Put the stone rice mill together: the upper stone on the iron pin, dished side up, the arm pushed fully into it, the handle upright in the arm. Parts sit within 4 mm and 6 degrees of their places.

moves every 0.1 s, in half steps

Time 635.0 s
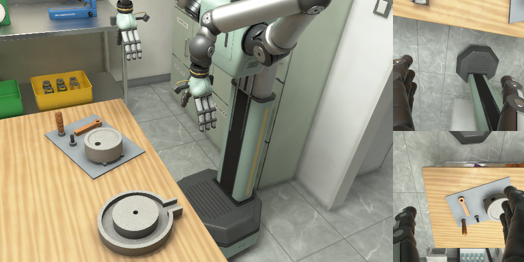C536 R446646585500600501553501415126t500425645i523574647m500574647r477574647e447569659 L516662500501600500447500585126t500576645i523426647m500426647r477426647e585556491

R501498501 L501498501
hold
L503498500500498500500
L504496496500494503500
L506492490499492504500
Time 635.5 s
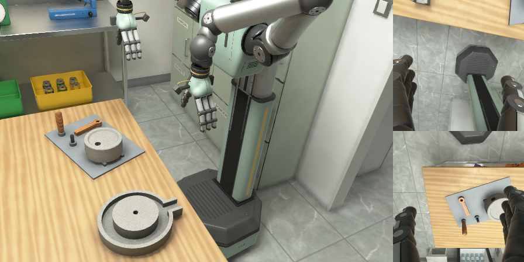C536 R446646585500600501553501415126t500425645i523574647m500574647r477574647e447569659 L516661499499600500444499583126t500576645i523426647m500426647r477426647e586557491

L509490484500490506500e518502500
L510490480502486507500e524504500
L511490478502482507500e531508498
L514488475503478508500e537512498
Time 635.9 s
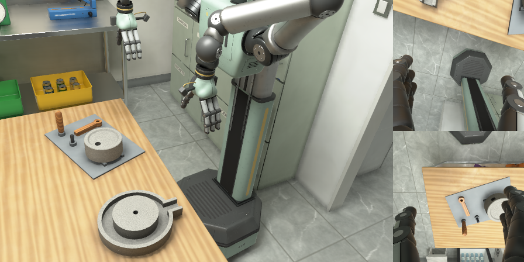C536 R446646585500600501553501415126t500425645i523574647m500574647r477574647e447569659 L518659495494600501435495576126t500576645i523426647m500426647r477426647e593558491

L517488472503476508500e542512497
L518488471503474511500e547516499
L519490469505472512500e551522497
L519490469508472512500e553528494
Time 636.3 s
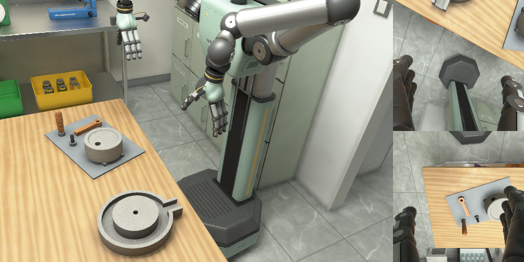C536 R446646585500600501553501415126t500425645i523574647m500574647r477574647e447569659 L522657488485599504422486561126t500576645i523426647m500426647r477426647e604562490

L520494472509472514500e553532494
L518498476512470513500e555538495
L516500479514468515500e553544494
L513504482516470515500e553550491
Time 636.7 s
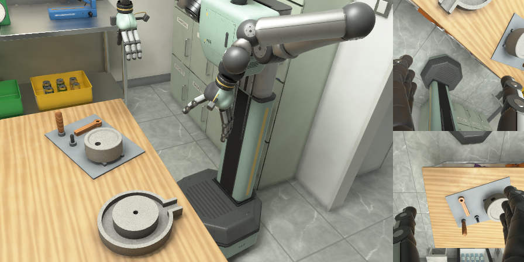C536 R446646585500600501553501415126t500425645i523574647m500574647r477574647e447569659 L525657482473596509413472540126t500576645i523426647m500426647r477426647e617571489

L511508488518472516500e546556490
L505512494521472516500
L499516499522474514500
L490518505525476514500e527574481
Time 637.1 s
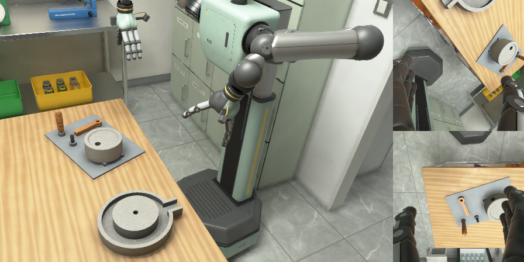C536 R446646585500600501553501415126t500425645i523574647m500574647r477574647e447569659 L525660480460590518411457516126t500576645i523426647m500426647r477426647e627584486

L484520512526478513500e519578479
L474522520526482513500e508582475
L468522527528486511500e500584473
L460520534529488510500e487578472
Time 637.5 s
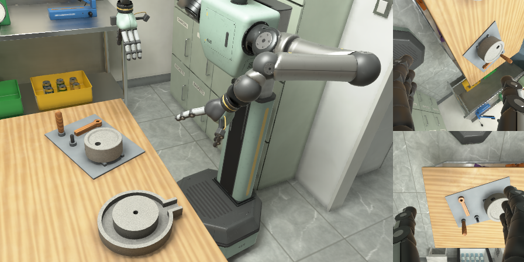C536 R446646585500600501553501415126t500425645i523574647m500574647r477574647e447569659 L518665485449581530414449494126t500576645i523426647m500426647r477426647e629601482

L453518541527492508500e474574472
L449514548524496506500e464572468
L444512554524498503500
L443508559523502501500
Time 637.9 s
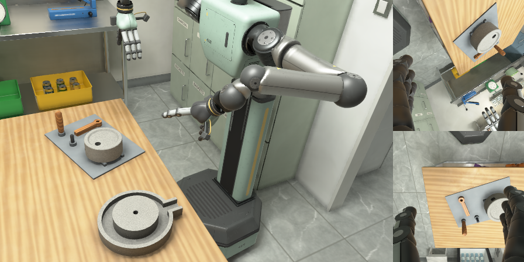C536 R446646585500600501553501415126t500425645i523574647m500574647r477574647e447569659 L507668496446572544416449481126t500576645i523426647m500426647r477426647e622616476

L443508564521504500500e442546470
L446504564517506496500e435532471
R502500504 L447500565512508495500e428524473
L449498567509510492500e421514475
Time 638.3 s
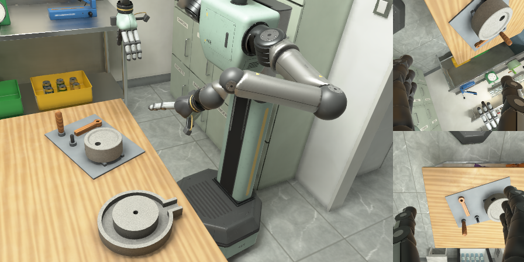C536 R446646585500600501553501415126t500425645i523574647m500574647r477574647e447569659 L495669509451567555414453480126t500576645i523426647m500426647r477426647e609624470

L454500566508510491500e422502479
L461502562504508490500e424492480
L468502557499508489500e425482485
L472500553498510487500e423474488
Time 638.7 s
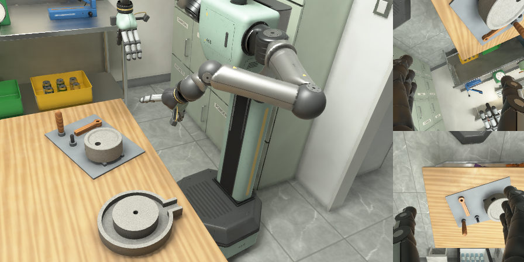C536 R446646585500600501553501415126t500425645i523574647m500574647r477574647e447569659 L487670522460570559409461485126t500576645i523426647m500426647r477426647e592622466

L477502547495508488500e429472493
L481504539492506488500e435468495
L485506532489506488500e439460497
L489506525487504488500e442458502
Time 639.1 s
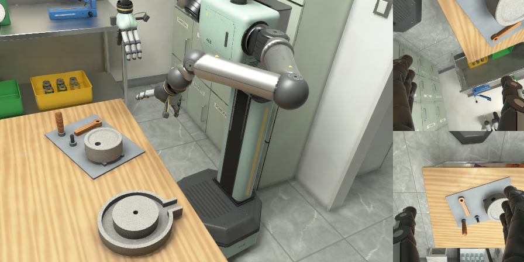C536 R446646585500600501553501415126t500425645i523574647m500574647r477574647e447569659 L483671530470577557405469492126t500576645i523426647m500426647r477426647e578615465

L491506519487502488500e451454504
L494506513487502488500e454454507
L496504507487502491500e458456511
L497504503487500491500e464460511
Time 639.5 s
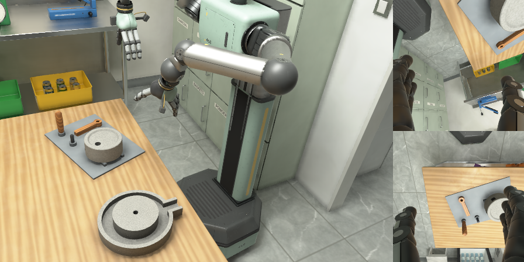C536 R446646585500600501553501415126t500425645i523574647m500574647r477574647e447569659 L482673532477584549403476496126t500576645i523426647m500426647r477426647e569605467

L499504499487498491500e468462512
L500502497487498494500e472464513
L501502496488498495500
L501502496491498495500e481476510
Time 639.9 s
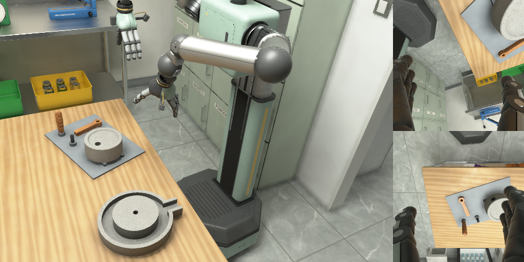C536 R446646585500600501553501415126t500425645i523574647m500574647r477574647e447569659 L482674530481589541402481496126t500576645i523426647m500426647r477426647e563598469

L500500494493498496500
L501498496494500498500e486482509
L503500497494500498500e492482506
hold
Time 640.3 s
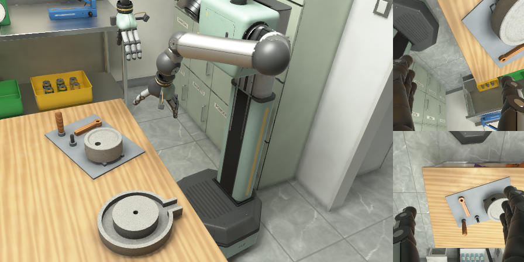C536 R446646585500600501553501415126t500425645i523574647m500574647r477574647e447569659 L482674529483591537402483496126t500576645i523426647m500426647r477426647e561594471

L501498501
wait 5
L503498503
hold
hold
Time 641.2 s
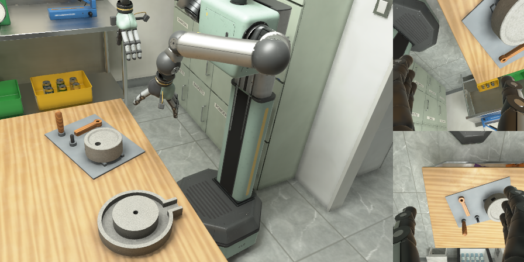C536 R446646585500600501553501415126t500425645i523574647m500574647r477574647e447569659 L482674529483591537402483497126t500576645i523426647m500426647r477426647e561593471

hold
B502503499
B506511498
B511520496
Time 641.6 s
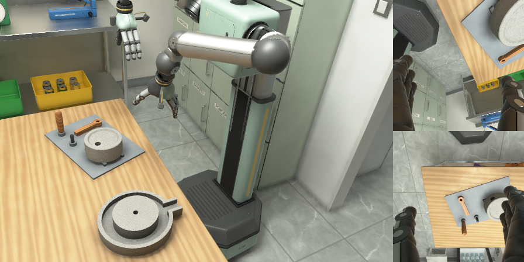C536 R446646584500600500552500415126t500425645i523574647m500574647r477574647e447569657 L481674527483592536402483497126t500576645i523426647m500426647r477426647e561593469

L502500494 B517530494
B522539493
B525545491
B529551490
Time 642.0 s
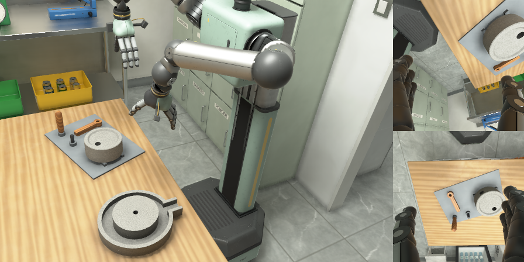C536 R446646565500600501550501414126t500425645i523574647m500574647r477574647e449569641 L480674508484591537401483499126t500576645i523426647m500426647r477426647e559593451

B531555489
B533558489
B533557488
B532556489
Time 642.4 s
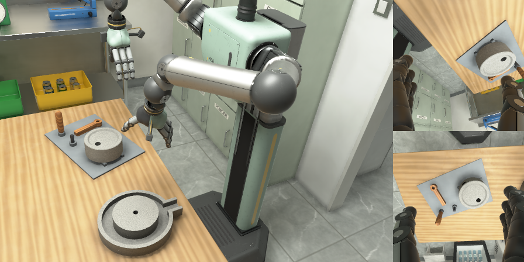C536 R446646541500600501547501412126t500425645i523574647m500574647r477574647e451569618 L478674483485591538402483503126t500576645i523426647m500426647r477426647e554593423

B531554489
B529551490
B525545491
B521537493
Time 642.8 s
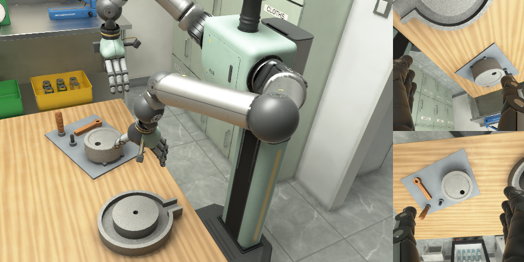C536 R445646519500600501545501411126t500425645i523574647m500574647r477574647e453569596 L475674460486591539402483506126t500576645i523426647m500426647r477426647e550593398

B516529494
B511520496
B506510498
hold
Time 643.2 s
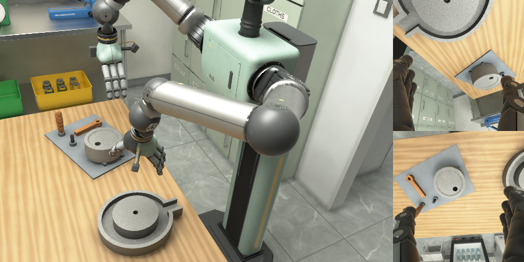C536 R444646513500600501544501410126t500425645i523574647m500574647r477574647e453569587 L474674453487591539402483507126t500576645i523426647m500426647r477426647e547593388

hold
hold
hold
hold
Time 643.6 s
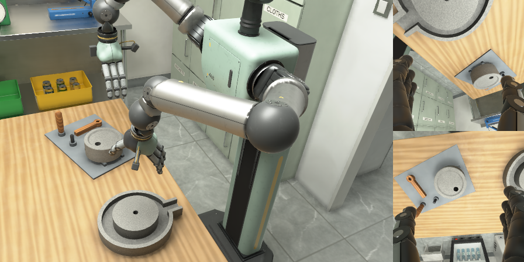C536 R444646513500600501544501410126t500425645i523574647m500574647r477574647e453569587 L474674454487591538402483507126t500576645i523426647m500426647r477426647e547593388

hold
hold
hold
hold
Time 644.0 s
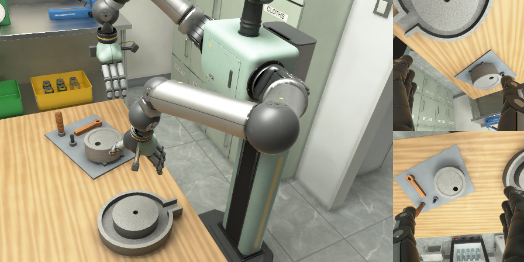C536 R444646513500600501544501410126t500425645i523574647m500574647r477574647e453569587 L474674454487591538402483507126t500576645i523426647m500426647r477426647e547593388

Ri500506498r500506498
Ri500516492r500516492
Ri500516491r500516491
Ri500523485r500523485
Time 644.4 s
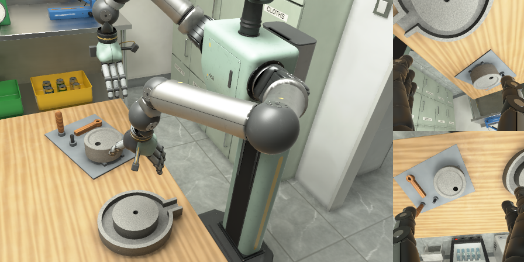C536 R444646513500600501544501410126t500425645i523588640m500574647r477588640e453569587 L474674454487591538402483507126t500576645i523426647m500426647r477426647e547593388

Ri500516489r500516489
Ri500512491r500512491
hold
hold
hold
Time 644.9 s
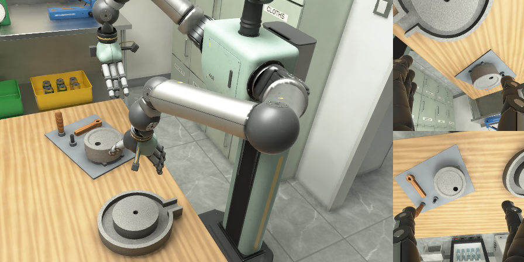C536 R444646513500600501544501410126t500424645i523603629m500574647r477603629e453569587 L474674454487591538402483507126t500576645i523426647m500426647r477426647e547593388

Li500495498r500495498
Li500485492r500485492
Li500483491r500483491
Li500477486r500477486
hold
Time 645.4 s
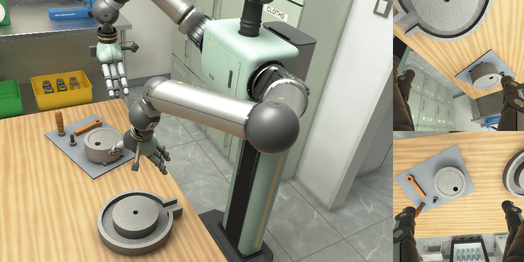C536 R444646513500600501544501410126t500424645i523603629m500574647r477603629e453569587 L474674454487591538402483507126t500576645i523408638m500426647r477408638e547593388

Li500489491r500489491
hold
Li500496497r500496497
R500502503t500502500m500498500 L501498499t500498500i500497497m500502500r500497497
R493510505500502500500t500505500m500495500e503496500 L500498484t500495500m500505500
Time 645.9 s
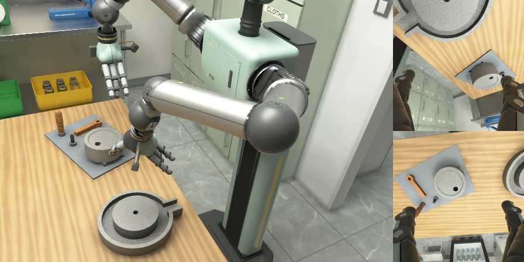C536 R444647513500600501544501410126t500425645i523603629m500573647r477603629e453569587 L474674454487591538402483507126t500575645i523399631m500426647r477399631e547593388

R482520508499506499500t500509500m500492500e506492502 L501500466t500495500m500505500
R465536512497514497500t500510500m500490500e505496507 L502500440t500495500i500499499m500505500r500499499
R452550518497526495500t500510500m500489500e501502508 L501498418t500496500m500503500
R441562525498536493500t500509500m500489500e489518509 L500498401t500494502i500501501m500511503r500501501
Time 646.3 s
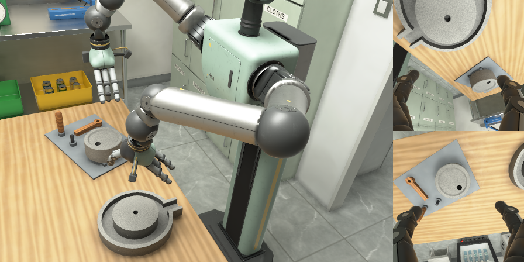C536 R437654516502600500533499406109t500435645i523603629m500562647r477603629e454568588 L474674441487591539402483507119t500569645i523398629m500433647r477398629e553594386

R434568527497542492500t500507499m500489499e476538508 L498498394t500501500i500499500m500501500r500499500
R431572530498546490500t500506499m500489499 L499498392t500499500m500503500
R430572531498546490500t500506500m500489500 L499498392t500491502i500504503m500514502r500504503
R432572528498546490500t500507500m500489500 L500498401t500500499i500501500m500497499r500501500
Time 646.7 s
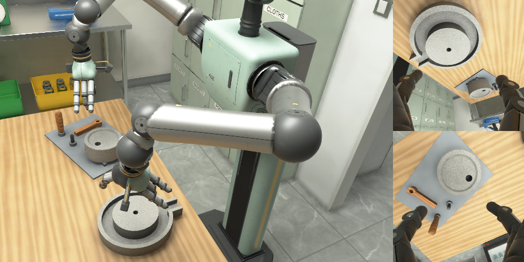C536 R422670522509600496501496400088t500443645i523603629m500549646r477603629e448578590 L473674418486591539402483507110t500567646i523399631m500439648r477399631e557595385

R432572528499546489500t500508500m500489500 L502498413t500501499i500498498r500498498
R432572528499546489500t500509500m500488500 L502496438i500496496r500496496
R435570528501542490500t500509500m500488500 L499498462i500494494r500494494
R441564528502536491500t500509500m500495500 L500498484i500496496r500496496
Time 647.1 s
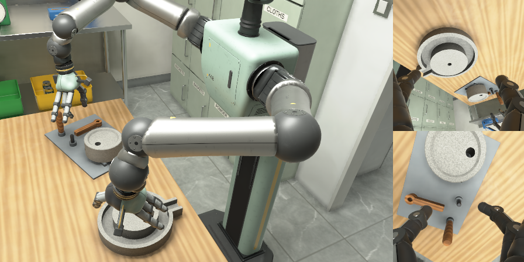C536 R407686528516598492467498406067t500451645i523603629m500536646r477603629e442590589 L472674403486591539402482507115t500567645i523401633m500434647r477401633e557595385

R450552520501528493500t500509500m500495500 L503498497
R465538515500518497500t500509500m500497500
R479524511t500509500
R491510508t500510500
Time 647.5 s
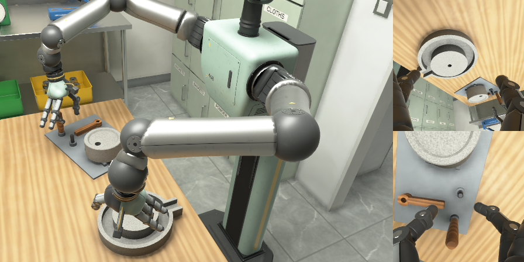C536 R398695531518598490454500411053t500461645i523603629m500531647r477603629e440597586 L472674402486591538402483507116t500567645i523401633m500434647r477401633e557595385

R497502503500500500500t500506499i500498502m500489498r500498502
Rt500501499i500499500m500499500r500499500 L500498503500498500500
R503498500t500502499
Rt500502500i500501499r500501499 L501500501
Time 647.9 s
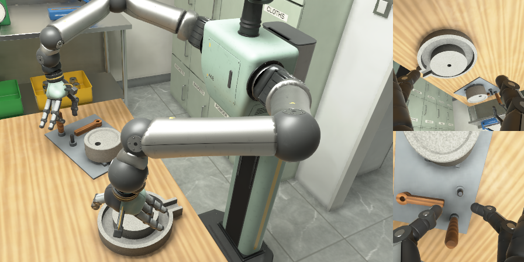C536 R398695531519598490454500411044t500466645i523600631m500527646r477600631e439597585 L472674402486591538402483506116t500568645i523401633m500434647r477401633e557595385

Ri500504496r500504496
Ri500504496r500504496
R503496503i500504497r500504497
hold
hold
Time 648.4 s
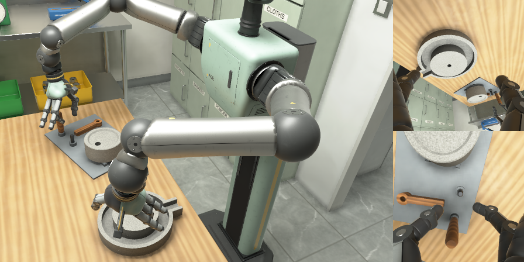C536 R398695531518598490454500411044t500468645i523602630m500529646r477602630e439597586 L472674402486591538402483506116t500568645i523401633m500434647r477401633e557595385

R504500501i500501499r500501499
R504510498t500503500m500496500
R505522497t500505500m500495500
R508542494e491534489
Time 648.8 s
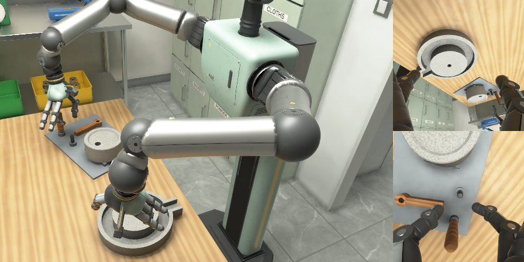C536 R399698531519598490454500411039t500470645i523603629m500527646r477603629e439598585 L472674402486591538402483506116t500568645i523401633m500434647r477401633e557595385

R507556493501500501500t500505500m500495500e488550489
R505566497t500505500m500495500
R503562500t500505500m500495500
R501548501t500505500m500495500 L503498503
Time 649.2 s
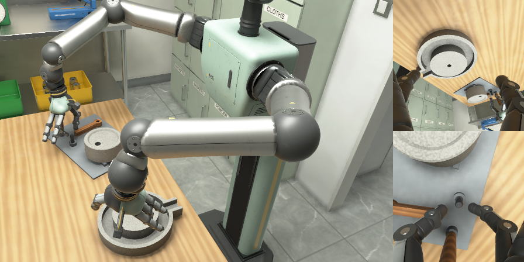C536 R399711530518598491454501411028t500475645i523603629m500521646r477603629e437608584 L472674402486591538402483506116t500568645i523401633m500434647r477401633e557595385

R501530501t500505500m500495500
R504514501t500504500m500495500
Rt500504500m500495500
R501498501t500504500m500495500
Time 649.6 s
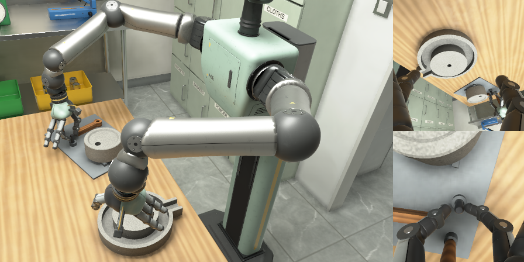C536 R400716530518598491454500411018t500480645i523603629m500516646r477603629e437611583 L472674402486591538402483506116t500568645i523401633m500434647r477401633e557595385

Rt500504500m500495500
Rt500504500m500495500
Rt500504500m500495500
Rt500501500m500497499
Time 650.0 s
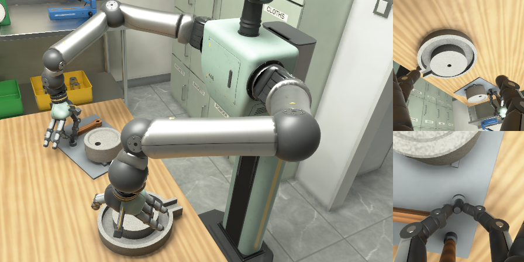C536 R399716530518598491454500411011t500483645i523603629m500512647r477603629e437611583 L472674402486591538402483506116t500568645i523401633m500434647r477401633e557595385

Rt500505498i500497503m500491496r500497503
R503496503t500508496i500494505m500486493r500494505
R501486501t500510496i500494505m500484493r500494505
R501470501t500511496i500494505m500484493r500494505
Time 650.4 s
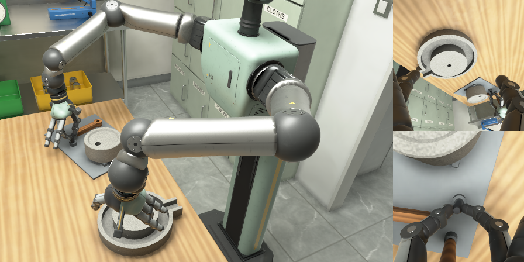C536 R399715530518598491454500411009t500484644i523598633m500511646r477598633e437610583 L472674402486591538402483506116t500568645i523401633m500434647r477401633e557595385

R504452501t500510496i500494505r500494505
R507436498i500494505r500494505
R513418488500498500500i500493505r500493505
R524410473
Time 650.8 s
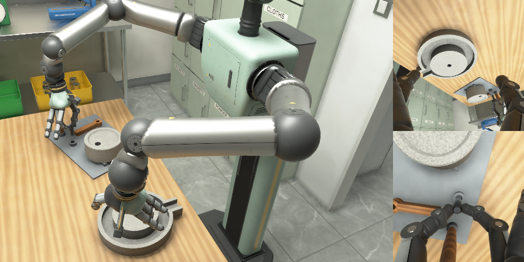C536 R400701528518598491454500411009t500484644i523592638m500511646r477592638e438604586 L472674402486591538402483506116t500568645i523401633m500434647r477401633e557595385

R540422452501496499500e506460476
R554442436501496499500i500498501r500498501e504468466
R562466424500496500500i500498501r500498501e500482460
R565486421500496500500i500497502r500497502e497496452
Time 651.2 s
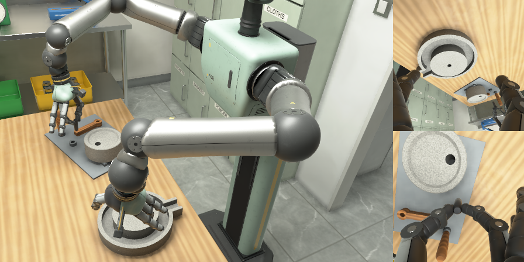C536 R410689515518598492456500410009t500484644i523588641m500511646r477588641e439596581 L472674402486591538402483506116t500568645i523401633m500434647r477401633e557595385

R567498418500494500500i500496502r500496502e497502444
R566504420499494499500e498504442
R566506420499496499500
R566504420500496500500i500498501r500498501
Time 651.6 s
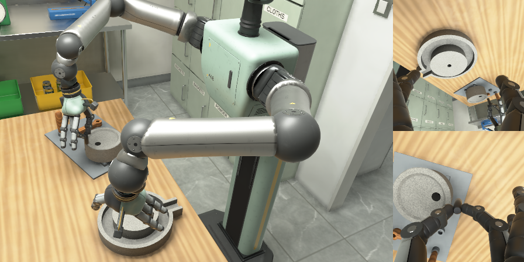C536 R424689497519598492460501408009t500484644i523584643m500511646r477584643e438597570 L472674402486591538402483506116t500568645i523401633m500434647r477401633e557595385

R566504420500496500500i500497501r500497501
R566506420499496499500
R566506420499496499500e513506426
R567506418497494500500i500497501r500497501
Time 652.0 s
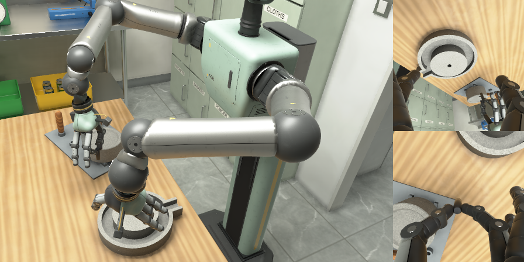C536 R439691478519598493463501407009t500484644i523580644m500511646r477580644e440599554 L472674402486591538402483506116t500568645i523401633m500434647r477401633e557595385

R565504418499494501500
R566504420500496500500
R566504420499496499500
R565506421497496500500
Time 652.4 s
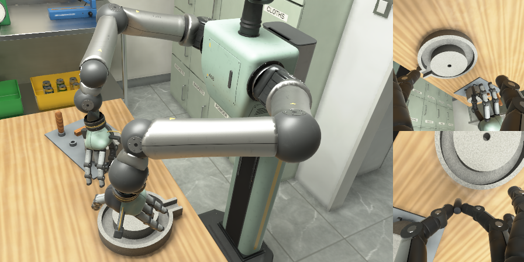C536 R452692460520598494466501406009t500484644i523578645m500511646r477578645e445601537 L472674402486591538402483506116t500568645i523401633m500434647r477401633e557595385

R566506420499496501500e545508417
R566508422500496500500e553508413
R560510430e552514423
R552514439499498499500e549516436
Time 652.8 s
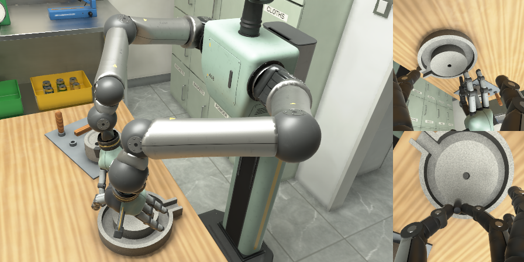C536 R466695442520598494469501405009t500484644i523578645m500511646r477578645e455603519 L472674402486591538402483506116t500568645i523401633m500434647r477401633e557595385

R534516458e534520455
R520516478e522518472
R508510494499500501500
hold
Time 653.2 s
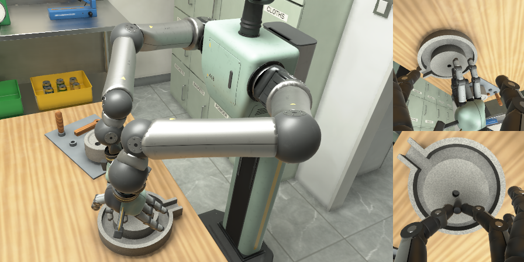C536 R471698435520598494470500405009t500484644i523578645m500511646r477578645e460606513 L472674402486591538402483506116t500568645i523401633m500434647r477401633e557595385

hold
hold
R503498503
hold
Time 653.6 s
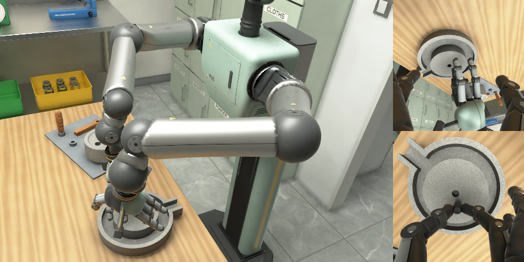C536 R471698435520598494470500405009t500484644i523578645m500511646r477578645e460606513 L472674402486591538402483506116t500568645i523401633m500434647r477401633e557595385

R502498504
hold
hold
R502498504
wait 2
R507504504
R513508503
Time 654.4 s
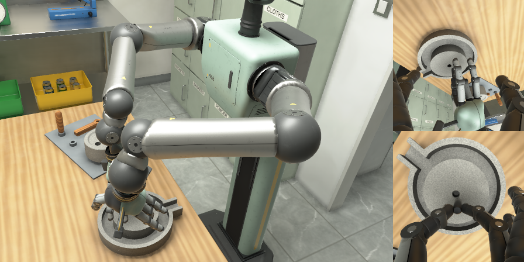C536 R472699435520598494469500405009t500484644i523578645m500511646r477578645e460606513 L472674402486591538402483506116t500568645i523401633m500434647r477401633e557595385

R516508503
R516508503503500500500
R512508505
R504508504
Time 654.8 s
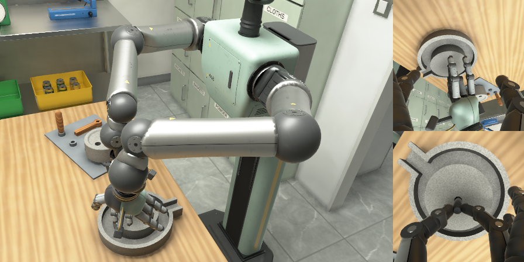C536 R474701435520598495469501405009t500484644i523578645m500511646r477578645e461608512 L472674402486591538402483506116t500568645i523401633m500434647r477401633e557595385

R502512504
R502518504
R500520503
R500520503
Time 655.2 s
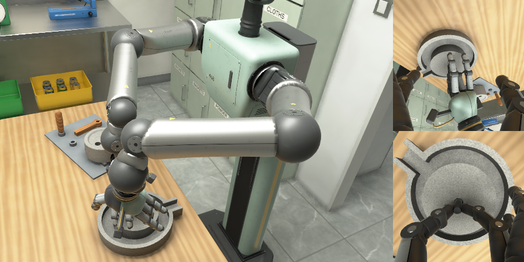C536 R474705435520598495469502405009t500484644i523578645m500511646r477578645e461610511 L472674402486591538402483506116t500568645i523401633m500434647r477401633e557595385

R500516503
R502514504
R502510504
R502506504
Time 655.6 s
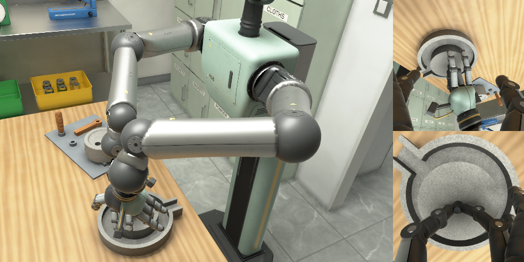C536 R474708435520598495469501405008t500485644i523578645m500511646r477578645e461612511 L472674402486591538402483506116t500568645i523401633m500434647r477401633e557595385

hold
hold
R500500503t500507498m500488495
R500498503t500502499m500496498
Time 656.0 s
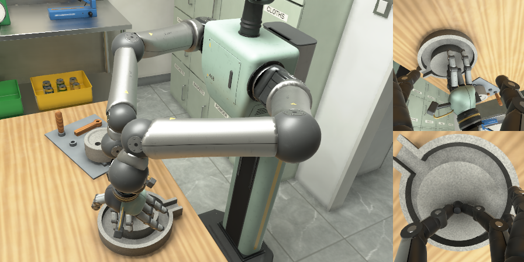C536 R474708435520598495469501405009t500484644i523578645m500511646r477578645e461613511 L472674402486591538402483506116t500568645i523401633m500434647r477401633e557595385

Rt500499500m500501500
hold
R502498504t500499500
R502494504t500499500m500501500
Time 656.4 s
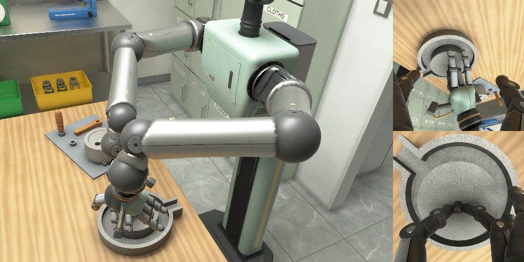C536 R474708435520598495469501405012t500483644i523578645m500513647r477578645e461613511 L472674402486591538402483506116t500568645i523401633m500434647r477401633e557595385

R502482504t500497500m500503500
R500468506t500492500i500508496m500509500r500508496 L500498506
R494456522499496501500t500489500i500514493m500512500r500514493 L497500516
R486454543495488503500t500488500i500514492m500513500r500514492 L491502532
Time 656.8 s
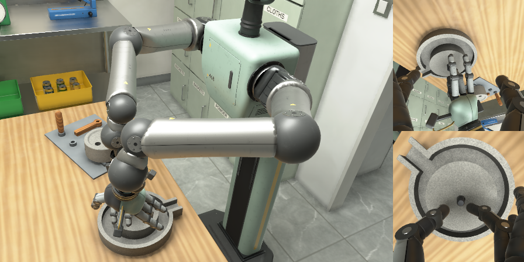C536 R473701438519598495472500404028t500475645i523588640m500522647r477588640e459609513 L472675404486591538402483505116t500568645i523401633m500434647r477401633e556595385

R472462571489474506500t500487500i500513491m500512500r500513491e449458570 L478506555e476498506
R462474592484458512500t500487500i500511492m500512500r500511492 L469510577e465498509
R461484599483450517500t500487500i500510493m500512500r500510493 L464512591
R463490599484446518500t500487500i500506495m500512500r500506495 L462514597
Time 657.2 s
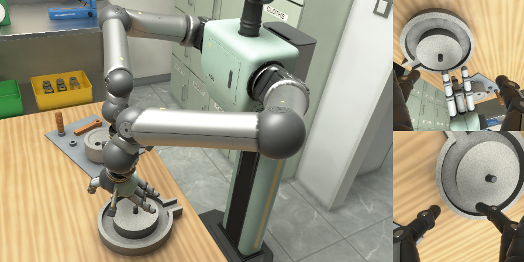C536 R465696457512599488503488401056t500462645i523601630m500535647r477601630e447600533 L465677421487591538402483506116t500568645i523401633m500434647r477401633e550595386

R463490596484444518500t500487500m500512500 L461514599
R462492597486444519500t500487500i500502498m500512500r500502498e471470602 L459516600
R461494599487446521500t500487500i500503498m500512500r500503498e481470600 L459516600
R461492599489446522500t500487500m500512500e485476607 L459514600
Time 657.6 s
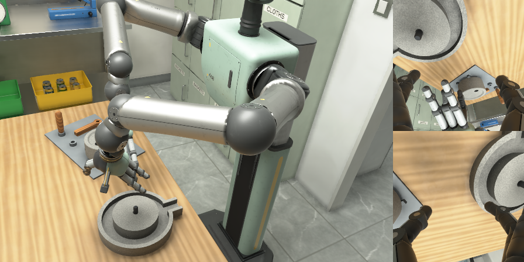C536 R457695478503598481546481413084t500448645i523601631m500549647r477601631e441593556 L456681442487591538402483506116t500568645i523401633m500434647r477401633e538597391

R461492599490446523500t500487500m500512500e492482608 L461514602
R462492597490446523500t500487500m500512500e499486609 L459514600
R463494599492444525500t500488500m500511500 L458514602
R463494599493444526500t500493500 L459514600
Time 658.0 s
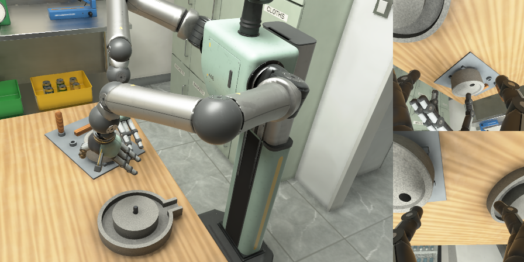C536 R449694499495596473579488441112t500434645i523602629m500563647r477602629e441590581 L447684464487591538402483506116t500568645i523401633m500434647r477401633e523599400

R462494597493446529500t500497500 L462516600
R461492599495446530500e528538634 L461514599e431510562
R462492597498448530500e538558638 L459514600e433512566
R463494596499450531500e550562630 L462514597e439512572
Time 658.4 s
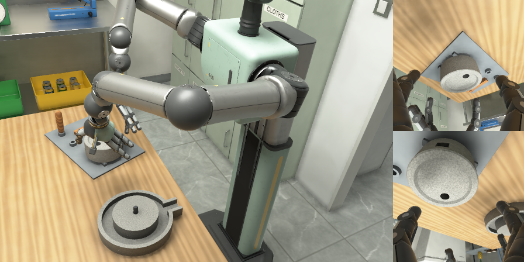C536 R440692520486593466597506477116t500432645i523602629m500566647r477602629e448598611 L438688486487591538402483506116t500568645i523401633m500434647r477401633e509601413

R467494588500460527500 L466514590
R472494574501472517500 L469510577
R479496554502484510500e540538557 L478508555500500503500
R488496535e526530537 L486506533
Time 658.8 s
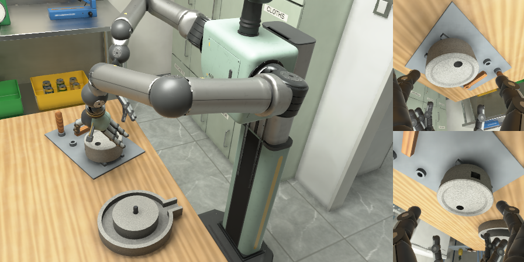C536 R434691535482591463598517495116t500432645i523602629m500566647r477602629e460608631 L432691501486592538402483506116t500568645i523401633m500434647r477401633e499604427

R495498514e511512518 L495502514
hold
R501498499
R503498500500500500500
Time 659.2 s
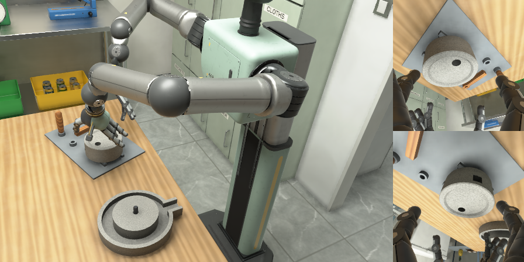C536 R433691536482591464598517495116t500432645i523602629m500566647r477602629e461610633 L432691502486591538402483506116t500568645i523401633m500434647r477401633e498604429

hold
hold
hold
hold
R503498497 L503498497
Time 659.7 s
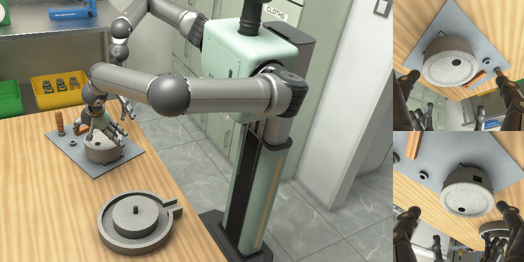C536 R433691536482591463598517495116t500432645i523602629m500566647r477602629e462610634 L432691503486591538402483506116t500568645i523401633m500434647r477401633e498604428

R502496494 L504498496
hold
hold
hold
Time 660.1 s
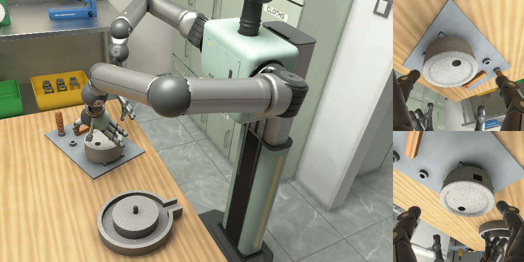C536 R433691535482591463598517495116t500432645i523602629m500566647r477602629e461609633 L432691502486591538402483506116t500568645i523401633m500434647r477401633e498604428

R504512498t500504500m500498500 L504510501t500496500m500503500
R505528497t500506500m500496500 L506526502t500494500m500504500
R507550495 L507548504t500495500m500504500
R507566493m500497500 L506564505500498500500t500499500m500501500
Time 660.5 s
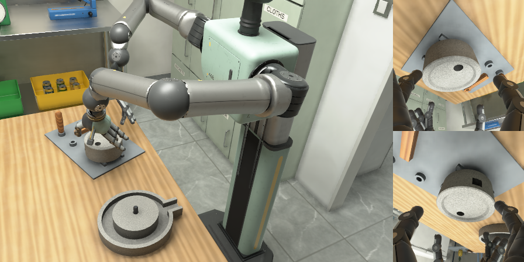C536 R434697535482591463598517495108t500437645i523602629m500562647r477602629e460611632 L432697503486591538402483506108t500563645i523401633m500438647r477401633e497608429

R507574493501500501500t500501501m500496501 L507574507t500495501i500497498m500511501r500497498
R502570494t500510502i500496504m500482502r500496504 L506570505t500502500i500496496m500501500r500496496
R504554496t500500499i500501500m500499499r500501500 L504554504t500499500
R503536497499500501500t500505500i500499500m500494500r500499500 L503534503t500491501i500500499m500513501r500500499
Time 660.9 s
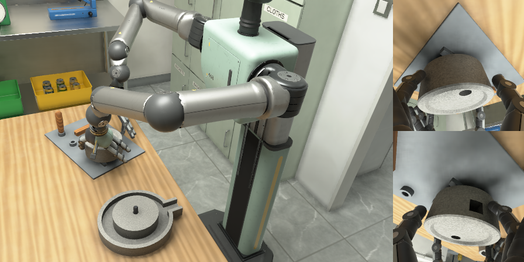C536 R434712534482592464598517495093t500442646i523601631m500552648r477601631e456615628 L433711504486591538402483505103t500562646i523399630m500441647r477399630e496617430

R502516494t500497499i500502498m500508498r500502498 L503516505t500499499i500499499m500499499r500499499
R504504490 L503504508i500499499r500499499
R502498486i500503498m500507499r500503498 L502498513t500504499m500492499
R500498484t500503499i500503497m500500499r500503497 L504498514t500500499m500498499
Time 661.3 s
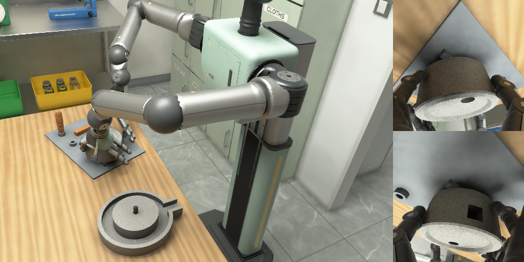C536 R434715532482591464598518494103t500439645i523600631m500560647r477600631e455616626 L433714506486591538402483505102t500561645i523398629m500441647r477398629e495618432

R500496484t500507500m500500499 L504498514t500495500
R503496484i500501499m500490501r500501499 L502498515t500489501i500501502m500517501r500501502
R503496479t500517501i500495504m500472502r500496504 L504496520t500478501i500503503m500534500r500503503
R504494474t500528500i500494505m500454499r500494505 L506496524t500470500i500506505m500549496r500506505
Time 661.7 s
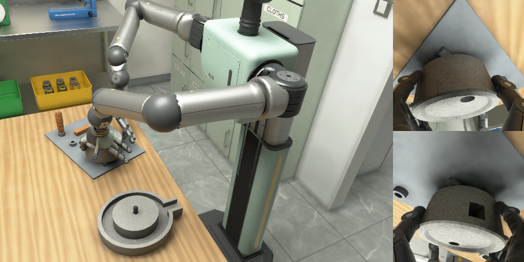C536 R434715531482592465598517494104t500440645i523602630m500562645r477602630e453616624 L433714507486592537402483504103t500560645i523398630m500439646r477398630e495618433

R503494473t500532499i500494505m500453497r500494505 L506496529t500470500i500506505m500547497r500506505
R501494469i500494505r500494505 L506496532i500506505r500506505
Ri500494505m500454497r500494505 L505496534i500506505r500506505
Ri500493505r500493505 Li500507505r500507505
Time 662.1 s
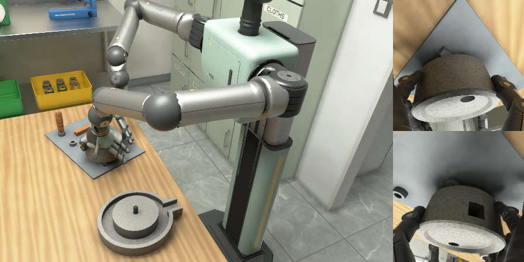C536 R434715531482592466598517494102t500440645i523594636m500560646r477595636e452616623 L433714507486592536401483504102t500559645i523405636m500440646r477405636e494618434

Ri500493504 Li500507504r500507504
Li500507504r500507504
R502492467i500494503r500496502 Li500507504r500507504
R501482466i500493504r500495503 L506486535i500507504r500507504
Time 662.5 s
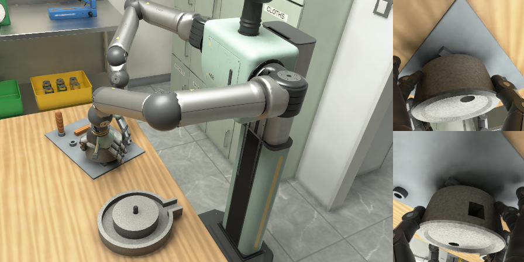C536 R434715531482592466598517494102t500440645i523587641m500560646r477589640e452616623 L433714507486592536402483504102t500559645i523413641m500440646r477413641e494618434

R502470462 L508474536i500507504r500507504
R506456454i500494503r500495503 L512458529
R514440445493494505500 L520444520507500504500
R525436423492488503500 L537442498507494504500
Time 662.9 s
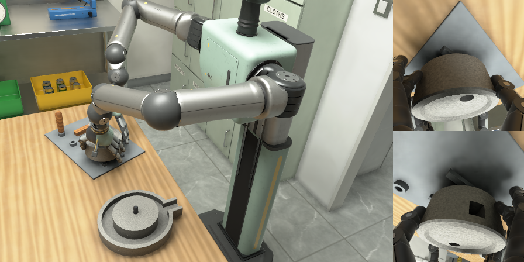C536 R435711528483593466598517496102t500441644i523580644m500561646r477583643e451614621 L433709504485593534401483503102t500558645i523420644m500439646r477420644e496615430

R535442403493482502500 L548446479509488502500e532476443
R539448387493476502500 L553452461509480502500e543476434
R538452382493470502500 L554456457509476502500
R541456379492468501500 L554458457509474502500
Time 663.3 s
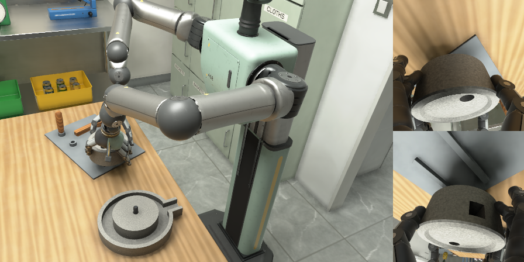C536 R441704512488593464598517511102t500441645i523579645m500561646r477582644e444609608 L444703489480593532402483487102t500558645i523420645m500439646r477420645e506610414

R544456378492468501500 L554456457507474504500
R548456380493468499500e474476394 L554458457507474504500
R551454377491468498500e481472392 L551458454507474504500
R552456375491468498500e487476395 L547458453506474505500
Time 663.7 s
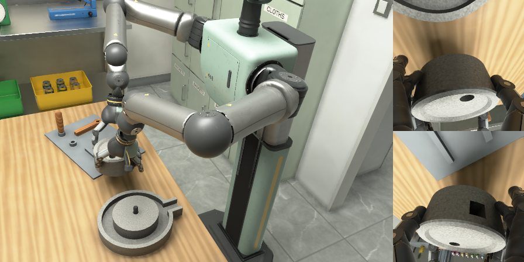C536 R448698494496593463593517532102t500442645i523579645m500562646r477582644e438604589 L456697471474593527407483466102t500559645i523420645m500439646r477420645e522608398

R554456376491468498500e492484391 L545458452506474505500
R556456376491468498500e497486395 L542458452506474505500
R558458378491468498500e504486394 L541460454506474505500
R559458379491470498500e511486392 L538460454505474507500
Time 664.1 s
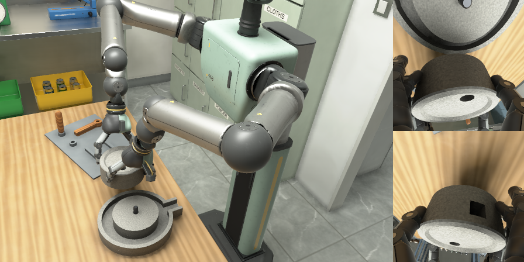C536 R455694474504593463584517552102t500442645i523579645m500562646r477582644e437601570 L468693454468593521417484447102t500559645i523420645m500439646r477420645e541606388

R562458379493468496500e516488391 L538460451503474505500
R566462377491468495500e522492391 L538464448503474505500
R567470383491470495500 L533472451505476507500
R563482396493476496500 L523486459503482508500
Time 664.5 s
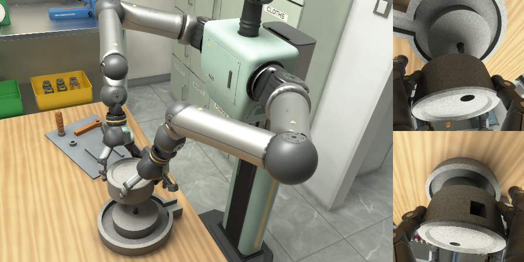C536 R463690453512593465571516569102t500442645i523579645m500562646r477582644e441599550 L480689437465593514430484430102t500559645i523420645m500440646r477420645e561606381

R559496413493482496500 L514498469502488507500
R549504439 L499506492
R540506461 L488506511502500507500
R534498474 L480498522
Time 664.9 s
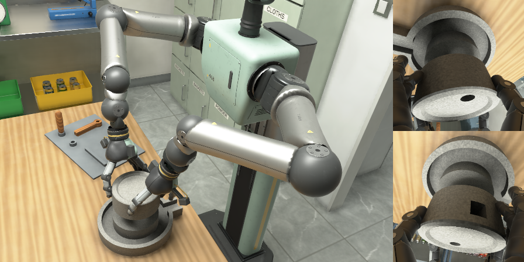C536 R467694443514593466566517573102t500443645i523579645m500563646r477582644e444602540 L485693428464593512435484426102t500560645i523420645m500440646r477420645e570610380

L479488524
hold
hold
R531484477494496495500 L477486523502502507500
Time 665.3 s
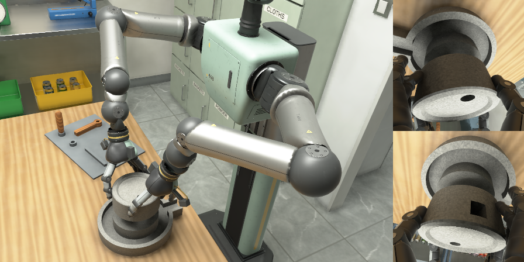C536 R467695443514593466566517573102t500443645i523579645m500563646r477582644e444602539 L485694428464593511435484426102t500559645i523420645m500440646r477420645e570610380

R530490476 L474490523
R528494477 L473492524
R528492477494496495500 L474490523503502508500
R531490477 L476490524
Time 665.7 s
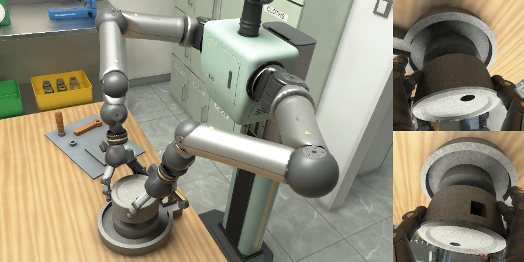C536 R466697443515593466565516574102t500443645i523579645m500563646r477582644e444604539 L484696428464593511436484425102t500559645i523420645m500440646r477420645e569611380

R533492478 L479494524502502507500
R534496480 L479496524
R533498478 L477498523e480500501
R533500478 L477502523e480498501
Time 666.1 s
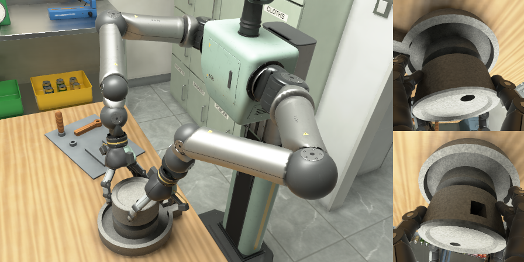C536 R466700443515593466565516574102t500443645i523579645m500563646r477582644e444605538 L484699428464593511436484425102t500559645i523420645m500440646r477420645e569612380

R533502478 L477502523
R533500478 L476500524
R533498478 L477498525
R533496478 L479496524
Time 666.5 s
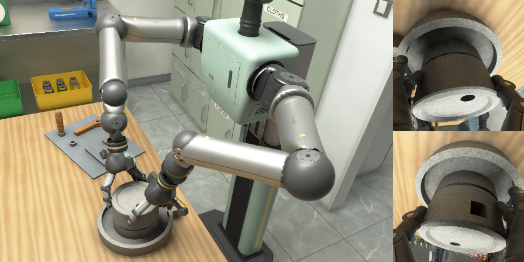C536 R466704443515593466565516574102t500443645i523579645m500563646r477582644e443608537 L484703428464593511436484425102t500559645i523420645m500440646r477420645e568613380

R533494478 L477494523
R533494478 L477496523
R533498478 L477498523
L477498523
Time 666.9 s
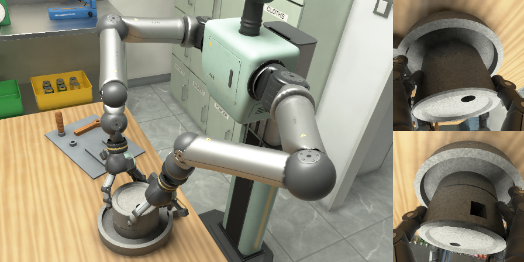C536 R466705443515593466565517574102t500443645i523579645m500563646r477582644e443608537 L484703428463592511436484425102t500560645i523420645m500441646r477420645e568614380

hold
hold
R522496487t500515501m500475502 L488496513t500484501m500524501
R510494498t500499500m500500501 L499494504t500499500m500500501
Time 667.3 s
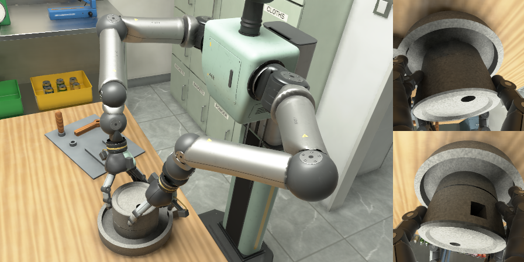C536 R466705443516592465565517574103t500442645i523579645m500563646r477582644e443609537 L484703428463592512436484425102t500560645i523420645m500441646r477420645e569614380

R499492507m500501500 L510492495t500501500m500499500
R488490516t500499500 L520490486
R482488524t500499500m500501500 L527488484t500502500m500499500
R483486522t500496500i500524484m500497501r500520485 L525488487t500504500i500491495m500496500r500491495
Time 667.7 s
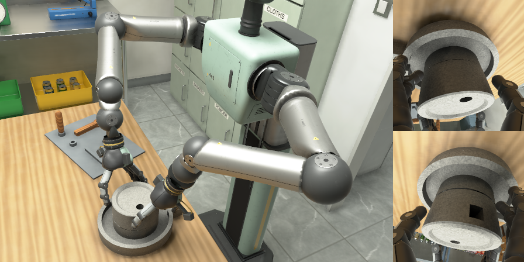C536 R463703446517592464564517575106t500441645i523579644m500564646r477582644e442608542 L488702425461591513436483425105t500561645i523420645m500439646r477420645e576615379

R488478513t500499500m500493501 L512484492i500486492m500497500r500486492
R493468507t500504500i500520486m500489500 L503476497i500486492r500486492
R494454516t500506500m500488500r500508494e500466518 L500462503i500488491r500488491
R489442530501504499500m500488500 L503450503i500492494r500492494
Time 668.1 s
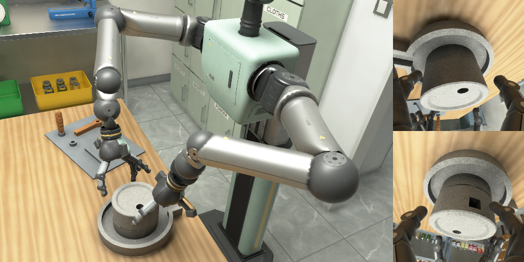C536 R461695449517592464565517574092t500443645i523602629m500553646r477603629e441604545 L489696424461591513436483425110t500565645i523405635m500437646r477405635e580614380

R475452558503512497500t500504500m500489500 L506444500i500493494r500493494e509478502
R464470583507522495500t500505500m500488500 L507446498i500492493r500492493
R455484596508532494500t500507500m500488500 L507458498i500496496r500496496
R455492596509536492500t500509500m500488500 L507474495i500497497r500497497
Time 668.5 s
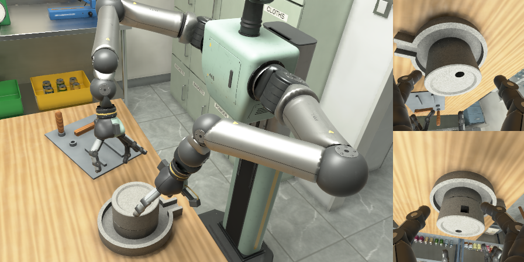C536 R453690466514593465578511561073t500448645i523602629m500539646r477603629e438599561 L491686423461591512436483425110t500564645i523400632m500437646r477400632e583610380

R455494596511538494500t500510500m500495500 L505488497i500497497r500497497
R456494595511540494500t500510500m500496500e499494579
R458496596509540492500t500509500m500498500e503496581 L501498501t500501500
R456498598509540492500t500509500e506500580
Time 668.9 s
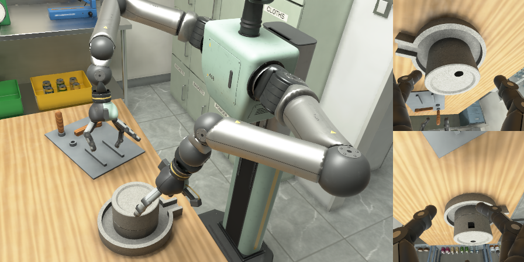C536 R443689487509594468593503536058t500458645i523602629m500534647r477603629e438599580 L491685422461591512436483425110t500565645i523400632m500437646r477400632e584610380

R456496598510540495500t500504500e510502576
R458496596510540495500t500505500e513504576 Li500496496r500496496
R457496593508540494500t500502500m500497500e516506576
R455496596507542495500t500508499i500497503m500488498r500498502e520508577
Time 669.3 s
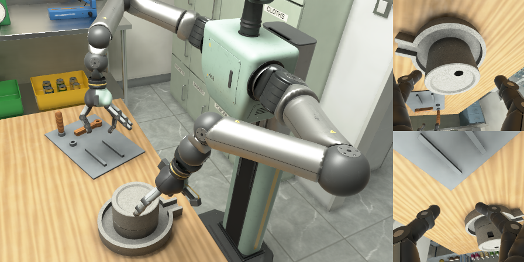C536 R434688507504596472600497505052t500463645i523602629m500532647r477603629e442600598 L491685422461591512436483425111t500565645i523400631m500437646r477400631e584610380

R456498598507540495500t500502500i500501500m500499500r500499500e524506572
R458496596507540495500t500502500m500502500
R457494593505540497500i500501499m500506501r500501499
R457496593505540497500r500504496
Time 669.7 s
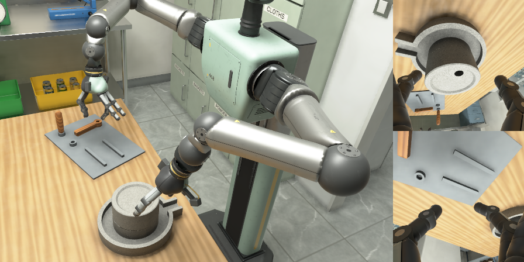C536 R424688528499597475597495475049t500466645i523602630m500532646r477599632e448602614 L491685423461591512436483425111t500565645i523400631m500437646r477400631e584610380

R457500593505542497500r500504496 L501498501
R456504595503542497500i500502498r500504496e533512553
R459514592503540497500
R460526587504538498500
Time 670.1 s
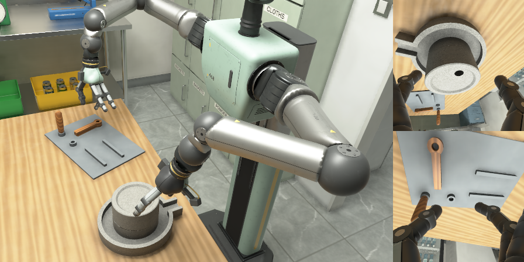C536 R415690549494597478584493447049t500466645i523601631m500533647r477599632e456606626 L491685423461591512436483425111t500565645i523400631m500437646r477400631e584610380

R470544570503530500500
R479554548501520501500
R489548525500510500500
R496536510500504500500
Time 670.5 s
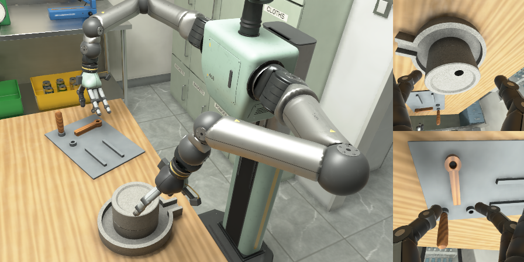C536 R410700558492598479577493436049t500466645i523601631m500533647r477599632e459611631 L491685423461591512436483425111t500565645i523400631m500437646r477400631e584610380

R501518501
hold
hold
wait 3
R501498501 L501498501
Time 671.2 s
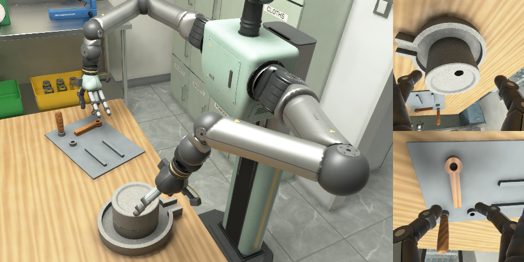C536 R410702558492598480576493436049t500466645i523601631m500533647r477599632e458612630 L491685423461591512436483425111t500565645i523400631m500437646r477400631e584610380

L500498503
hold
R501498501
hold
hold
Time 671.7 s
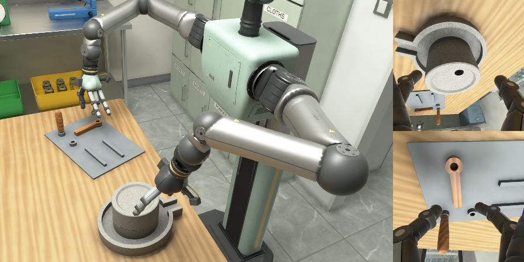C536 R410702558492598480576493436049t500466645i523601631m500533647r477599632e459612630 L491685423461591512436483425111t500565645i523400631m500437646r477400631e583610380

R501510501t500504500i500502498m500496500r500503497
R500524500t500502500i500501499
R500542497500498500500t500508499i500499500m500489498r500501499
R498556496t500502500i500502498m500498500r500504497
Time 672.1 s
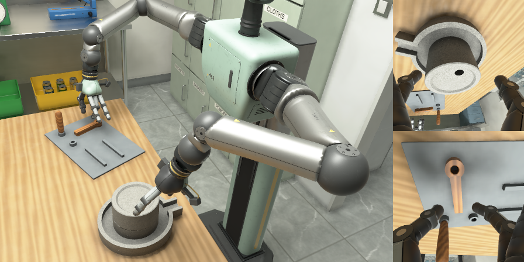C536 R410709557492598480577493436039t500469645i523599633m500526646r477598633e457613629 L491685423461591512436483425111t500565645i523400631m500437646r477400631e583610380

R500564497t500505500m500497500e485510484
R500562500t500504500m500497501
R501546501t500505500
R503532503t500505500m500495500
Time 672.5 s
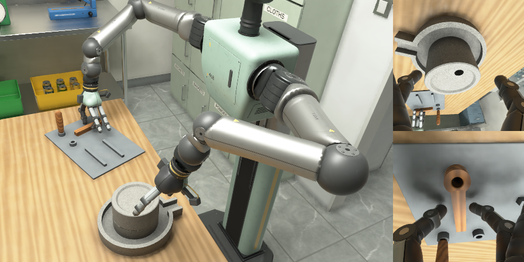C536 R410721557492598480577493436032t500474645i523600632m500523647r477602629e455616626 L491685423461591512436483425111t500565645i523400631m500437646r477400631e583610380

R504514501t500505500m500495500
R503502500500498500500t500505500m500495500
Rt500505500m500495500
Rt500504500m500495500
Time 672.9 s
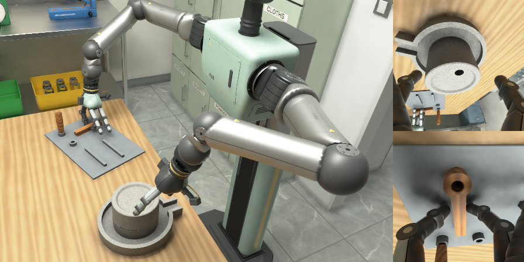C536 R410722557492598480578493437021t500479645i523600632m500518647r477603629e454616626 L491685423461591512436483425111t500565645i523400631m500437646r477400631e583610380

Rt500504500m500495500
Rt500504500m500495500
Rt500501500m500498499
Rt500506498i500501499m500489496r500497502
R501496501t500512495i500498502m500480491r500494505
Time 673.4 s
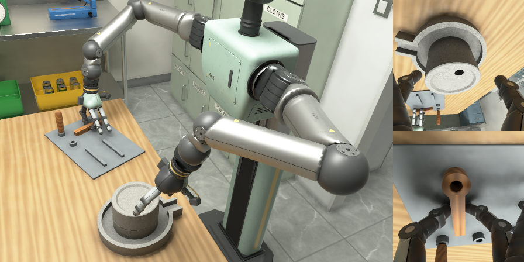C536 R410722557492598480578493437017t500481645i523600632m500515647r477602630e454616626 L491685423461591512436483425111t500565645i523400631m500437646r477400631e583610380

R501486501t500515493i500495504m500476488r500494505
R503472497i500493505m500478489r500494505
R508456488t500516494i500493505m500477489r500494505
R517448475501496501500i500493505r500493505
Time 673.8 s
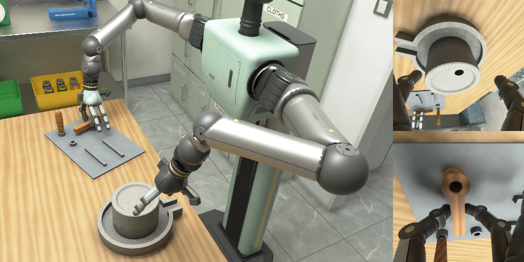C536 R410717556492598480577493437014t500482644i523593637m500514646r477595635e455615627 L491685423461591512436483425111t500565645i523400631m500437646r477400631e583610380

R531454447501484501500i500493504r500493504
R545466419503470500500i500494504r500493504e466476448
R551476406506462500500r500493504e456472429
R552482405506460500500i500495502r500493504e457474425
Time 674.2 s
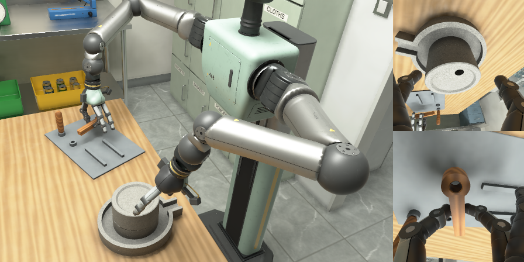C536 R418709541495598481588495453014t500482644i523586642m500514646r477587641e449610618 L491685423461591512436483425111t500565645i523400631m500437646r477400631e583610380

R555486405503458500500i500497501r500493504
R554486406501458499500
R554486406501458499500i500496502r500496502 L503498503
R554488406499458499500
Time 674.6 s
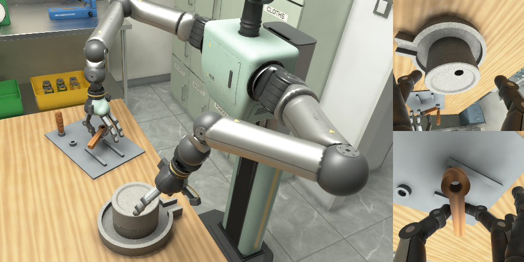C536 R429707520502598483598495482014t500482644i523582643m500514646r477580644e441607601 L491685423461591512436483425111t500565645i523400631m500437646r477400631e583610380

R554488403499458499500e477484408
R554488406499458499500e484482400
R553486408499458499500
R554486406497458497500
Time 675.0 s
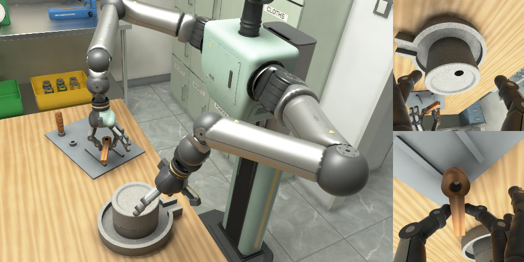C536 R441704499508598484599494515014t500482644i523579645m500514646r477579645e437604580 L491685423461591512436483425111t500565645i523400631m500437646r477400631e583610380

R553486408497458497500
R551488409496460499500
R549488415496466499500
R545490425496474499500e515492420
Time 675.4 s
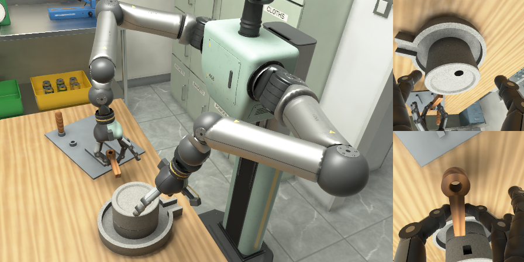C536 R451702479514598485590493542014t500482644i523579645m500514646r477579645e438603560 L491685423461591512436483425111t500565645i523400631m500437646r477400631e583610380

R533492444497486500500
R521494468
R509494487499500499500
hold
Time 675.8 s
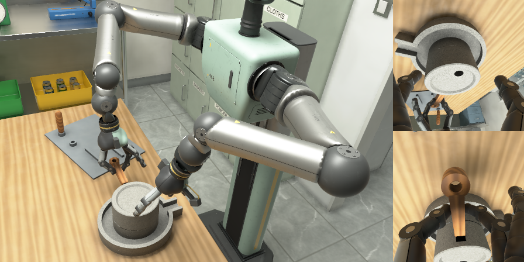C536 R456701470516598485587493548014t500482644i523579645m500514646r477579645e440602551 L491685423461591512436483425111t500565645i523400631m500437646r477400631e583610380

hold
hold
hold
hold
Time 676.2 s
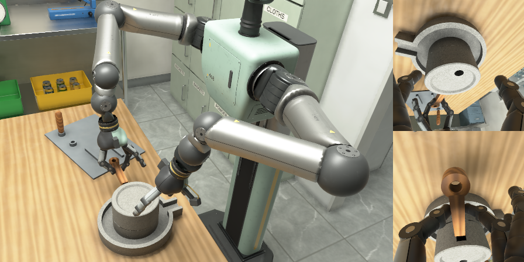C536 R456701470516598485587493548014t500482644i523579645m500514646r477579645e440602551 L491685423461591512436483425111t500565645i523400631m500437646r477400631e583610380

R502500504
R500500506
hold
hold
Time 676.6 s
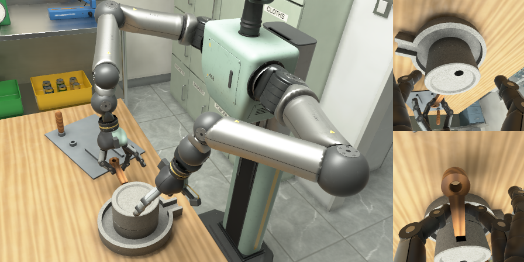C536 R456701470516598485587493548014t500482644i523579645m500514646r477579645e440602551 L491685423461591512436483425111t500565645i523400631m500437646r477400631e583610380

hold
R504496498499498501500
R508496494
R508494491
R508496491499498501500
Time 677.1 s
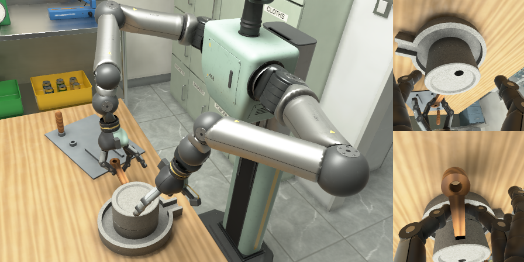C536 R457701468516598485587494549014t500482644i523579645m500514646r477579645e440602550 L491685423461591512436483425111t500565645i523400631m500437646r477400631e583610380

R508498491
R507500493
R507502493
R508502491
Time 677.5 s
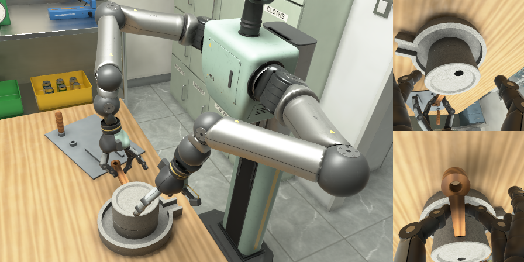C536 R459701466515598484587495550014t500482644i523579645m500514646r477579645e441602547 L491685423461591512436483425111t500565645i523400631m500437646r477400631e583610380

R511500488
R510498485
R513496482
R516496479
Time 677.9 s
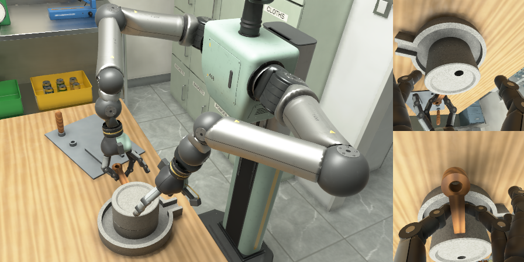C536 R461701462515598484587495550014t500482644i523579645m500514646r477579645e442603544 L491685423461591512436483425111t500565645i523400631m500437646r477400631e583610380

R516498479
R514500481
R510498485
R506498490
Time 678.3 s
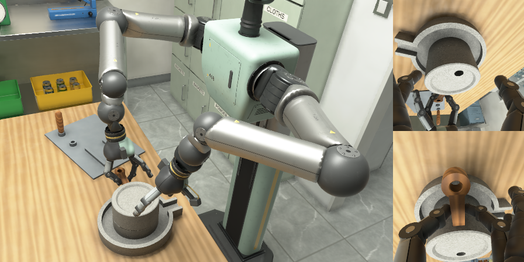C536 R463701458515598484587495550014t500482644i523579645m500514646r477579645e443603539 L491685423461591512436483425111t500565645i523400631m500437646r477400631e583610380

R505498494
hold
R504498498
hold
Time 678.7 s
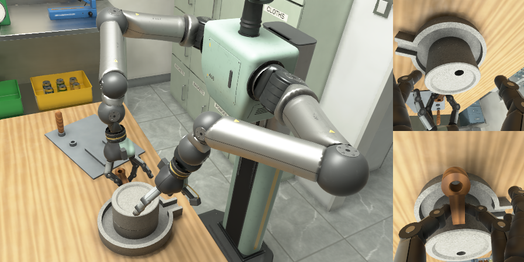C536 R464701457515598485587495550014t500482644i523579645m500514646r477579645e444603538 L491685423461591512436483426111t500565645i523400631m500437646r477400631e583610380

hold
R501498501500500500500t500508497m500488496
R500498503t500501500m500499500
Rt500499500m500501500
Rt500499500
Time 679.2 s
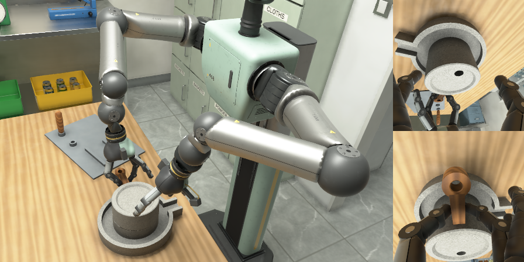C536 R464701457515598485587494550017t500481645i523579645m500516647r477579645e444603538 L491685423461591512436483425111t500565645i523400631m500437646r477400631e583610380

R500496503t500499500
R502492504t500501500
R502482504t500497499m500502499
R499470504t500493499i500508496m500508499r500508496
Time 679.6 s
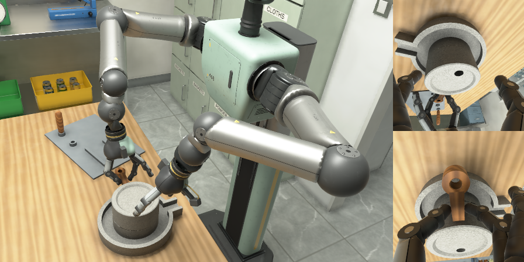C536 R464699457515598485587495550020t500479645i523579645m500517646r477579645e444602539 L491685423461591512436483425111t500565645i523400631m500437646r477400631e583610380

R492452512t500487500i500514492m500513500r500514492
R483444525500504500500t500487500i500515491m500514500r500514492
R460458548503510500500t500492501i500513491m500509501r500513491
R439476569506516500500i500511491r500511492e486480557
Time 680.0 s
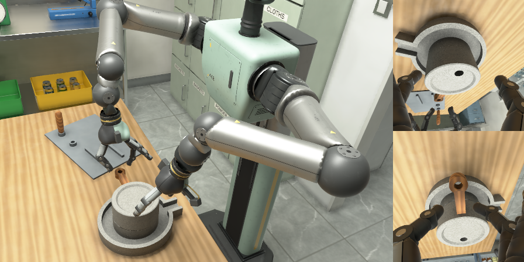C536 R457689464514598485589494545045t500468645i523595635m500530646r477595636e443597545 L491685423461591512436483425111t500565645i523400631m500437646r477400631e583610380

R428490578507522501500i500508493r500509493e485486562
R430494579507526501500i500506495r500506495e487494560
R431498578508528499500e489496557
R431500578508528499500
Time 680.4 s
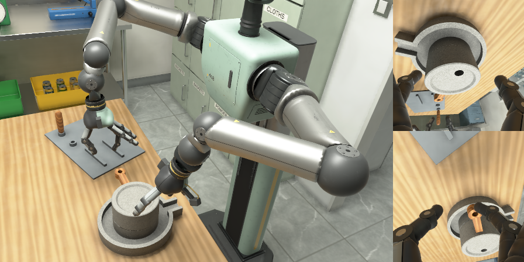C536 R442689481512599488596492526046t500467645i523603629m500531647r477602630e440595560 L491685423461591512436483425111t500565645i523400631m500437646r477400631e583610380

R431500578509528502500r500501499
R431502578507528504500
R431502578506528502500
R430500579507528501500
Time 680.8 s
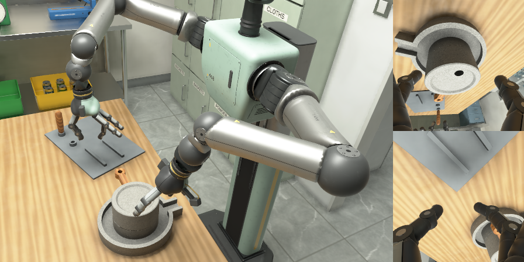C536 R426689498508599491600492505046t500467645i523603629m500531647r477601631e439595573 L491685423461591512436483425111t500565645i523400631m500437646r477400631e583610380

R430500579509528502500r500502498
R432502576507528504500e502498534
R429502576507530504500
R431500578506530502500
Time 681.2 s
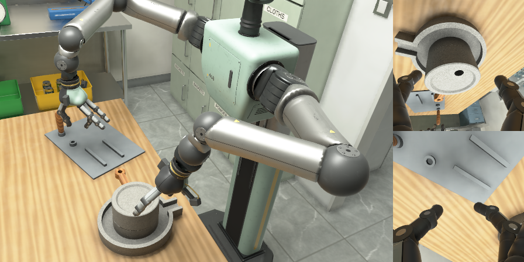C536 R411689514505600495598495483046t500467645i523603629m500531647r477601631e439595582 L491685423461591512436483425111t500565645i523400631m500437646r477400631e583610380

R431500578506528502500
R431500578506528505500
R431500578506528505500
R431500575504528504500e502502513
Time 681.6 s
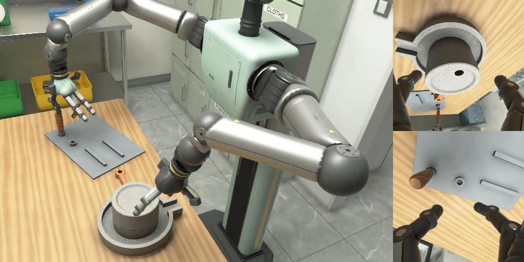C536 R396690531502600498593498463046t500467645i523603629m500531647r477601631e440597588 L491685423461591512436483425111t500565645i523400631m500437646r477400631e583610380

R438502570504522504500
R448500558503514503500
R462500543
R476500530500502503500
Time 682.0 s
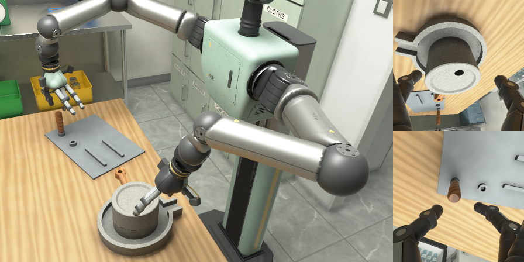C536 R385690543500600500589500454046t500467645i523603629m500531647r477601631e440598590 L491685423461591512436483425111t500565645i523400631m500437646r477400631e583610380

R490500515
R499498504
hold
hold
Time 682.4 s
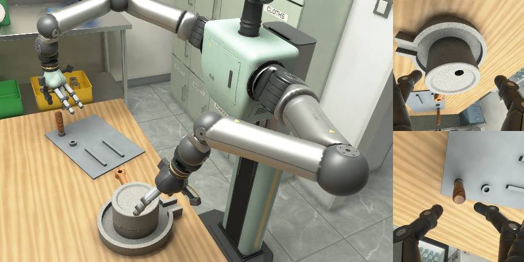C536 R384690544499600500589500454046t500467645i523603629m500531647r477601631e440598590 L491685423461591512436483425111t500565645i523400631m500437646r477400631e583610380

hold
hold
R503498500
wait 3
R504510501t500504500m500496500r500502498
R504522501501500499500t500506500m500495500
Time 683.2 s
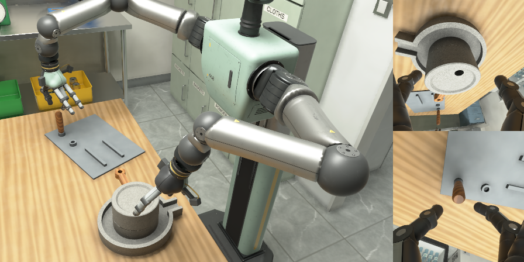C536 R384691544499600500589501454045t500467645i523603629m500531647r477601631e440598590 L491685423461591512436483425111t500565645i523400631m500437646r477400631e583610380

R501538501503502500500m500495500
R500546500t500506500m500494500r500502498
R501542501t500506500m500495500
R503528503t500506500m500494500
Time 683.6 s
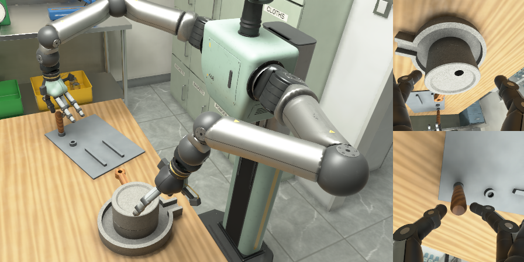C536 R384700544500600501588501453032t500474645i523603629m500524647r477600631e439603589 L491685423461591512436483425111t500565645i523400631m500437646r477400631e583610380

R503514503t500506500m500494500
Rt500506500m500494500
Rt500506500m500494500
Rt500503499m500495498
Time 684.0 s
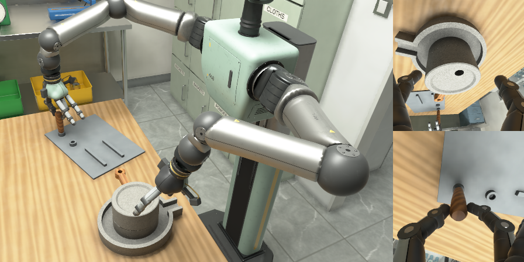C536 R384702544500600501588501453023t500479646i523603629m500520647r477600632e438604589 L491685423461591512436483425111t500565645i523400631m500437646r477400631e583610380

Rt500507497i500496504m500488495r500500499
Rt500511495i500494505m500481492r500497503
Rt500513495i500494505m500480492r500494505
Rt500513495i500494505m500480492r500494505
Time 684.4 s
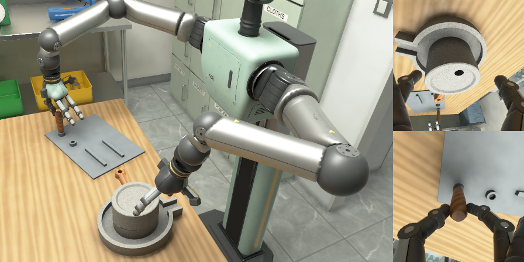C536 R384702544500600501588501453021t500480645i523598633m500518646r477597635e438604589 L491685423461591512436483425111t500565645i523400631m500437646r477400631e583610380

R501496501i500494505r500494504
R501484501i500493505r500495503
R504470498r500496502
R512456492i500496503r500494504
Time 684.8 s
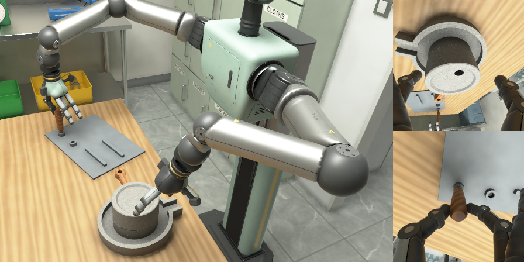C536 R384699544500600501588501453020t500480645i523590639m500518646r477589639e439603589 L491685423461591512436483425111t500565645i523400631m500437646r477400631e583610380

R522446482i500495503r500493504
R541446459e505468488
R560454438i500498501e503470479
R571464426i500498501r500497501e504468471
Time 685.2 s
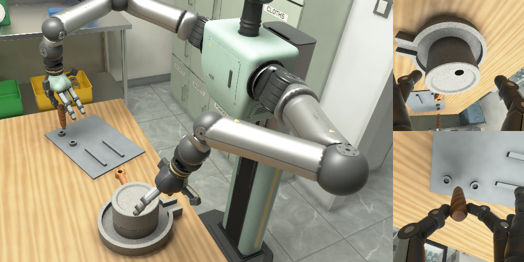C536 R392689535499600501588501453020t500480645i523586642m500518646r477583643e440596589 L491685423461591512436483425111t500565645i523400631m500437646r477400631e583610380

R575470422i500497501r500497501e505466464
R575474425e503472460
R575474425i500497501r500497501e504472456
R575474425i500496502e508466449
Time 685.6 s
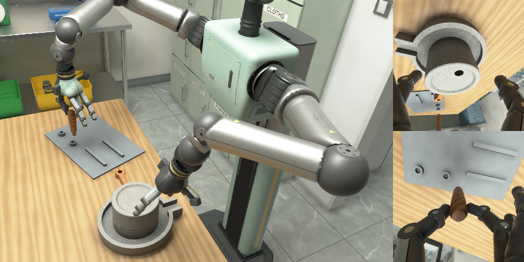C536 R408683518499600501588501453020t500480645i523582643m500518646r477579644e441589581 L491685423461591512436483425111t500565645i523400631m500437646r477400631e583610380

R576474423i500495502
R575476425
R573476423e511478440
R575474425e519466434
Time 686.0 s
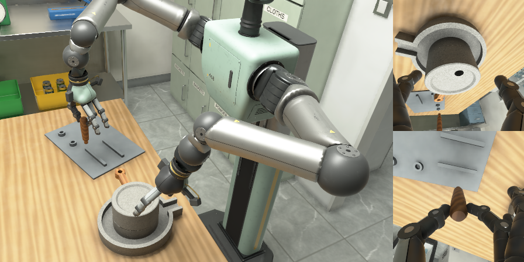C536 R424678500499600501588501453020t500480645i523578645m500518646r477578645e443584569 L491685423461591512436483425111t500565645i523400631m500437646r477400631e583610380

R574474426e520472435
R574476426e519484434
R575474425
R575474425499500499500
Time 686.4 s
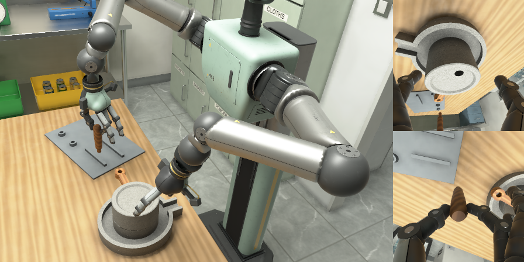C536 R439673483499600501588501453020t500480645i523577645m500518646r477578645e447578555 L491685423461591512436483425111t500565645i523400631m500437646r477400631e583610380

R574478426e535478427
R570484431e540476431
R560488441e533490439
R543500461e519504455
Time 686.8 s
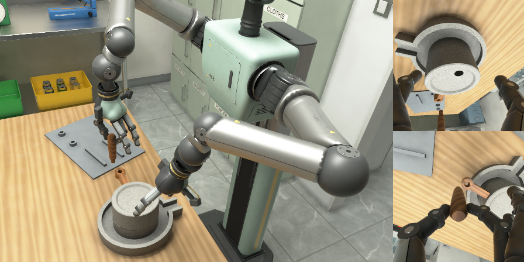C536 R454669468500600501588501453020t500480645i523577645m500518646r477578645e455575540 L491685422461591512436483425111t500565645i523400631m500437646r477400631e583610380

R526508477
R511508491499498499500
hold
hold
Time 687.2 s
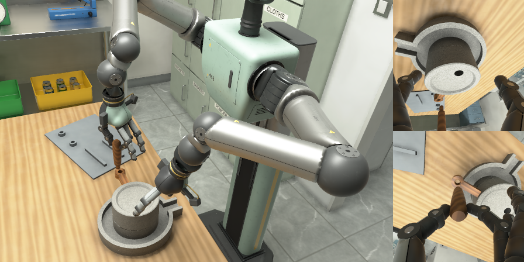C536 R457671464500600500589500454020t500480645i523577645m500518646r477578645e456576537 L491685423461591512436483425111t500565645i523400631m500437646r477400631e583610380

hold
hold
hold
R499498504
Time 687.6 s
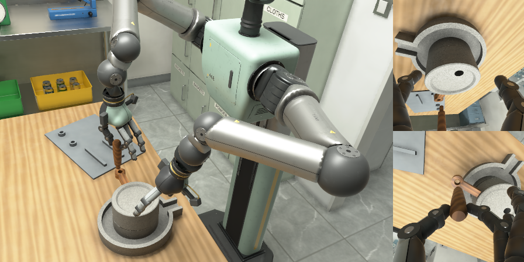C536 R457671464500600500589500454020t500480645i523577645m500518646r477578645e455576537 L491685423461591512436483425111t500565645i523400631m500437646r477400631e583610380

hold
R500498506
hold
hold
hold
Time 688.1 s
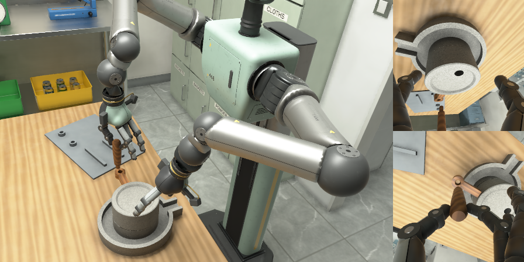C536 R457671464500600500589500454020t500480645i523577645m500518646r477578645e455576537 L491685423461591512436483425111t500565645i523400631m500437646r477400631e583610380

R503506508
R505514512499500499500
R505516515
R504516514
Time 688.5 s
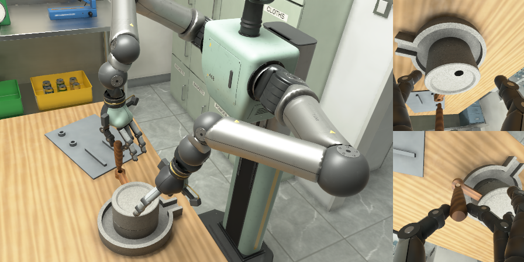C536 R458674466501600500589499454020t500480645i523577645m500518646r477578645e454577539 L491685423461591512436483425111t500565645i523400631m500437646r477400631e583610380

R503512508
R502510504
R500512503
R500516503
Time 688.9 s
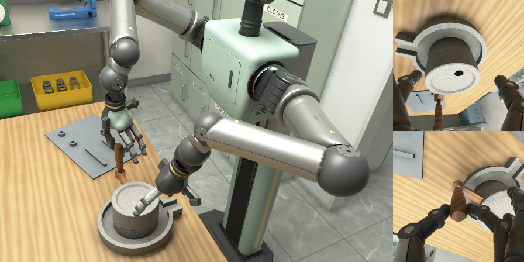C536 R458677467501600500589499454020t500480645i523577645m500518646r477578645e453579539 L491685423461591512436483425111t500565645i523400631m500437646r477400631e583610380

R502518504
R502518504
R500514503
R501512501
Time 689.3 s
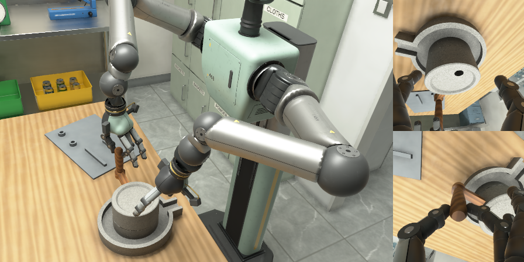C536 R458681467501600500589499454020t500480645i523577645m500518646r477578645e452581538 L491685423461591512436483425111t500565645i523400631m500437646r477400631e583610380

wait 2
R502500504
hold
Rt500509497m500485495
R500498503t500503499m500495498
Rt500499500m500501500
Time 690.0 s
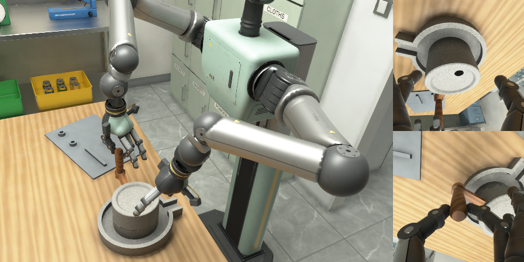C536 R458681467501600500589499454022t500480645i523577645m500519647r477578645e452582538 L491685423461591512436483425111t500565645i523400631m500437646r477400631e583610380

hold
Rt500499500
R502496504t500499500m500501500
R502492504t500498500
R501482501t500495500i500503499m500505500r500503499
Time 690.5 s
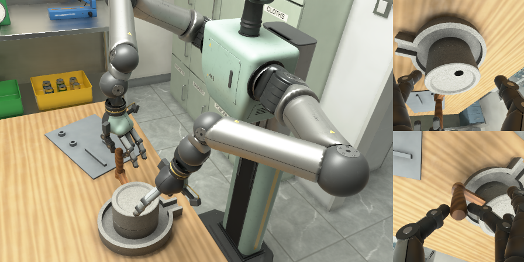C536 R458680467501600500589499454026t500478645i523577645m500521647r477578645e452581538 L491685423461591512436483425111t500565645i523400631m500437646r477400631e583610380

R502472504t500491500i500513493m500508500r500512494
R506458514t500489500i500514492m500511500r500514492
R513448530t500488500i500514492m500511500r500514492e505466531
R527456556t500489500i500512492m500510500r500513491e497468551
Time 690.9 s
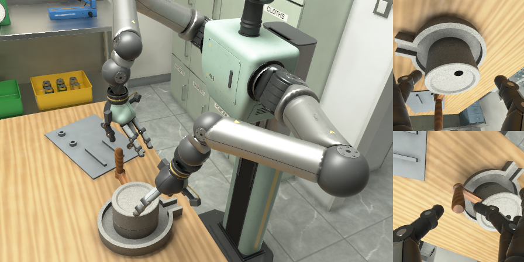C536 R460671471501600499589499454048t500467645i523593637m500532647r477593637e453576542 L491685422461591512436483425111t500565645i523400631m500437646r477400631e583610380

R537470579i500510493m500507500r500511492e490478566
R536484580i500508494r500507494e487486563
R532488569500500500500
R526494552
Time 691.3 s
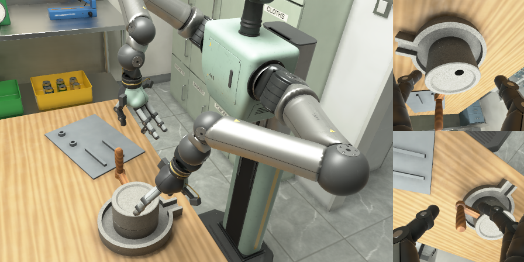C536 R468668486501600499589499454059t500461645i523602630m500537647r477600632e451572556 L491685423461591512436483425111t500565645i523400631m500437646r477400631e583610380

R518498534i500501499r500503497
R508498518
hold
hold
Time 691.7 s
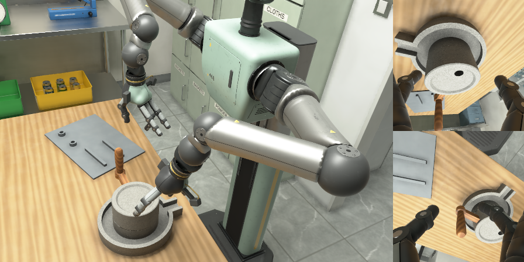C536 R469668489501600499589499454059t500461645i523601630m500537647r477600632e450572559 L491685423461591512436483425111t500565645i523400631m500437646r477400631e583610380

L508492497t500499500
L519486490
L531480480
L541474472
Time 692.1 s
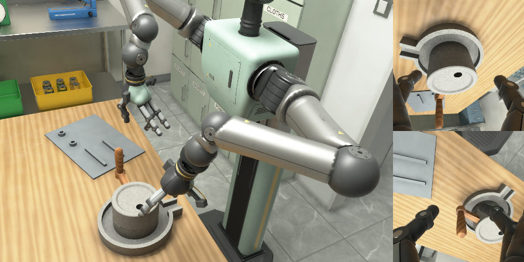C536 R469668489501600500589499454059t500461645i523601630m500537647r477600632e450572559 L496682419461591512436483425110t500565645i523400631m500437646r477400631e589611381

L545470468
L543470469
L533478478
L522486487
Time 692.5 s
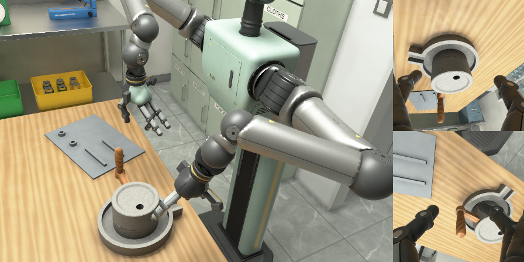C536 R469668489501600500589499454059t500461645i523601630m500537647r477600632e450572559 L504677412461591512436483426110t500564645i523400631m500437646r477400631e601614383

L511492494
hold
hold
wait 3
L500496506
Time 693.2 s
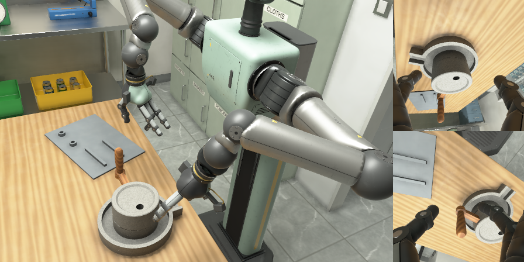C536 R469668489501600500589499454059t500461645i523601630m500537647r477600632e450572559 L504677411461591512436483425110t500564645i523400631m500437646r477400631e602615384

hold
hold
hold
hold
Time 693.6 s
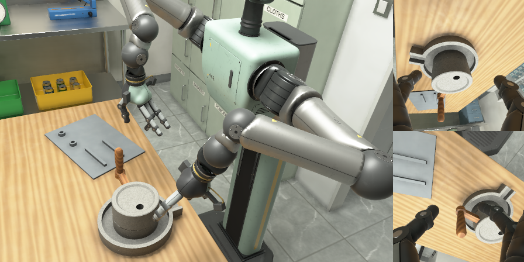C536 R469668489501600500589499454059t500461645i523601630m500537647r477600632e450572559 L504676412461591512436483425110t500564645i523400631m500437646r477400631e602615384

hold
hold
hold
hold
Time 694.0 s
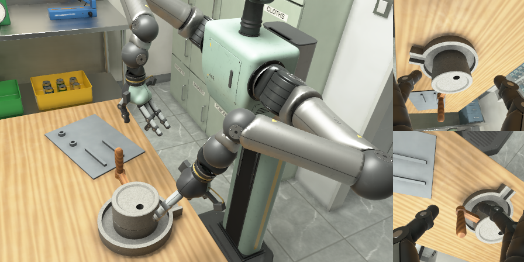C536 R469668489501600500589499454059t500461645i523601630m500537647r477600632e450572559 L504676412461591512436483425110t500564645i523400631m500437646r477400631e602615384

done
